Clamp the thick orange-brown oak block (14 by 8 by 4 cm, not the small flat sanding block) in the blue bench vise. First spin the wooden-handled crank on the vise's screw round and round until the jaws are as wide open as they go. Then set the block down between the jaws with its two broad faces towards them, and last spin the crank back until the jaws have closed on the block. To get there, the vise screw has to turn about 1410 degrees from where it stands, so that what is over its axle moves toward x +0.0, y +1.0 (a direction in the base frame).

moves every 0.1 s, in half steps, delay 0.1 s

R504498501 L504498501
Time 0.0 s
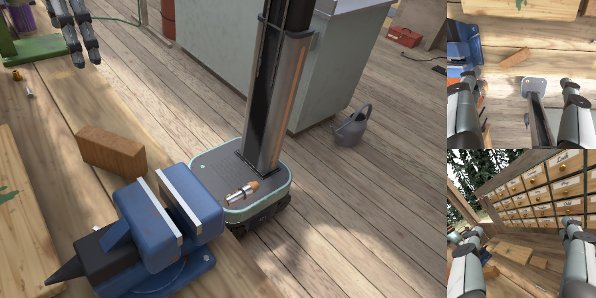C543 R373514455468507406412534532126t500425646i512574647m488574647e449546553 L448552371500600500441500581126t500575645i512426647m488426647e509519416

L508510496498508499500
L512530489496522499500
L524554483494540498500
L537570476491556495500
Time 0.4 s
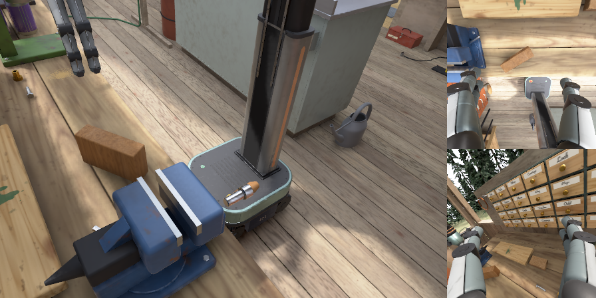C543 R373515455468507406412534532126t500425646i512574647m488574647e449546553 L449556370501600498449502586126t500575645i512426647m488426647e510520416

L550576476490564493500
L559574481490568491500
L567568488493568489500
L574562492493570487500
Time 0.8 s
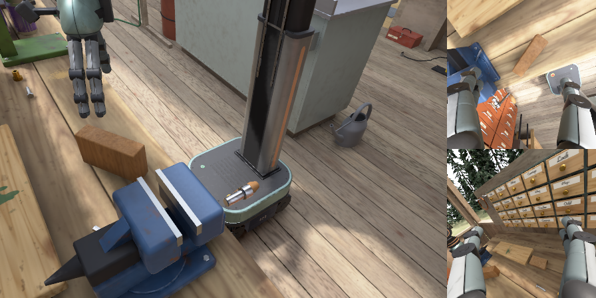C543 R373515455468507406412534532126t500425646i512574647m488574647e449546553 L459571365504600491492509599126t500575645i512426647m488426647e517530418

L575554494493568487500
L578552497493568487500
L584550501494568486500
L583544503494568486500
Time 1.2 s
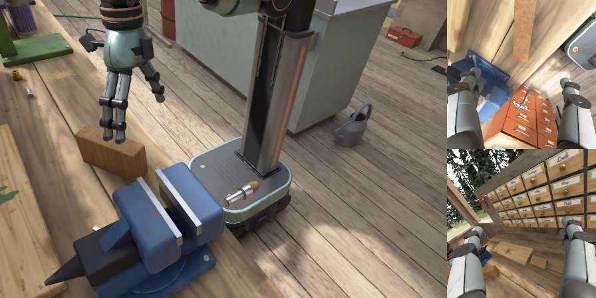C543 R373515455468507406412534532126t500425646i512574647m488574647e449546553 L475583364507598484540512591126t500575645i512426647m488426647e530543421

L585542504494568486500
L586542506495568484500
L586542508495568484500
L583540509495566484500
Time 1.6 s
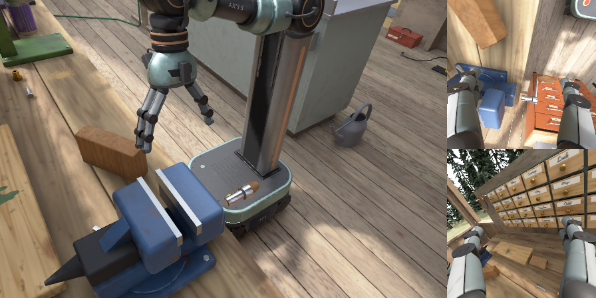C543 R373515455468507406412534532126t500425646i512574647m488574647e449546553 L492592365508597476579509561126t500575645i512426647m488426647e547552425

L581536509495566484500
L582536511495568484500
L579536510495568484500
L577536510495568482500
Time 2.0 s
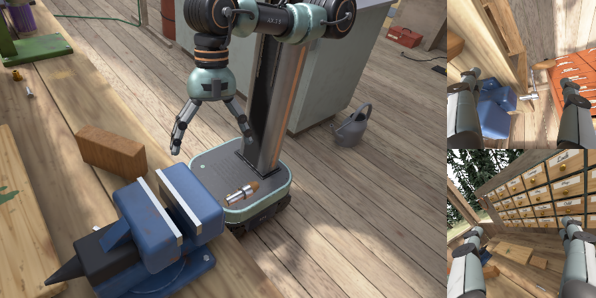C543 R373515455468507406412534532126t500425646i512574647m488574647e449546553 L508600367506595469598500518126t500575645i512426647m488426647e567556429

L568532509495566484500
L565530508495566484500
L560528509495568484500
L551524506495566484500
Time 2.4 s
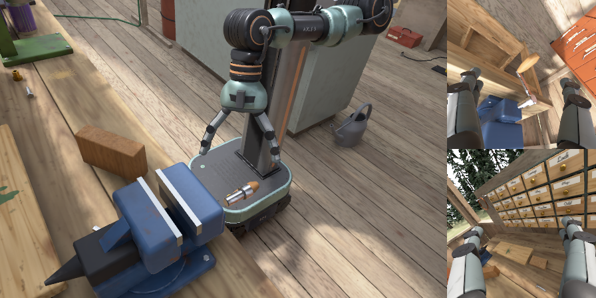C543 R374514455468507406412534532126t500425646i512574647m488574647e449546553 L522607368501593464595488471126t500575645i512426647m488426647e587554431

L541522504495566484500
L531520501494566486500
L519516500493558487500
L511510499494544492500
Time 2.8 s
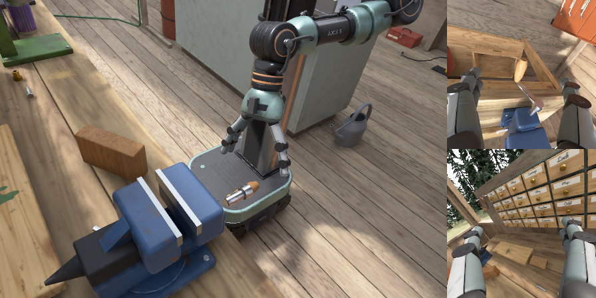C543 R374514455468507406412534532126t500425646i512574647m488574647e449546553 L529612369494592462570477432126t500575645i512426647m488426647e600549431

L504504499497526495500
L502500501
hold
L499498502500500500500
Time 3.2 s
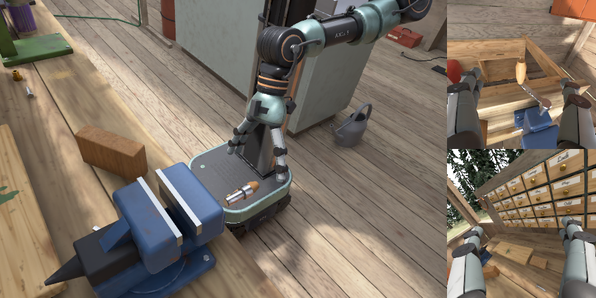C543 R374514455468507406412534532126t500425646i512574647m488574647e449546553 L530613368491592461557473422126t500575645i512426647m488426647e604547430

L501498503
hold
hold
hold
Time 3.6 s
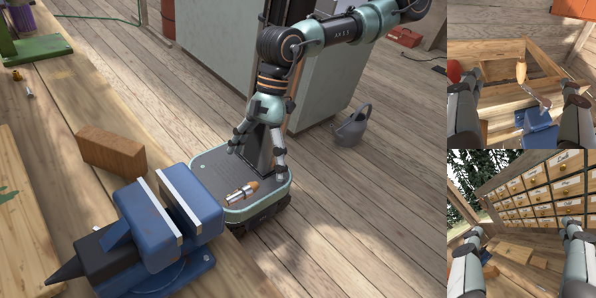C543 R374514455468507406412534532126t500425646i512574647m488574647e449546553 L530613368491592462557473422126t500575645i512426647m488426647e604547430

L503496503
hold
hold
L500502500t500499500i500501500m500501500
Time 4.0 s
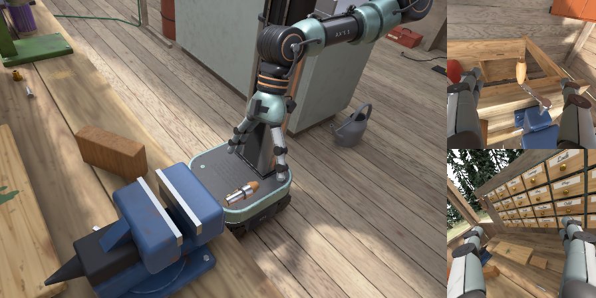C543 R374515455468507406412534532126t500425646i512574647m488574647e449546553 L530612369491592462557473422126t500575645i512426647m488426647e604547430

L499520491t500491500i500509500m500509500
L493542481t500488500i500512500m500512500
L489568474t500489500i500511500m500511500
L487582467t500491500i500511500m500511500
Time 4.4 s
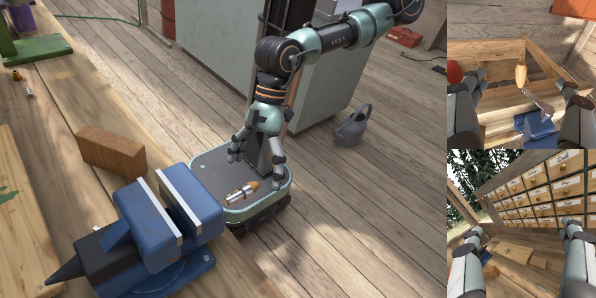C543 R374514455468507406412534533126t500425646i512574647m488574647e449546553 L529618366491592462557473422112t500566646i512436647m488436647e601549431

L489592463t500493500i500511500m500511500
L490586465t500494500i500511500m500511500
L494568473t500494500i500511500m500511500
L496550480t500494500i500511500m500511500
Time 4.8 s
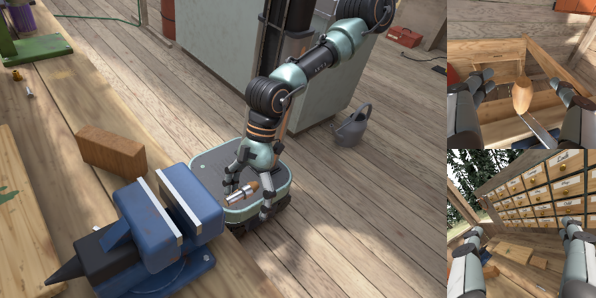C543 R373515455468507406412534533126t500425646i512574647m488574647e449546553 L526637358491592462557473422091t500557646i512448647m488448647e588554432

L499522491t500493500i500511500m500511500
L500508500t500492500i500504500m500504500
Lt500491500i500505500m500505500
Lt500491500i500504500m500504500
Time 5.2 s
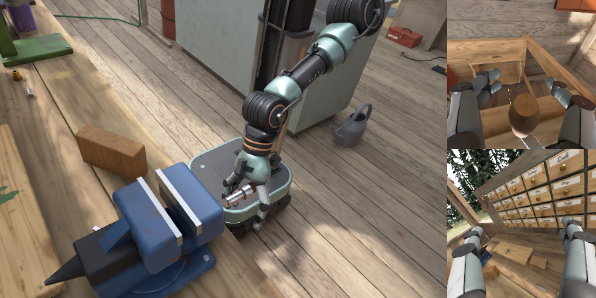C543 R374514455468507406412534532126t500425646i512574647m488574647e449546553 L526642356491592462557473422073t500549646i512458647m488458647e582555431

Lt500496500i500500499m500500499
L502498501t500497499i500506499m500506499
Lt500497500i500501500m500501500
Lt500485500i500511501m500511501
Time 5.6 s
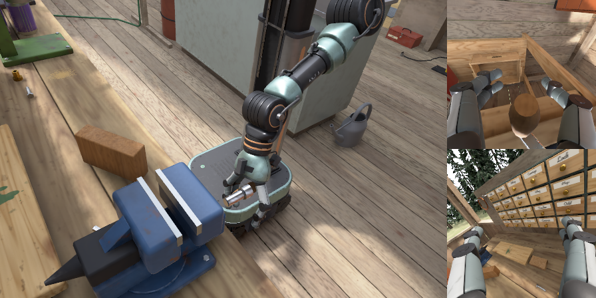C543 R373515455468507406412534533126t500425646i512574647m488574647e449546553 L526642356491592462557473422063t500542646i512462646m488462646e582555431

Lt500487502
Lt500487501i500516497m500516497
Lt500487500i500515496m500515496
Lt500485499i500515496m500515496
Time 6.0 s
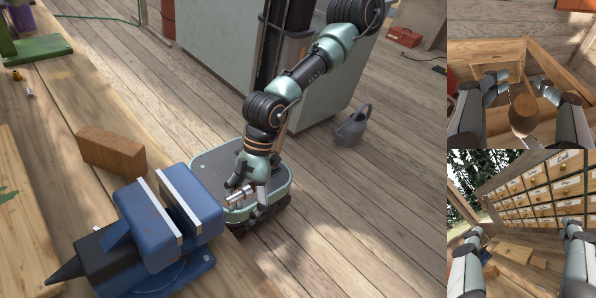C543 R374514455468507406412534532126t500425646i512574647m488574647e449546553 L526642356491592462557473422036t500528647i512474646m488474646e583555431

Lt500486499i500515495m500515495
Lt500491499i500514494m500514494
Li500514493m500514493
Li500513493m500513493
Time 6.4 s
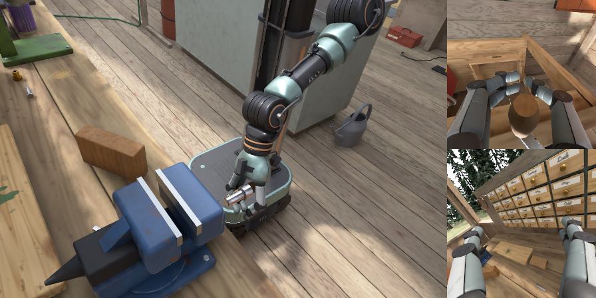C543 R373515455468507406412534532126t500425646i512574647m488574647e449546553 L526642356491592462557473422004t500513646i512492640m488492640e583555431

Li500513492m500513492
Li500512492m500512492
Li500512491m500512491
Li500511491m500511491
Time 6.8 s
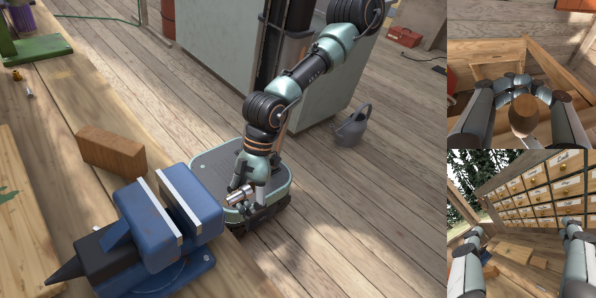C543 R374515455468507406412534532126t500425646i512574647m488574647e449546553 L526642356491592462557473422000t500513646i512506631m488506631e583555431

L498492508i500510490m500510490
L487478521i500509491m500509491
L477456535t500498499i500507492m500507492
L470428541t500497498i500505492m500505492
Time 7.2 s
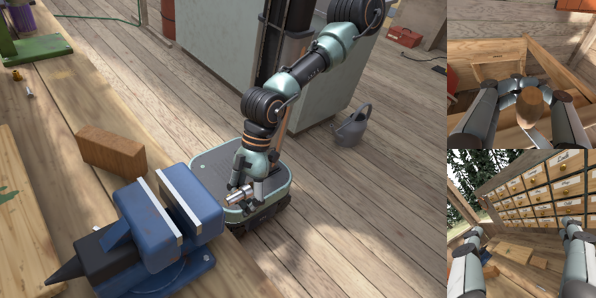C543 R374515455468507406412534532126t500425646i512574647m488574647e449546553 L524639359491592462557473422000t500514646i512515623m488515623e583555432

L476400536t500496498
L489370513t500495497i500504493m500508490
L513364485i500503494
L540376447t500496497i500503493
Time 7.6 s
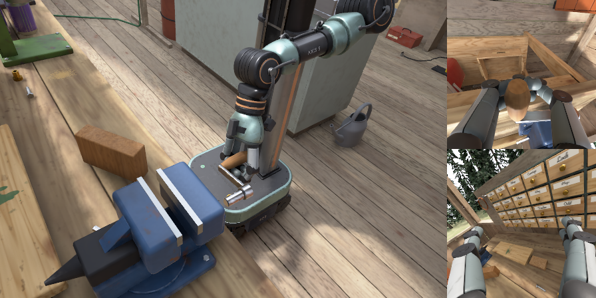C543 R373515455468507406412534532126t500425646i512574647m488574647e449546553 L520619364491592461557473422000t500511644i512517618m488515621e589555434

L561404419t500496498m500506494
L577444396t500495497i500503493m500505494
L582488387i500504492m500505494
L579534389t500496497i500504491m500505493
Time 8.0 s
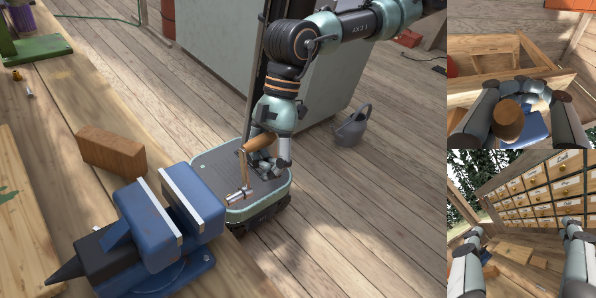C543 R374514455468507406412534532126t500425646i512574647m488574647e449546553 L532603348491592461557473422000t500510642i512520611m488518618e603539416

L567572406t500496497i500503492m500505493
L548604435499500502500t500496497i500500499m500505493
L523628474t500496497i500498504m500505493
R497500501 L491638514t500496497i500498506
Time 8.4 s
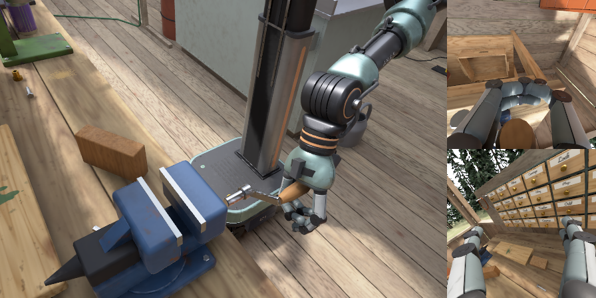C543 R374514455468507406412533532126t500425646i512574647m488574647e449546553 L545619331489592463557475422000t500508639i512522605m488519616e600537410

L467620546
L445596581t500495497m500504494
L430560604t500495496
L425514613t500494496
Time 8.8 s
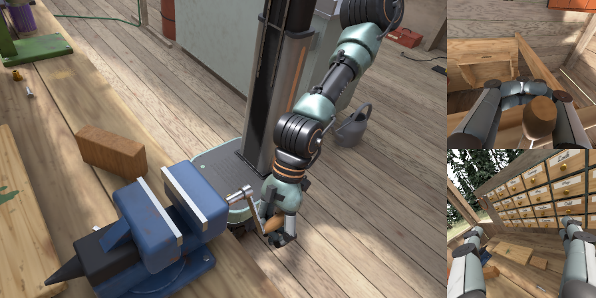C543 R373515454468507406412534533126t500425646i512574647m488574647e449546553 L537642341490592462557474422000t500507638i512521608m488520614e585549419

L426472609t500493496
L433430594t500492495
R501498504 L447388567t500494496
L474358536t500497497
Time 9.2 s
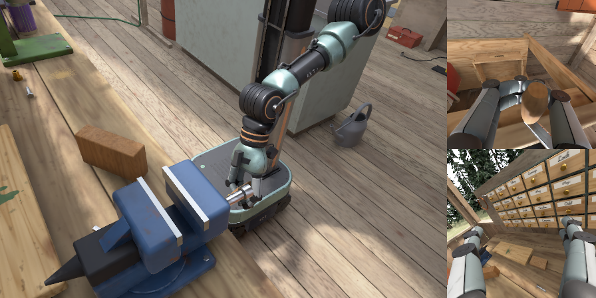C543 R373515454468507406412534533126t500425646i512574647m488574647e449546553 L522635361490592462557474422000t500504635i512519611m488517617e584556433

L503360505
L531366462t500499499m500507492
L552394428
L571430403t500499500m500505492
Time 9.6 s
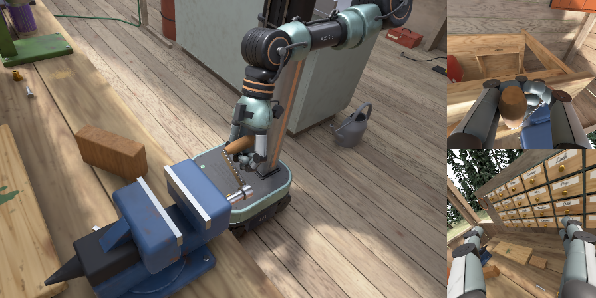C543 R373515455468507406412534532126t500425646i512574647m488574647e449546553 L523609360490591460557473423000t500505634i512520610m488518615e594550428

L581470389
L584516388t500498500m500505492
L576556398
L559594420t500498500m500504493
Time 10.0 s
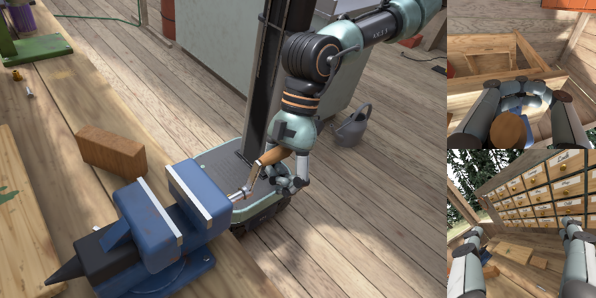C543 R374514455468507406412534532126t500425646i512574647m488574647e449546553 L538606339490592461557473422000t500505635i512520610m488520611e605534411

L535620455t500498500
L505640497t500498500m500503493
R497500501 L478628531t500499501
L454608567
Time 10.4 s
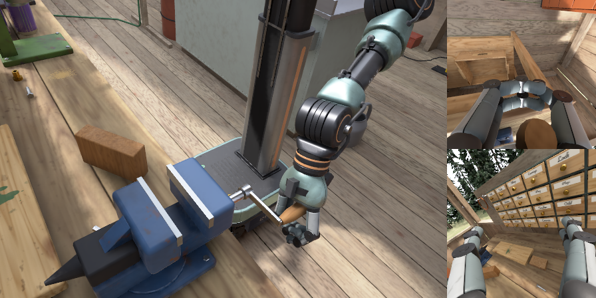C543 R374515454468507406412534533126t500425646i512574647m488574647e449546553 L544630331490592462557474422000t500505636i512520610m488522606e593542413

L433576598t500497499
L425532613t500496498
L425488613t500497497
L427440599t500500498
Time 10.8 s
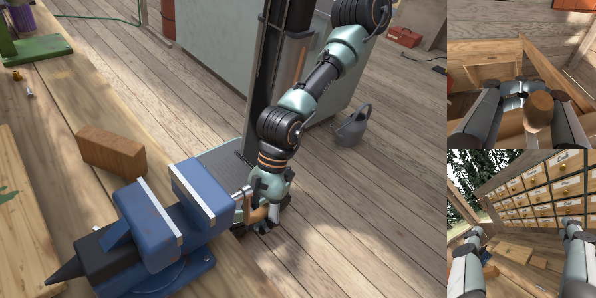C543 R373515455468507406412534533126t500425646i512574647m488574647e449546553 L531644350490592462557474422000t500505636i512520610m488521608e583553425

L439398579t500501499
L464374554t500498498m500503496
L491362516
L518362476
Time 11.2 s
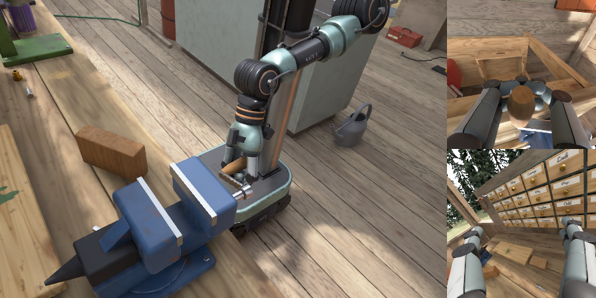C543 R373515455468507406412534532126t500425646i512574647m488574647e449546553 L520624364490592461557473423000t500505635i512520610m488521607e587555435

L543382442
L566412412t500499500
L577450394
L584498388t500499501
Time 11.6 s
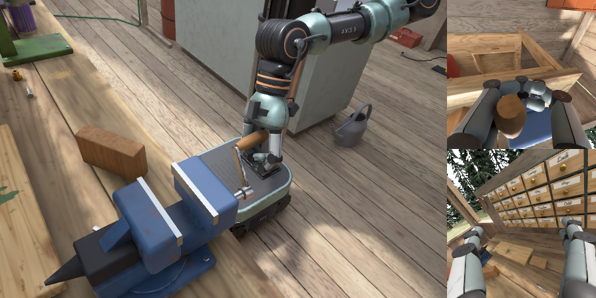C543 R373514455468507406412534532126t500425646i512574647m488574647e449546553 L529603352490591461557473423000t500504634i512520610m488522606e600543420

L577540394
L566580412t500499501
L543608442t500499501
L519636481
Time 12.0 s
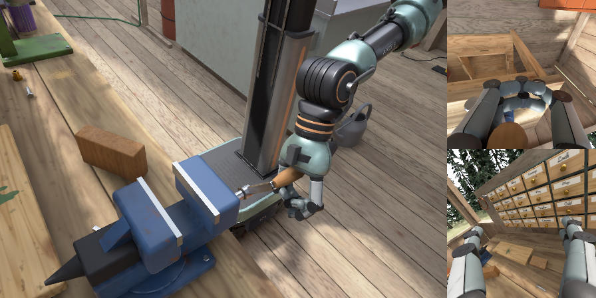C543 R374514455468507406412534532126t500425646i512574647m488574647e449546553 L543612332490592462557474422000t500505636i512520610m488523605e603535410

L489638515t500499501
L462616553t500499501
L441588586t500498500
L426550607t500495497
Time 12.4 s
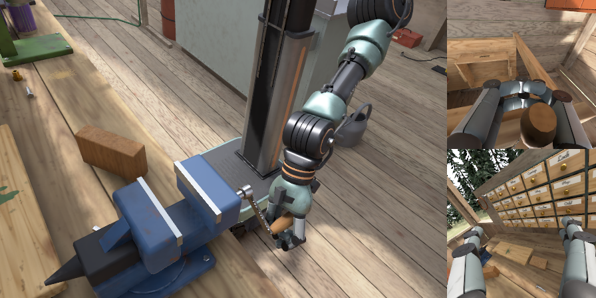C543 R373515454468507406412534533126t500425646i512574647m488574647e449546553 L540639337490592462557474422000t500506638i512520610m488523605e587547417

L422508614t500498497
L424462608t500501499
L434416590t500504500
L454380567t500500498
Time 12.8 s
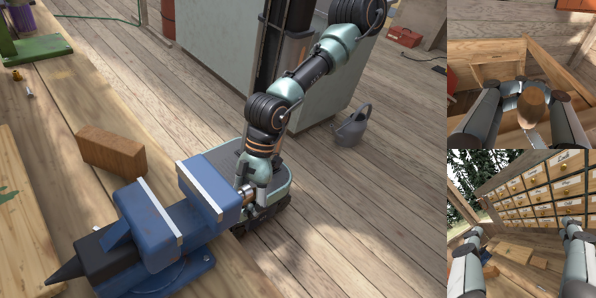C543 R374515454468507406412534533126t500425646i512574647m488574647e449546553 L525639358490592462557474422000t500506637i512520610m488522607e583555430

L480366531t500497497
L507360490t500495497
L533374454
L556398421
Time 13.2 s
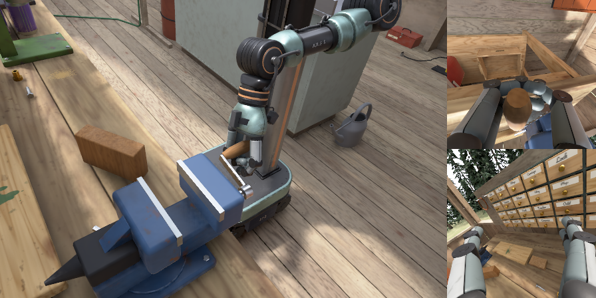C543 R373515455468507406412534532126t500425646i512574647m488574647e449546553 L521613363490591460557473423000t500505635i512520610m488522607e591553432

L572438403t500498500
L584476388
L583522390
L572566405t500499501
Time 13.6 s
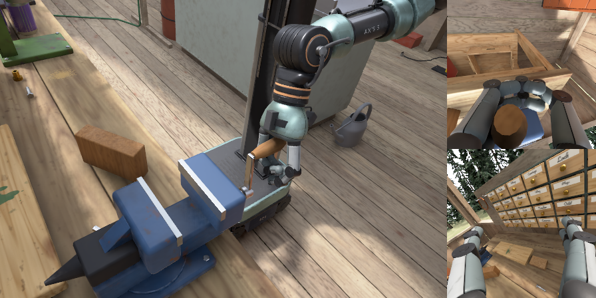C543 R373514455468507406412534532126t500425646i512574647m488574647e449546553 L535604343490592461557473422000t500505635i512520610m488523606e604536413

L554598429
L528624465t500499501
L501644503t500499501
R497498501 L471626539t500499501
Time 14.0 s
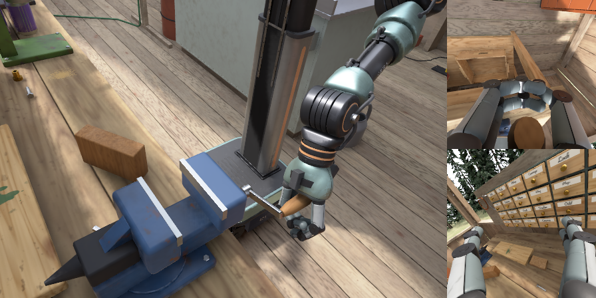C543 R374514455468507406412533533126t500425646i512574647m488574647e449546553 L545625331489592463557475422000t500506637i512520610m488523605e597540412

L454602567
L444568583t500497499
L449536576
R503498505 L459512563t500498498
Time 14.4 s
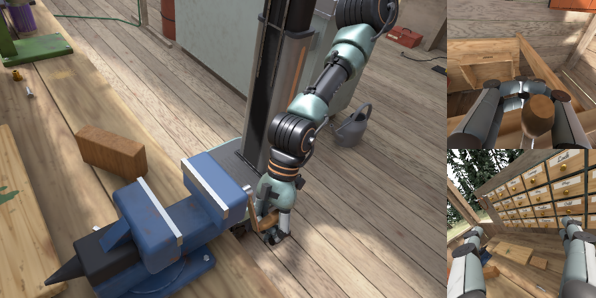C543 R373514454468507406412534533126t500425646i512574647m488574647e449546553 L535643343490592462557474422000t500506638i512520610m488523605e584550421

L469500545t500501499
L480494529t500504500
R501498503 L488492517t500506500
L493492510
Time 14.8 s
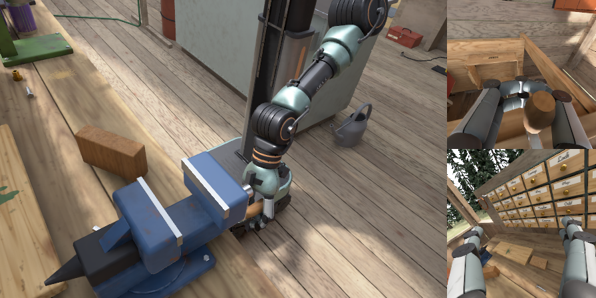C543 R373514454468507406412534533126t500425646i512574647m488574647e449546553 L530644351490592462557474422000t500509638i512520610m488523607e582554427

Lt500502499
L496492507t500497497
Lt500491496
Lt500494498i500498503m500499499
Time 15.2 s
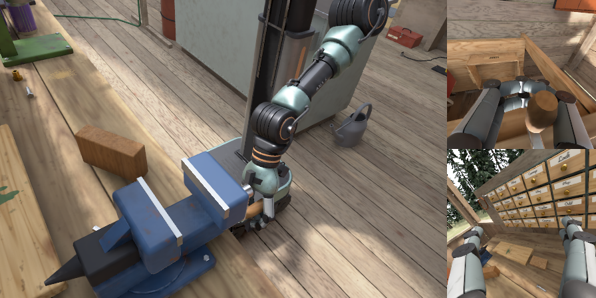C543 R374514454468507406412533533126t500425646i512574647m488574647e449546553 L530644351490592462557474422000t500511636i512520610m488524608e582554428

Lt500512507i500486521m500483522
Lt500550511i500436539m500437542
Lt500577499i500397525m500399532
Lt500578484i500394499m500391502
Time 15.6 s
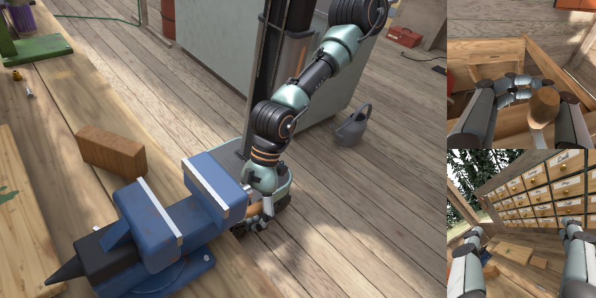C543 R374514455468507406412534533126t500425646i512574647m488574647e449546553 L529644352490592462557474422024t500534646i512491642m488495640e582554428

Lt500547484m500431487
L503500499t500523486m500469486
Lt500511492i500487491m500484489
Lm500489492
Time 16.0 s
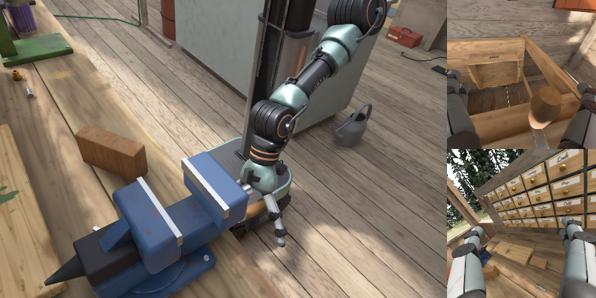C543 R373514455468507406412534532126t500425646i512574647m488574647e449546553 L529644352490592461557473422126t500597630i512402632m488407636e582554428

R501498504 L506490502t500497503i500504502m500500499
L512472502t500495504i500505503m500503501
L522450505m500504502
L525426512t500499500i500499499m500499499
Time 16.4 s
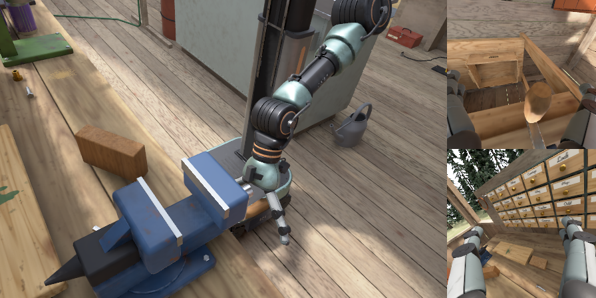C543 R373515455468507406412534532126t500425646i512574647m488574647e449546553 L531640352490592461557473422126t500597630i512403632m488404633e584554428

L520410523500498500500t500496503i500502501m500503502
L502406532501490503500t500501500i500499500m500501501
L480410538503482505500t500496503i500504503m500505503
L449420536503478509500t500501500i500501500m500501500
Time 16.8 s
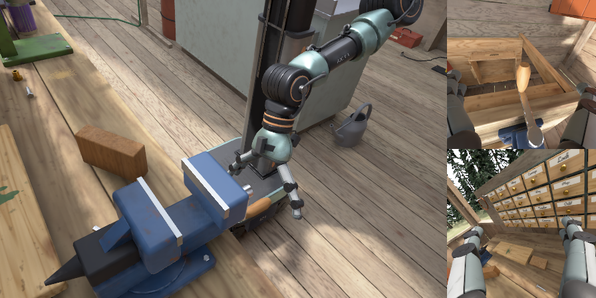C543 R374514455468507406412534532126t500425646i512574647m488574647e449546553 L533623357491592461561474425126t500595631i512403633m488405633e598548427

L425430533503476509500t500498502i500502501m500501501
L411436531503478511500t500501500i500499499m500499499
L407442527503480509500i500501500
L406448525503482511500i500501500
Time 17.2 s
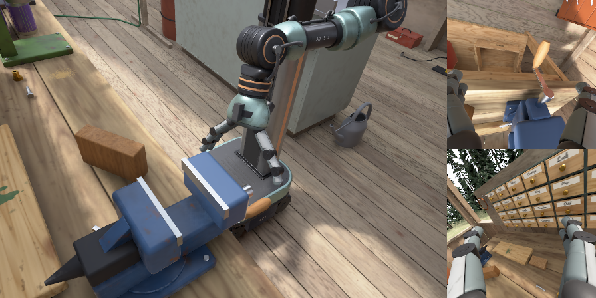C543 R373515455468507406412534533126t500425646i512574647m488574647e449546553 L518609363490592462573480435126t500595632i512405633m488406634e592552429

L404452524503482511500
L405458522503484509500
L402460519503484509500
R502498501 L400464517503484509500
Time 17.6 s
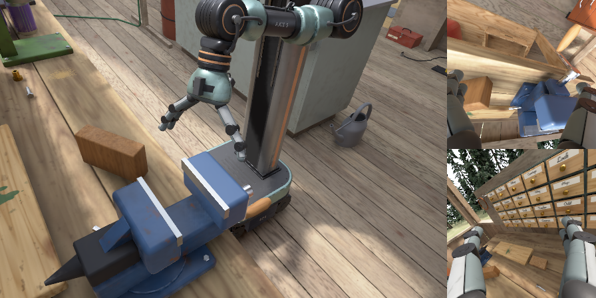C543 R373514455468507406412534533126t500425646i512574647m488574647e449546553 L498600367489592462582487444126t500595632i512406634m488406634e572558434

L398466518503484509500
L398466518503484509500
L400466519503486509500
L402468519503486509500
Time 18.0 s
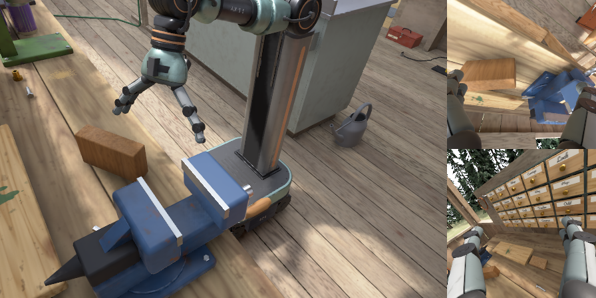C543 R373515455468507406412534533126t500425646i512574647m488574647e449546553 L476593370487592463589494454126t500595632i512406634m488406634e550557438

L410472518501486509500
L431476514500490506500
L455482509501494504500
L480490504
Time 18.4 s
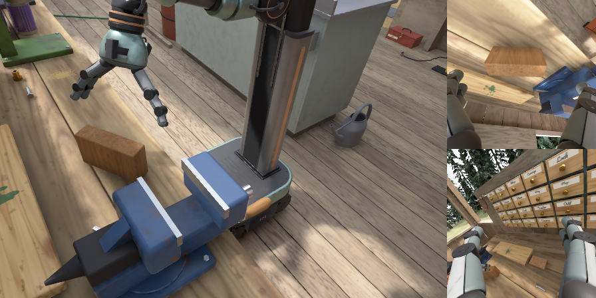C543 R373515455468507406412534533126t500425646i512574647m488574647e449546553 L459588373486592463592499461126t500595632i512406634m488406634e533552440

hold
hold
hold
hold
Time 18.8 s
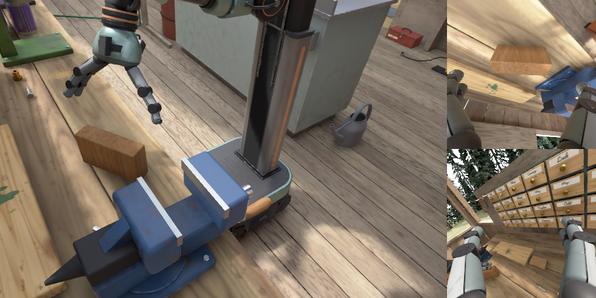C543 R373514455468507406412534532126t500425646i512574647m488574647e449546553 L458588374485592463592500462126t500595632i512406634m488406634e530551440

hold
hold
L504500499
hold
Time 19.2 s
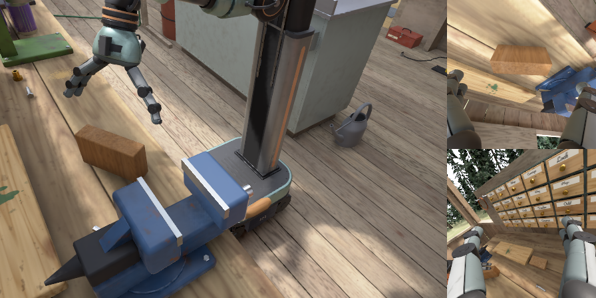C543 R373515455468507406412534532126t500425646i512574647m488574647e449546553 L457588374485592463592500462126t500595632i512406634m488406634e530551440

hold
L502498501
L502500501t500497502i500503502m500503502
L499516496t500496503i500502502m500502502
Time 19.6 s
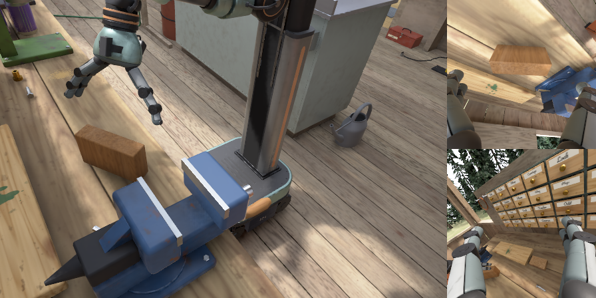C543 R373514455468507406412534532126t500425646i512574647m488574647e449546553 L458588373485592463592500462126t500595632i512406634m488406634e530551440

L497538489t500497502i500502501m500502501
L495556482t500497502i500501501m500501501
L492562479499502502500t500500499i500500499m500500499
L493556481t500501500i500501500m500501500
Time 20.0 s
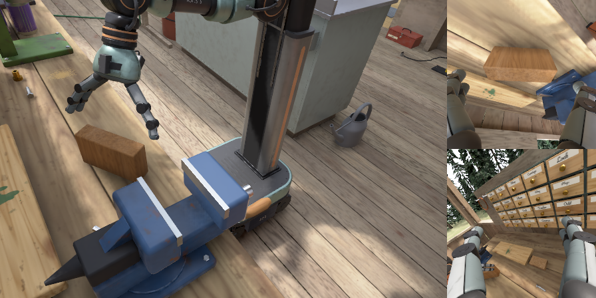C543 R373514455468507406412534532126t500425646i512574647m488574647e449546553 L457597371485592463592499462126t500591635i512409635m488409635e530550438

L496540486
L499520491
L501506498500500500500
Lt500499500
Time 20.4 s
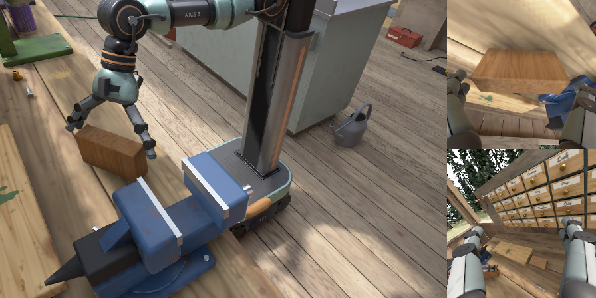C543 R373514455468507406412534532126t500425646i512574647m488574647e449546553 L455604368485592463592500461126t500593634i512410635m488409635e530549435

hold
Lt500494504i500501501m500501501
Li500503503m500504503
hold
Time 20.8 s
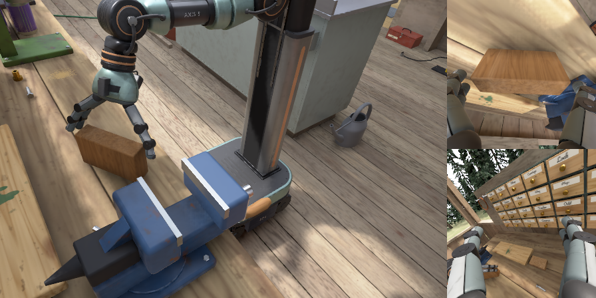C543 R373515455468507406412534532126t500425646i512574647m488574647e449546553 L455604368485592463592500461126t500590636i512410636m488410636e530549435

Lt500495503i500504503m500503503
Lt500495504i500505504m500503503
Li500505504m500503503
Lt500496503i500505504m500505504
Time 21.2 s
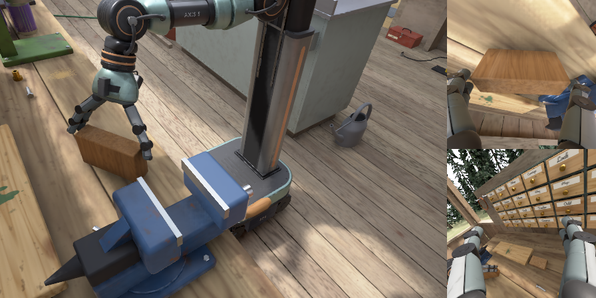C543 R373515455468507406412534532126t500425646i512574647m488574647e449546553 L455604368485592463592500461126t500584640i512414640m488414639e530549435

Lt500494503i500506504m500506504
Lt500494503i500504502m500507504
Lt500499500i500502501m500508504
Lt500501499m500507503
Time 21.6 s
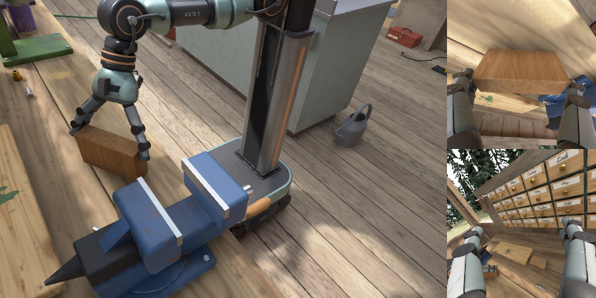C543 R373514455468507406412534532126t500425646i512574647m488574647e449546553 L455604368485592463592500461126t500580643i512417642m488420643e530549435

Lt500498500i500505502m500503501
Lt500488505i500512505m500508503
Lt500478508i500518507m500514505
Lt500474508i500519507m500518506
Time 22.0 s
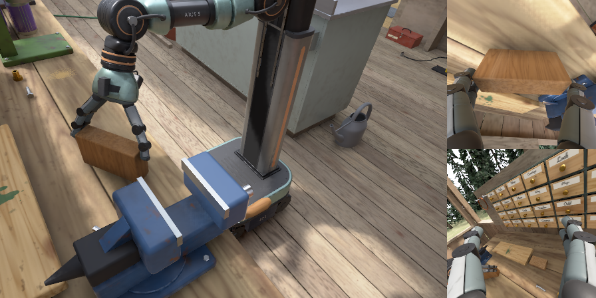C543 R373514455468507406412534532126t500425646i512574647m488574647e449546553 L455604368485592463592500461126t500579643i512421643m488423644e530549435

hold
Lm500518506
hold
hold
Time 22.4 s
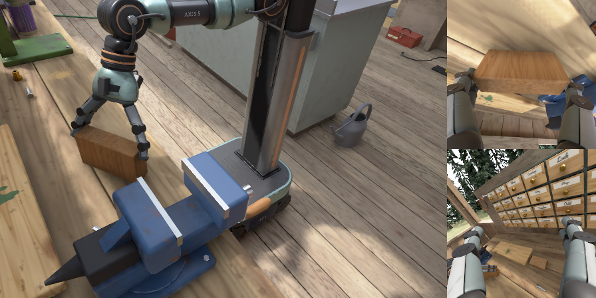C543 R373514455468507406412534532126t500425646i512574647m488574647e449546553 L455604368485592463592500461126t500577644i512421644m488423644e530549435

L502482501
L504458501
L503422497502504501500
L509400492504510501500
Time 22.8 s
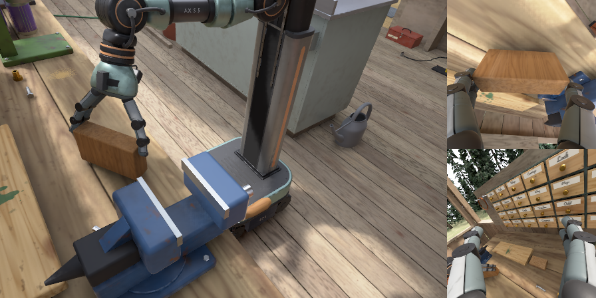C543 R373515455468507406412534532126t500425646i512574647m488574647e449546553 L455599368485592464592500461126t500577644i512421644m488422644e530549435

L528396471506518500500
L548408448507524498500
L562420429505524497500
L568428423504522499500
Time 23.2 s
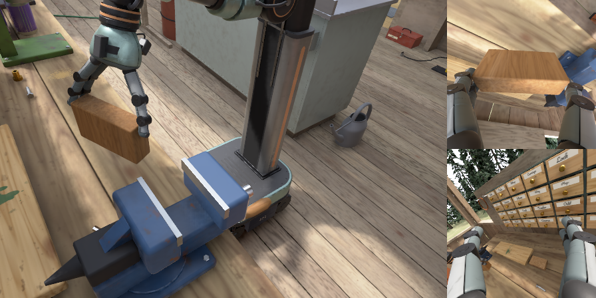C543 R373514455468507406412534532126t500425646i512574647m488574647e449546553 L461581361481593470586501449126t500577644i512421644m488422644e533548428

L572438424503522499500
L572444424501522498500
L573454422498522499500
L576462417496524501500
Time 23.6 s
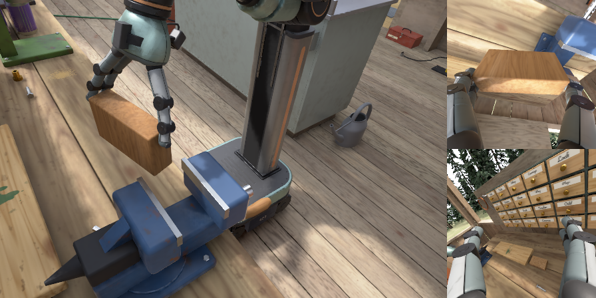C543 R373514454468507406412534532126t500425646i512574647m488574647e449546553 L476569345477594474577501436126t500577644i512421644m488422644e544543411

L578478418495526503500
L579484422494528505500
L568490438494524505500
L549492459494516505500
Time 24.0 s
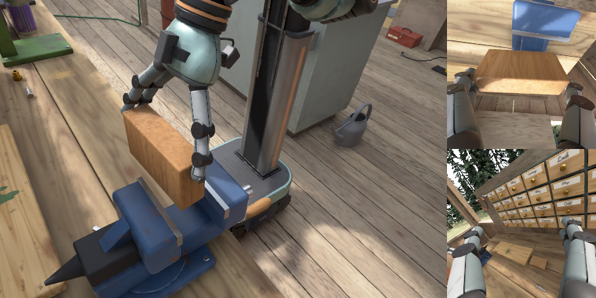C543 R373514454468507406412534532126t500425646i512574647m488574647e449546553 L491565328471593476564500423126t500577644i512421644m488422644e560535398

L525494481497508503500
hold
hold
hold
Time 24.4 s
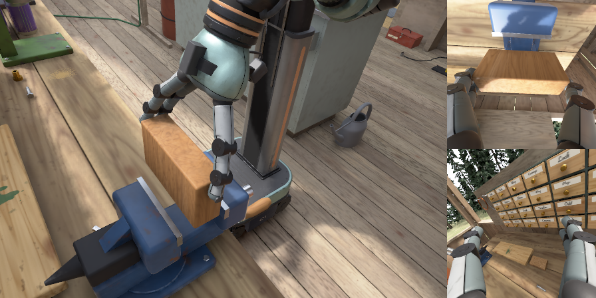C543 R374514454468507406412534533126t500425646i512574647m488574647e449546553 L496565324468592477559500419126t500577644i512421644m488422644e567531395

Li500517506m500519506
L503496503
hold
L503496505
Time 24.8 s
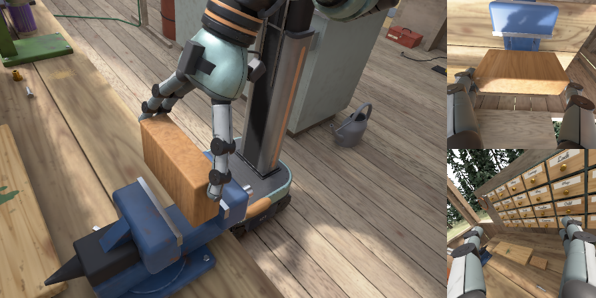C543 R373514454468507406412534532126t500425646i512574647m488574647e449546553 L496565324468592477559500420126t500577644i512421644m488422644e566531395

hold
hold
L503494505
hold
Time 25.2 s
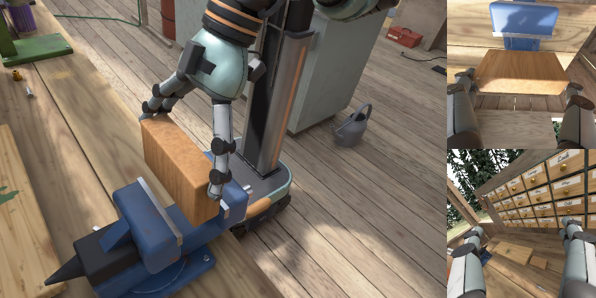C543 R373514454468507406412534533126t500425646i512574647m488574647e449546553 L496565324468592477559500420126t500577644i512421644m488422644e567532395

L501504503
L499524502500502500500
L499542502
L497550501
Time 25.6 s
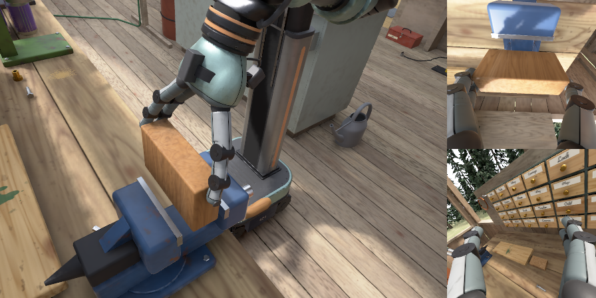C543 R374514454468507406412534533126t500425646i512574647m488574647e449546553 L495568324468592477559500419126t500577644i512421644m488422644e566532396

L496552499
L496554501
L498546499
L499532502t500476507i500516506
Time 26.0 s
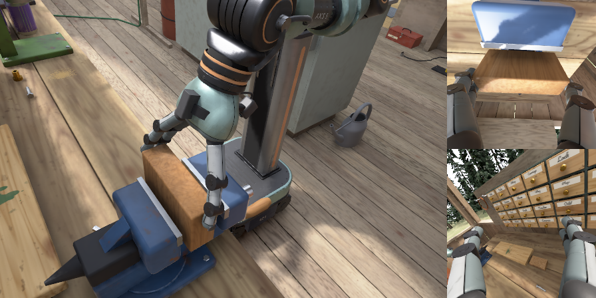C543 R373515454468507406412534533126t500425646i512574647m488574647e449546553 L495580324468592477559500419126t500577644i512421644m488422644e564535398

L501518503
L501512503
L501508504
hold
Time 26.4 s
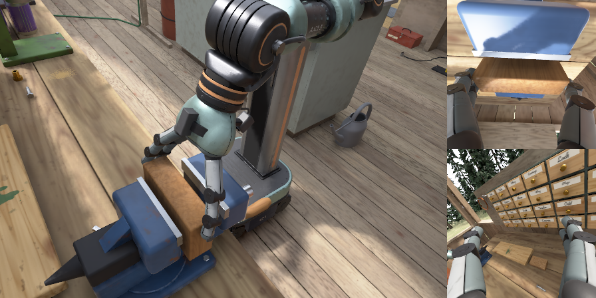C543 R374514454468507406412534532126t500425646i512574647m488574647e449546553 L494585323468592477559500419126t500577644i512421644m488422644e563536399

hold
L503498503
hold
L504500501t500488504i500508503m500510504
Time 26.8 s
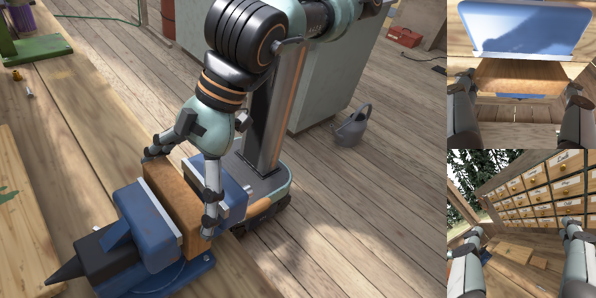C543 R373515455468507406412534533126t500425646i512574647m488574647e449546553 L494585324468592477559500419126t500577644i512421644m488422644e563536400

Lt500501500i500500501m500500501
Lt500502500i500499499m500499499
Lt500502499i500498498m500498498
Lt500502499i500498498m500497498
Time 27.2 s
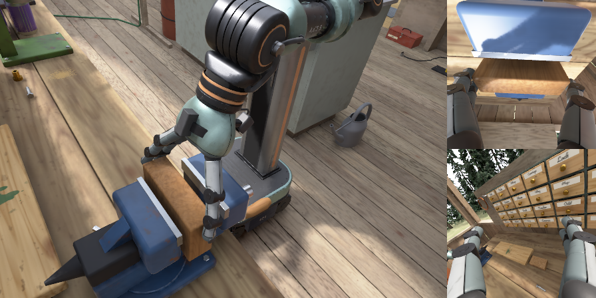C543 R373514455468507406412534532126t500425646i512574647m488574647e449546553 L494585324468592477559500419126t500580643i512419642m488420644e563536399

Lt500509494i500492495m500492495
Lt500511493i500491494m500491494
Lt500507495i500495497m500495496
Lt500502498i500500501m500499499
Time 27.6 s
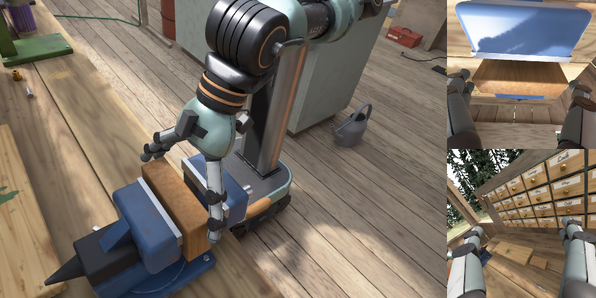C543 R373514454468507406412534532126t500425646i512574647m488574647e449546553 L494586323468592477559500419126t500588637i512412638m488413639e563536400

Lt500499500i500502501
L501488503i500502501
L501470503
L511458512497500497500
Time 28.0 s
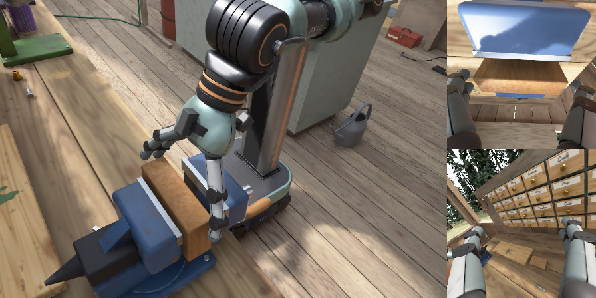C543 R373514454468507406412534532126t500425646i512574647m488574647e449546553 L494584324468592477559500419126t500588637i512413638m488413639e563536399

L527456527494498494500t500500501
L550476547492496491500
L569508560491496489500
L579534569492498487500
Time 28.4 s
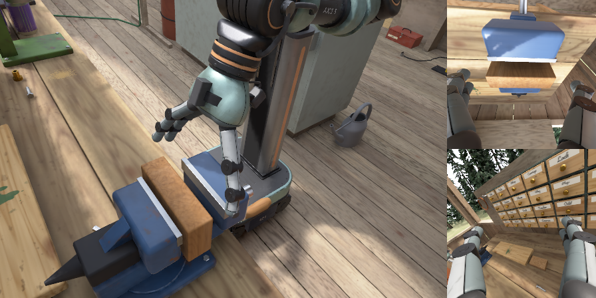C543 R373515454468507406412534532126t500425646i512574647m488574647e449546553 L501578330473592472560494420126t500589637i512413638m488413639e571537400

L577546568493500487500
L576554566495500488500
L572562565497500491500
L566566563497500491500
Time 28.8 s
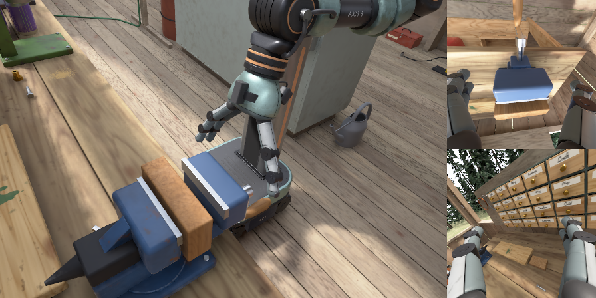C543 R374514455468507406412534532126t500425646i512574647m488574647e449546553 L517588343481593467560484421126t500588638i512413638m488413639e592538407

L566572565497500491500
L563572560495500490500
L560574557494500492500
L549568545495502494500
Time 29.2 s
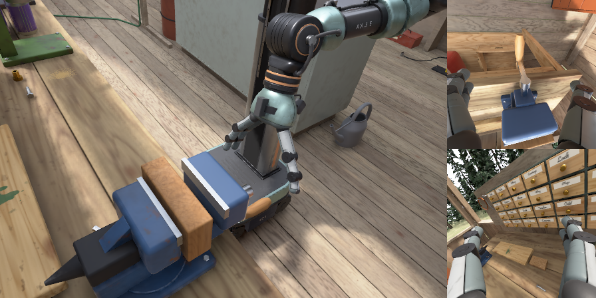C543 R374514455468507406412534532126t500425646i512574647m488574647e449546553 L530603355487593464558478422126t500588638i512413638m488413639e605537415

L533560529495502494500
L517540512495500494500
L507518504497500497500
hold
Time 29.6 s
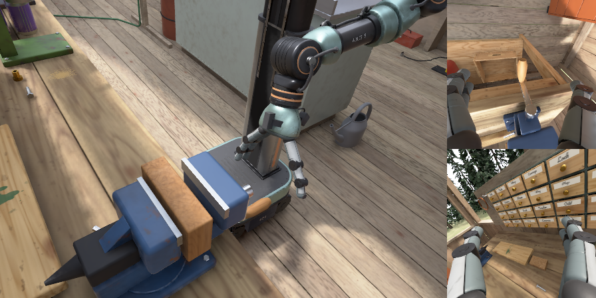C543 R374514455468507406412534532126t500425646i512574647m488574647e449546553 L536614360490592461557473422126t500588638i512413638m488413639e607541424

L501498503
L501498503
L501506498t500488507i500508505m500508505
L499522491t500485508i500511507m500512507
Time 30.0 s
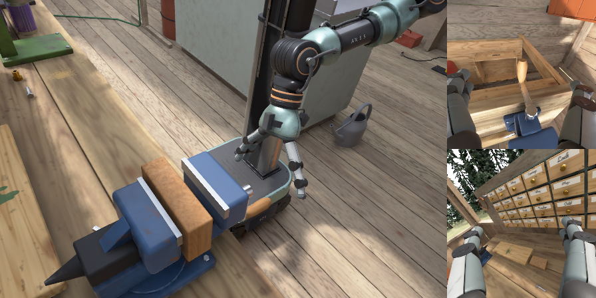C543 R374514455468507406412534532126t500425646i512574647m488574647e449546553 L536615360490592461557473422126t500588638i512413639m488413639e607542424

L495540482t500486507i500511507m500511507
L493558475t500490503i500511505m500511505
L493570470t500494501i500511503m500510503
L493576470i500510501m500510501
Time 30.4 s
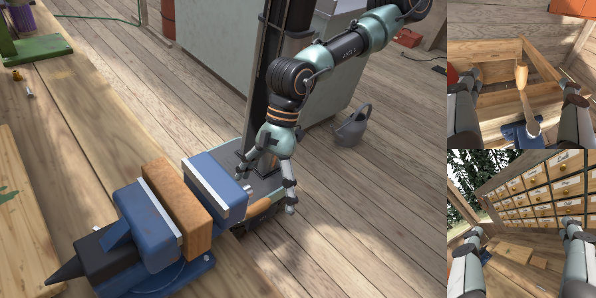C543 R373514455468507406412534533126t500425646i512574647m488574647e449546553 L535624356490592462557473422126t500572646i512426646m488426646e601546426

L493574470t500498500i500512500m500512500
L494570473t500496500i500511500m500511500
L495558477t500491500i500511500m500511500
L495542484t500490500i500512500m500511500
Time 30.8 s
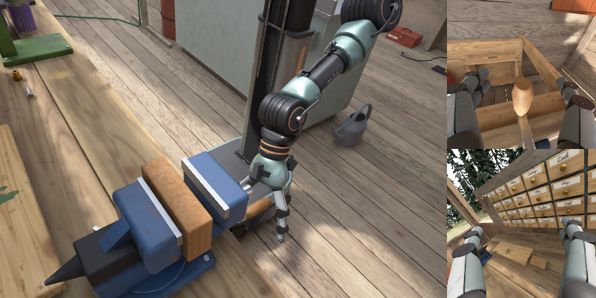C543 R373514455468507406412534533126t500425646i512574647m488574647e449546553 L533640350490592462557473422110t500567646i512440647m488440647e588552426

L497524489t500491500i500511500m500511500
L501510496t500492500i500511500m500511500
L502500501t500493500i500512500m500511500
Lt500492500i500510500m500510500
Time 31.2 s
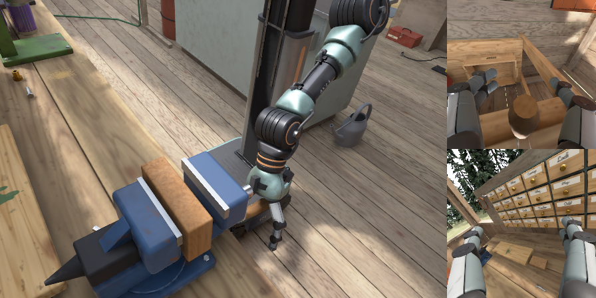C543 R373514455468507406412534533126t500425646i512574647m488574647e449546553 L532645348490592461557473422086t500556646i512453647m488453647e582553425

Lt500491500i500505500m500505500
R501498503 Lt500490500i500503500m500504500
Lt500490500
L500498500t500501500i500502500
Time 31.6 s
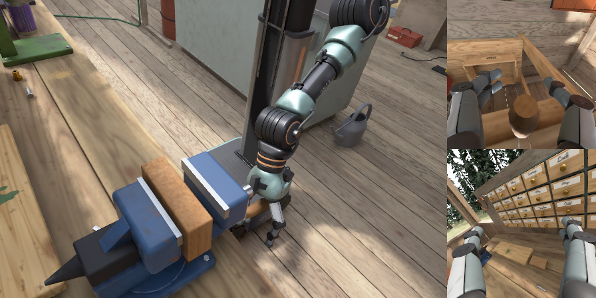C543 R373514455468507406412534533126t500425646i512574647m488574647e449546553 L532645348490592461557473422068t500546646i512461647m488460647e582553425

Lt500494499i500508499m500508499
Lt500500499i500501500m500501500
Lt500491498i500505499m500505499
Lt500497500i500497500m500497500
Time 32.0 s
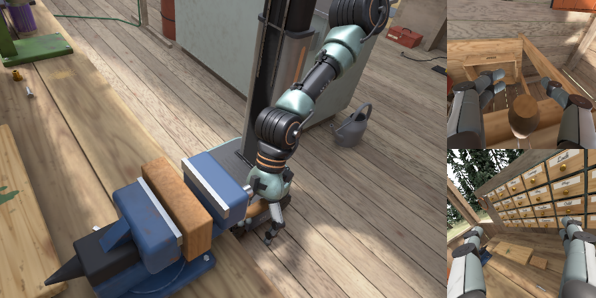C543 R373514455468507406412534532126t500425646i512574647m488574647e449546553 L532645348490592461557473422060t500542645i512465646m488465647e582553425

Lt500491500i500509500m500509500
Lt500489502i500507502m500507502
Lt500489502i500515497m500515497
Lt500488501i500515496m500515496
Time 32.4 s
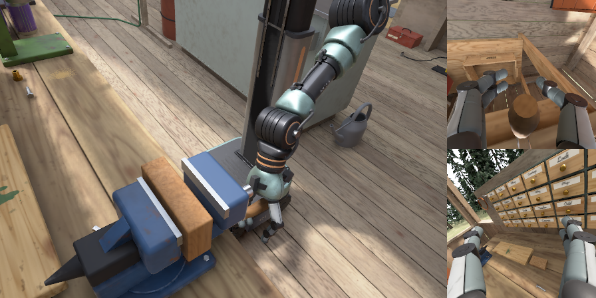C543 R373514455468507406412534532126t500425646i512574647m488574647e449546553 L532645348490592461557473422043t500531646i512471647m488471647e582553425

Lt500487500i500515496m500515496
Lt500486499i500515495m500515495
Li500514494m500514494
Lt500494499i500514494m500514494
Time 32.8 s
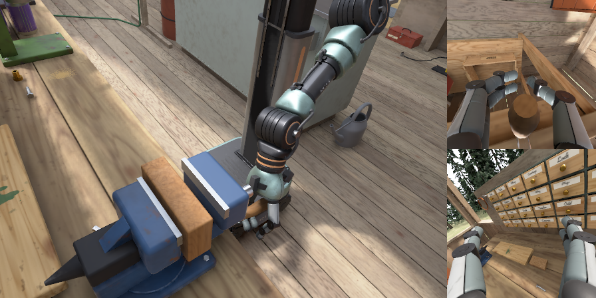C543 R373514455468507406412534532126t500425646i512574647m488574647e449546553 L532645348490592461557473422011t500516646i512489642m488489642e582553425

Li500513493m500513493
Li500513492m500513492
Li500512492m500512492
Li500512491m500512491
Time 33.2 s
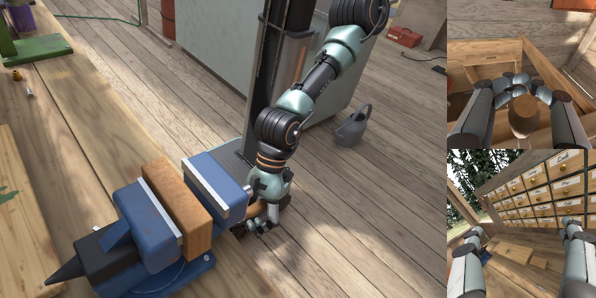C543 R373514455468507406412534532126t500425646i512574647m488574647e449546553 L532645348490592461557473422000t500513646i512504633m488504633e582553425

Li500511491m500511491
L503496497i500510490m500510490
L515494480i500508491m500508491
L530486459i500506492m500506492
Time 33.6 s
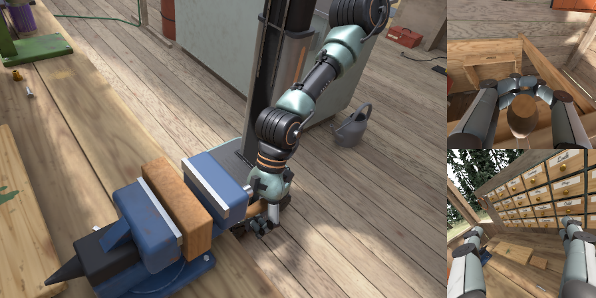C543 R373514455468507406412534532126t500425646i512574647m488574647e449546553 L533644347490592461557473422000t500514646i512514625m488514626e582553425

L543468442t500497499i500505493m500505493
L553444431t500496498i500506492m500506492
L550412436t500495498i500508490m500508490
L536386453t500495497i500508489m500508489
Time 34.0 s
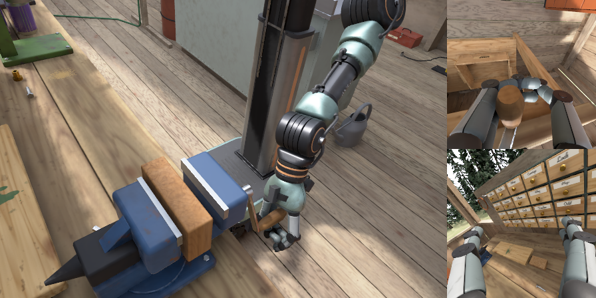C543 R373515455468507406412534532126t500425646i512574647m488574647e449546553 L541637335491592461557473422000t500514645i512517620m488517620e586549418

L512364483t500495497i500506490m500508489
L488362519t500494497i500502494m500507489
L463382558t500494497i500500496m500506490
L443404583t500494497i500499496m500505491
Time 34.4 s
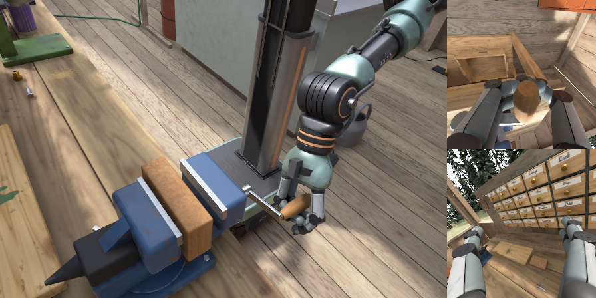C543 R374514454468507406412533532126t500425646i512574647m488574647e449546553 L543612333491592461557473422000t500512643i512521613m488521616e600537411

L430448602t500494497m500501494
L422482608i500500498m500500496
L426532607t500492496m500500496
L433574594t500491496m500500497
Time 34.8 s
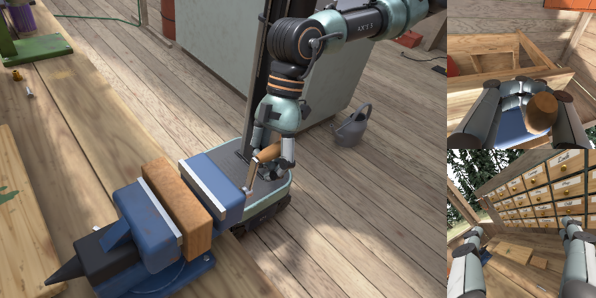C543 R374514455468507406412533533126t500425646i512574647m488574647e449546553 L529603352490592461557473422000t500509641i512520610m488520613e603538414

L451604568t500495497
L472624542t500500498
L501628503t500501499
L527622469t500500498
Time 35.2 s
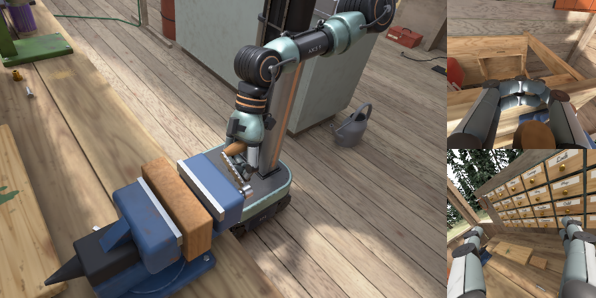C543 R373514455468507406412534533126t500425646i512574647m488574647e449546553 L520624364491592461557473422000t500506638i512519611m488519613e589554433

L550602436t500498498
L565574414t500497497
R502498501 L574530398t500497498m500501498
L582482385m500503496
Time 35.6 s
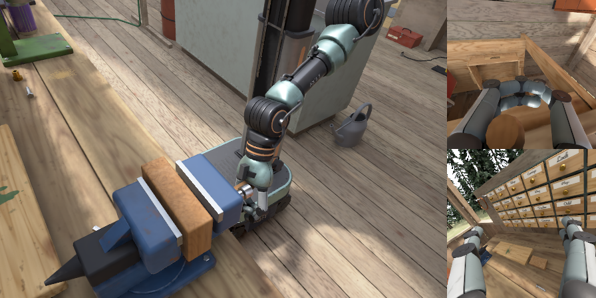C543 R373515455468507406412534533126t500425646i512574647m488574647e449546553 L529644351492592461557472423000t500506636i512520610m488519612e582555430

L577442401i500501499m500504495
L561410419i500502499m500504494
L537382449501500503500m500505494
L512362481t500499500i500501500m500505494
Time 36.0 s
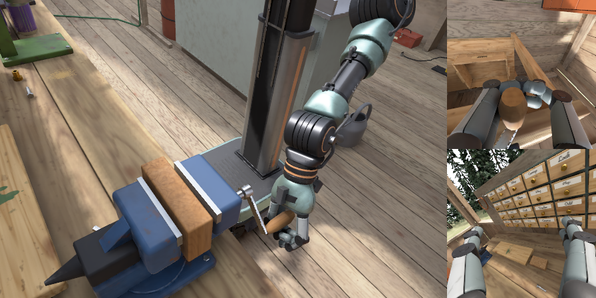C543 R374514454468507406412533532126t500425646i512574647m488574647e449546553 L544632332491592461557473422000t500505636i512520610m488520610e588547416

L486366525m500504494
R500498508 L464380554t500498500m500503495
L444408583t500498500i500500501m500501497
L430438602t500498501m500499500
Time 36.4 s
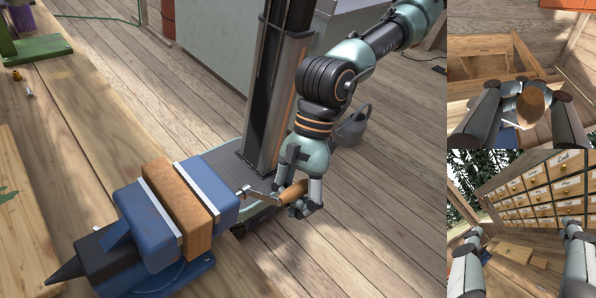C543 R374514455468507406412534533126t500425646i512574647m488574647e449546553 L540607336490592461557473422000t500506637i512521609m488522608e603534410

L424484608m500498501
R499500504 L425524606m500499501
L435570593t500495498
L447600574t500493496
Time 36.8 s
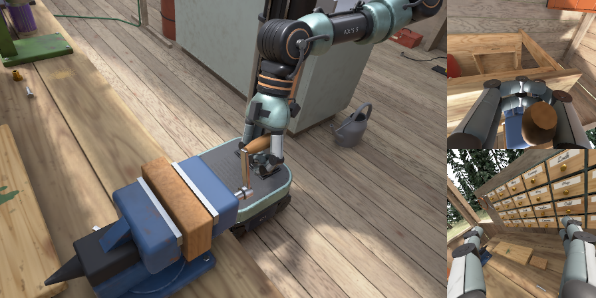C543 R374514455468507406412534533126t500425646i512574647m488574647e449546553 L525606357490592461557474422000t500506639i512520610m488520610e601543419

L473620538t500497497
L498628506t500501499
L526622470t500502498
L546604441t500499498
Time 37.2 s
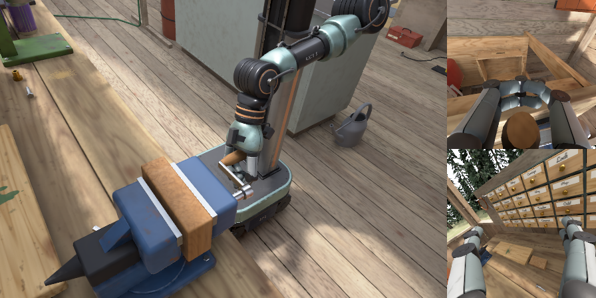C543 R373515455468507406412534532126t500425646i512574647m488574647e449546553 L521631363490592461557473422000t500506637i512520611m488520610e587555434

L565570414t500497498
L576532398t500497498
R503496503 L579480389
L576448400t500498499i500500499
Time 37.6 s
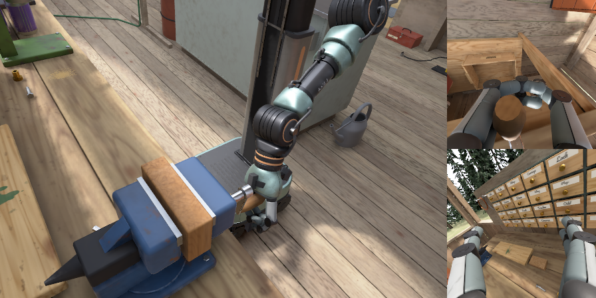C543 R373515455468507406412534532126t500425646i512574647m488574647e449546553 L534644346491591461557473423000t500505635i512520610m488520610e582553426

L559410420m500501500
R501498503 L541382444t500499500
L512366483t500499500m500502499
L490362518t500499501i500500501
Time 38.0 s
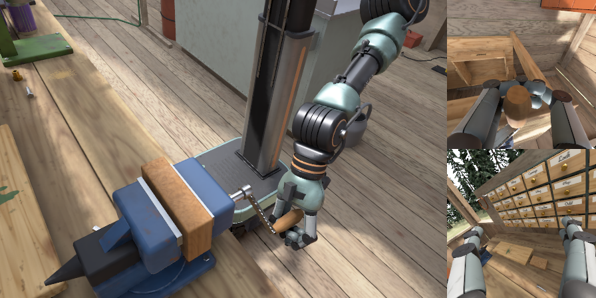C543 R374514454468507406412533532126t500425646i512574647m488574647e449546553 L545626330490592461557473423000t500505635i512520609m488520610e592544414

R500498508 L464378556m500502499
L448400580t500499501
L439436588m500500499
L443468583m500499500
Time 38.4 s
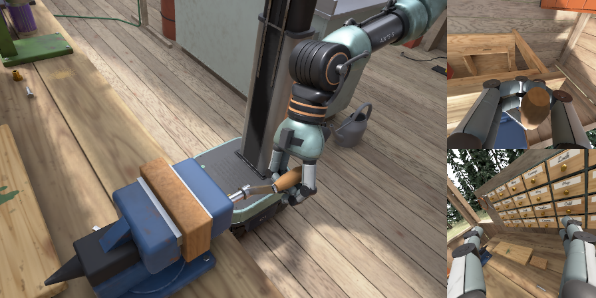C543 R374514454468507406412534533126t500425646i512574647m488574647e449546553 L537604341490592461557473422000t500506637i512520610m488521610e605533410

L451494568t500499500
L465504552t500496497
L477510535t500497498
L487510521t500500498
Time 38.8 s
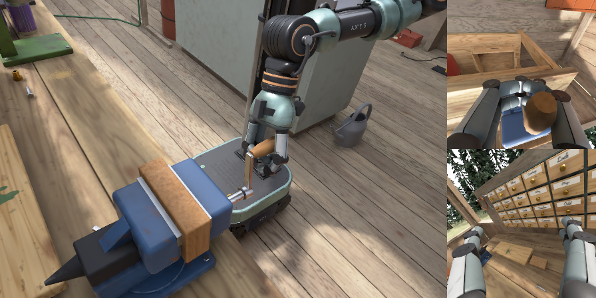C543 R373514455468507406412534533126t500425646i512574647m488574647e449546553 L528602353490592461557473422000t500506637i512520610m488520611e602539416

L494510513t500501499
Lt500501499
Lt500499498
Lt500496497
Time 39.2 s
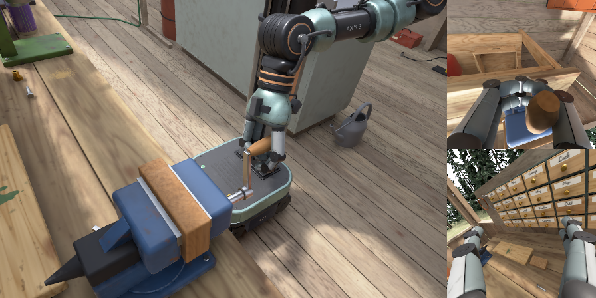C543 R374514454468507406412533533126t500425646i512574647m488574647e449546553 L527602354490592462557474422000t500509636i512520610m488520610e601541418

Lt500509505i500483520m500483520
L504506499t500557507i500426536m500426536
L509504492t500566505i500424534m500423534
L512502487t500570492i500431517m500427516
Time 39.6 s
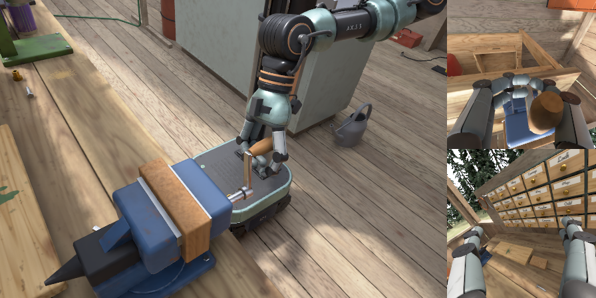C543 R374514455468507406412534533126t500425646i512574647m488574647e449546553 L527602354490592462557474422033t500537645i512487641m488487641e601541417

L514496483498500499500t500550484i500456500m500457500
R503496503 L514492483t500514498m500478498
L513494485t500491507
L512494489t500481511m500497499
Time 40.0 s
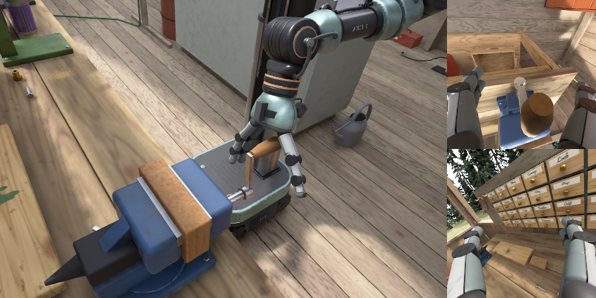C543 R373514455468507406412534532126t500425646i512574647m488574647e449546553 L530602351490592461557474422126t500592636i512428647m488428647e603539415

L510496495t500487507
L515496505499500497500
L522498515497500495500
L536498526496498492500
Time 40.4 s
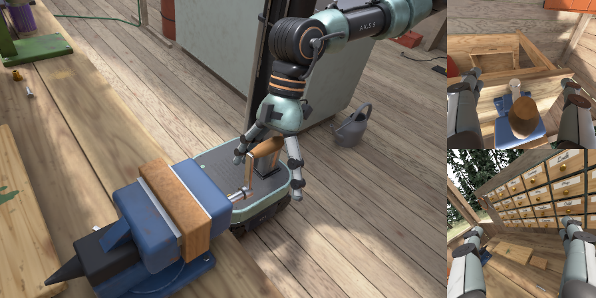C543 R373514455468507406412534532126t500425646i512574647m488574647e449546553 L532602350491592461557473422126t500576645i512426647m488427646e605536414

R503498503 L545498535497498491500
L556496543495498488500
L563498547493496487500
L565498548493496487500
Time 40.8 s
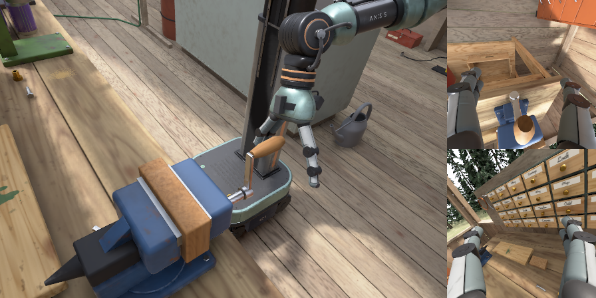C543 R374514455468507406412534532126t500425646i512574647m488574647e449546553 L542602357498591458555466424126t500576645i512426647m488426646e612531414

L562498549496498486500
L551498539495498488500
L539498529497498491500
L522498517
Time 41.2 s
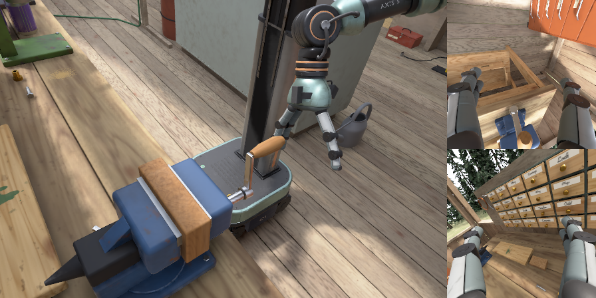C543 R374514455468507406412534532126t500425646i512574647m488574647e449546553 L553602366507589455554459427126t500575645i512426647m488426646e620522414

hold
hold
hold
hold
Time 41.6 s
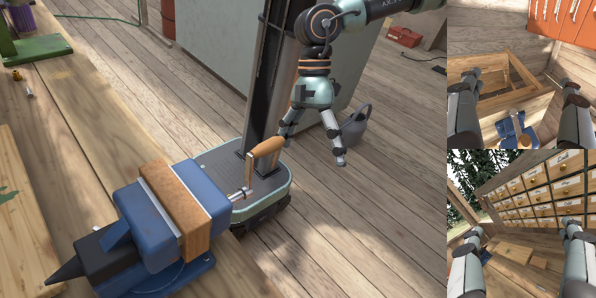C543 R373514455468507406412534533126t500425646i512574647m488574647e449546553 L555602367508589455553458427126t500575645i512426647m488426646e621520414

hold
hold
hold
hold
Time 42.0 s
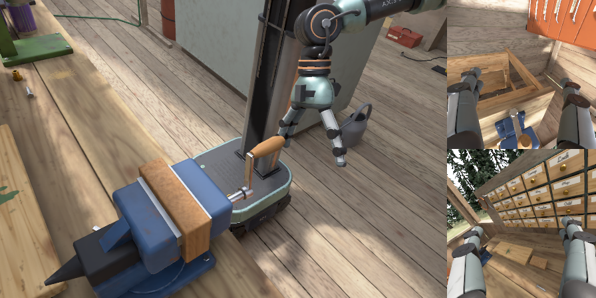C543 R374514455468507406412534532126t500425646i512574647m488574647e449546553 L555602367508589455553458427126t500575645i512426647m488426646e621520414

hold
hold
hold
hold
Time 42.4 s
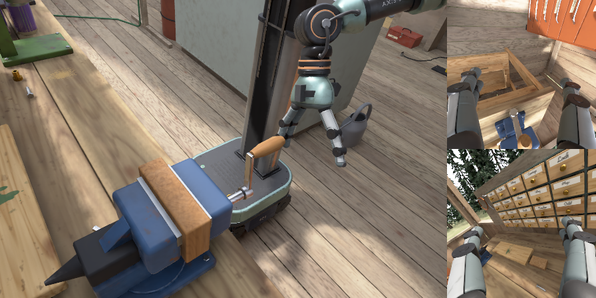C543 R374514455468507406412534532126t500425646i512574647m488574647e449546553 L555602367508589455553458427126t500575645i512426647m488426646e621520414

hold
hold
hold
hold
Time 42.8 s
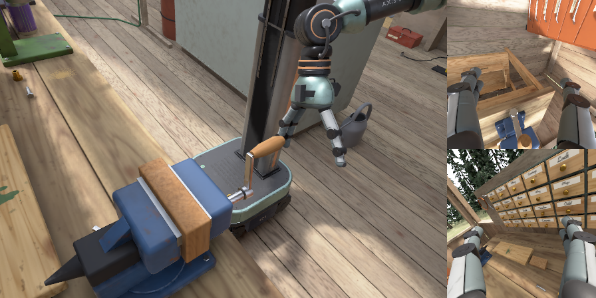C543 R374514455468507406412534532126t500425646i512574647m488574647e449546553 L555602367508589455553458427126t500575645i512426647m488426646e621520414

done
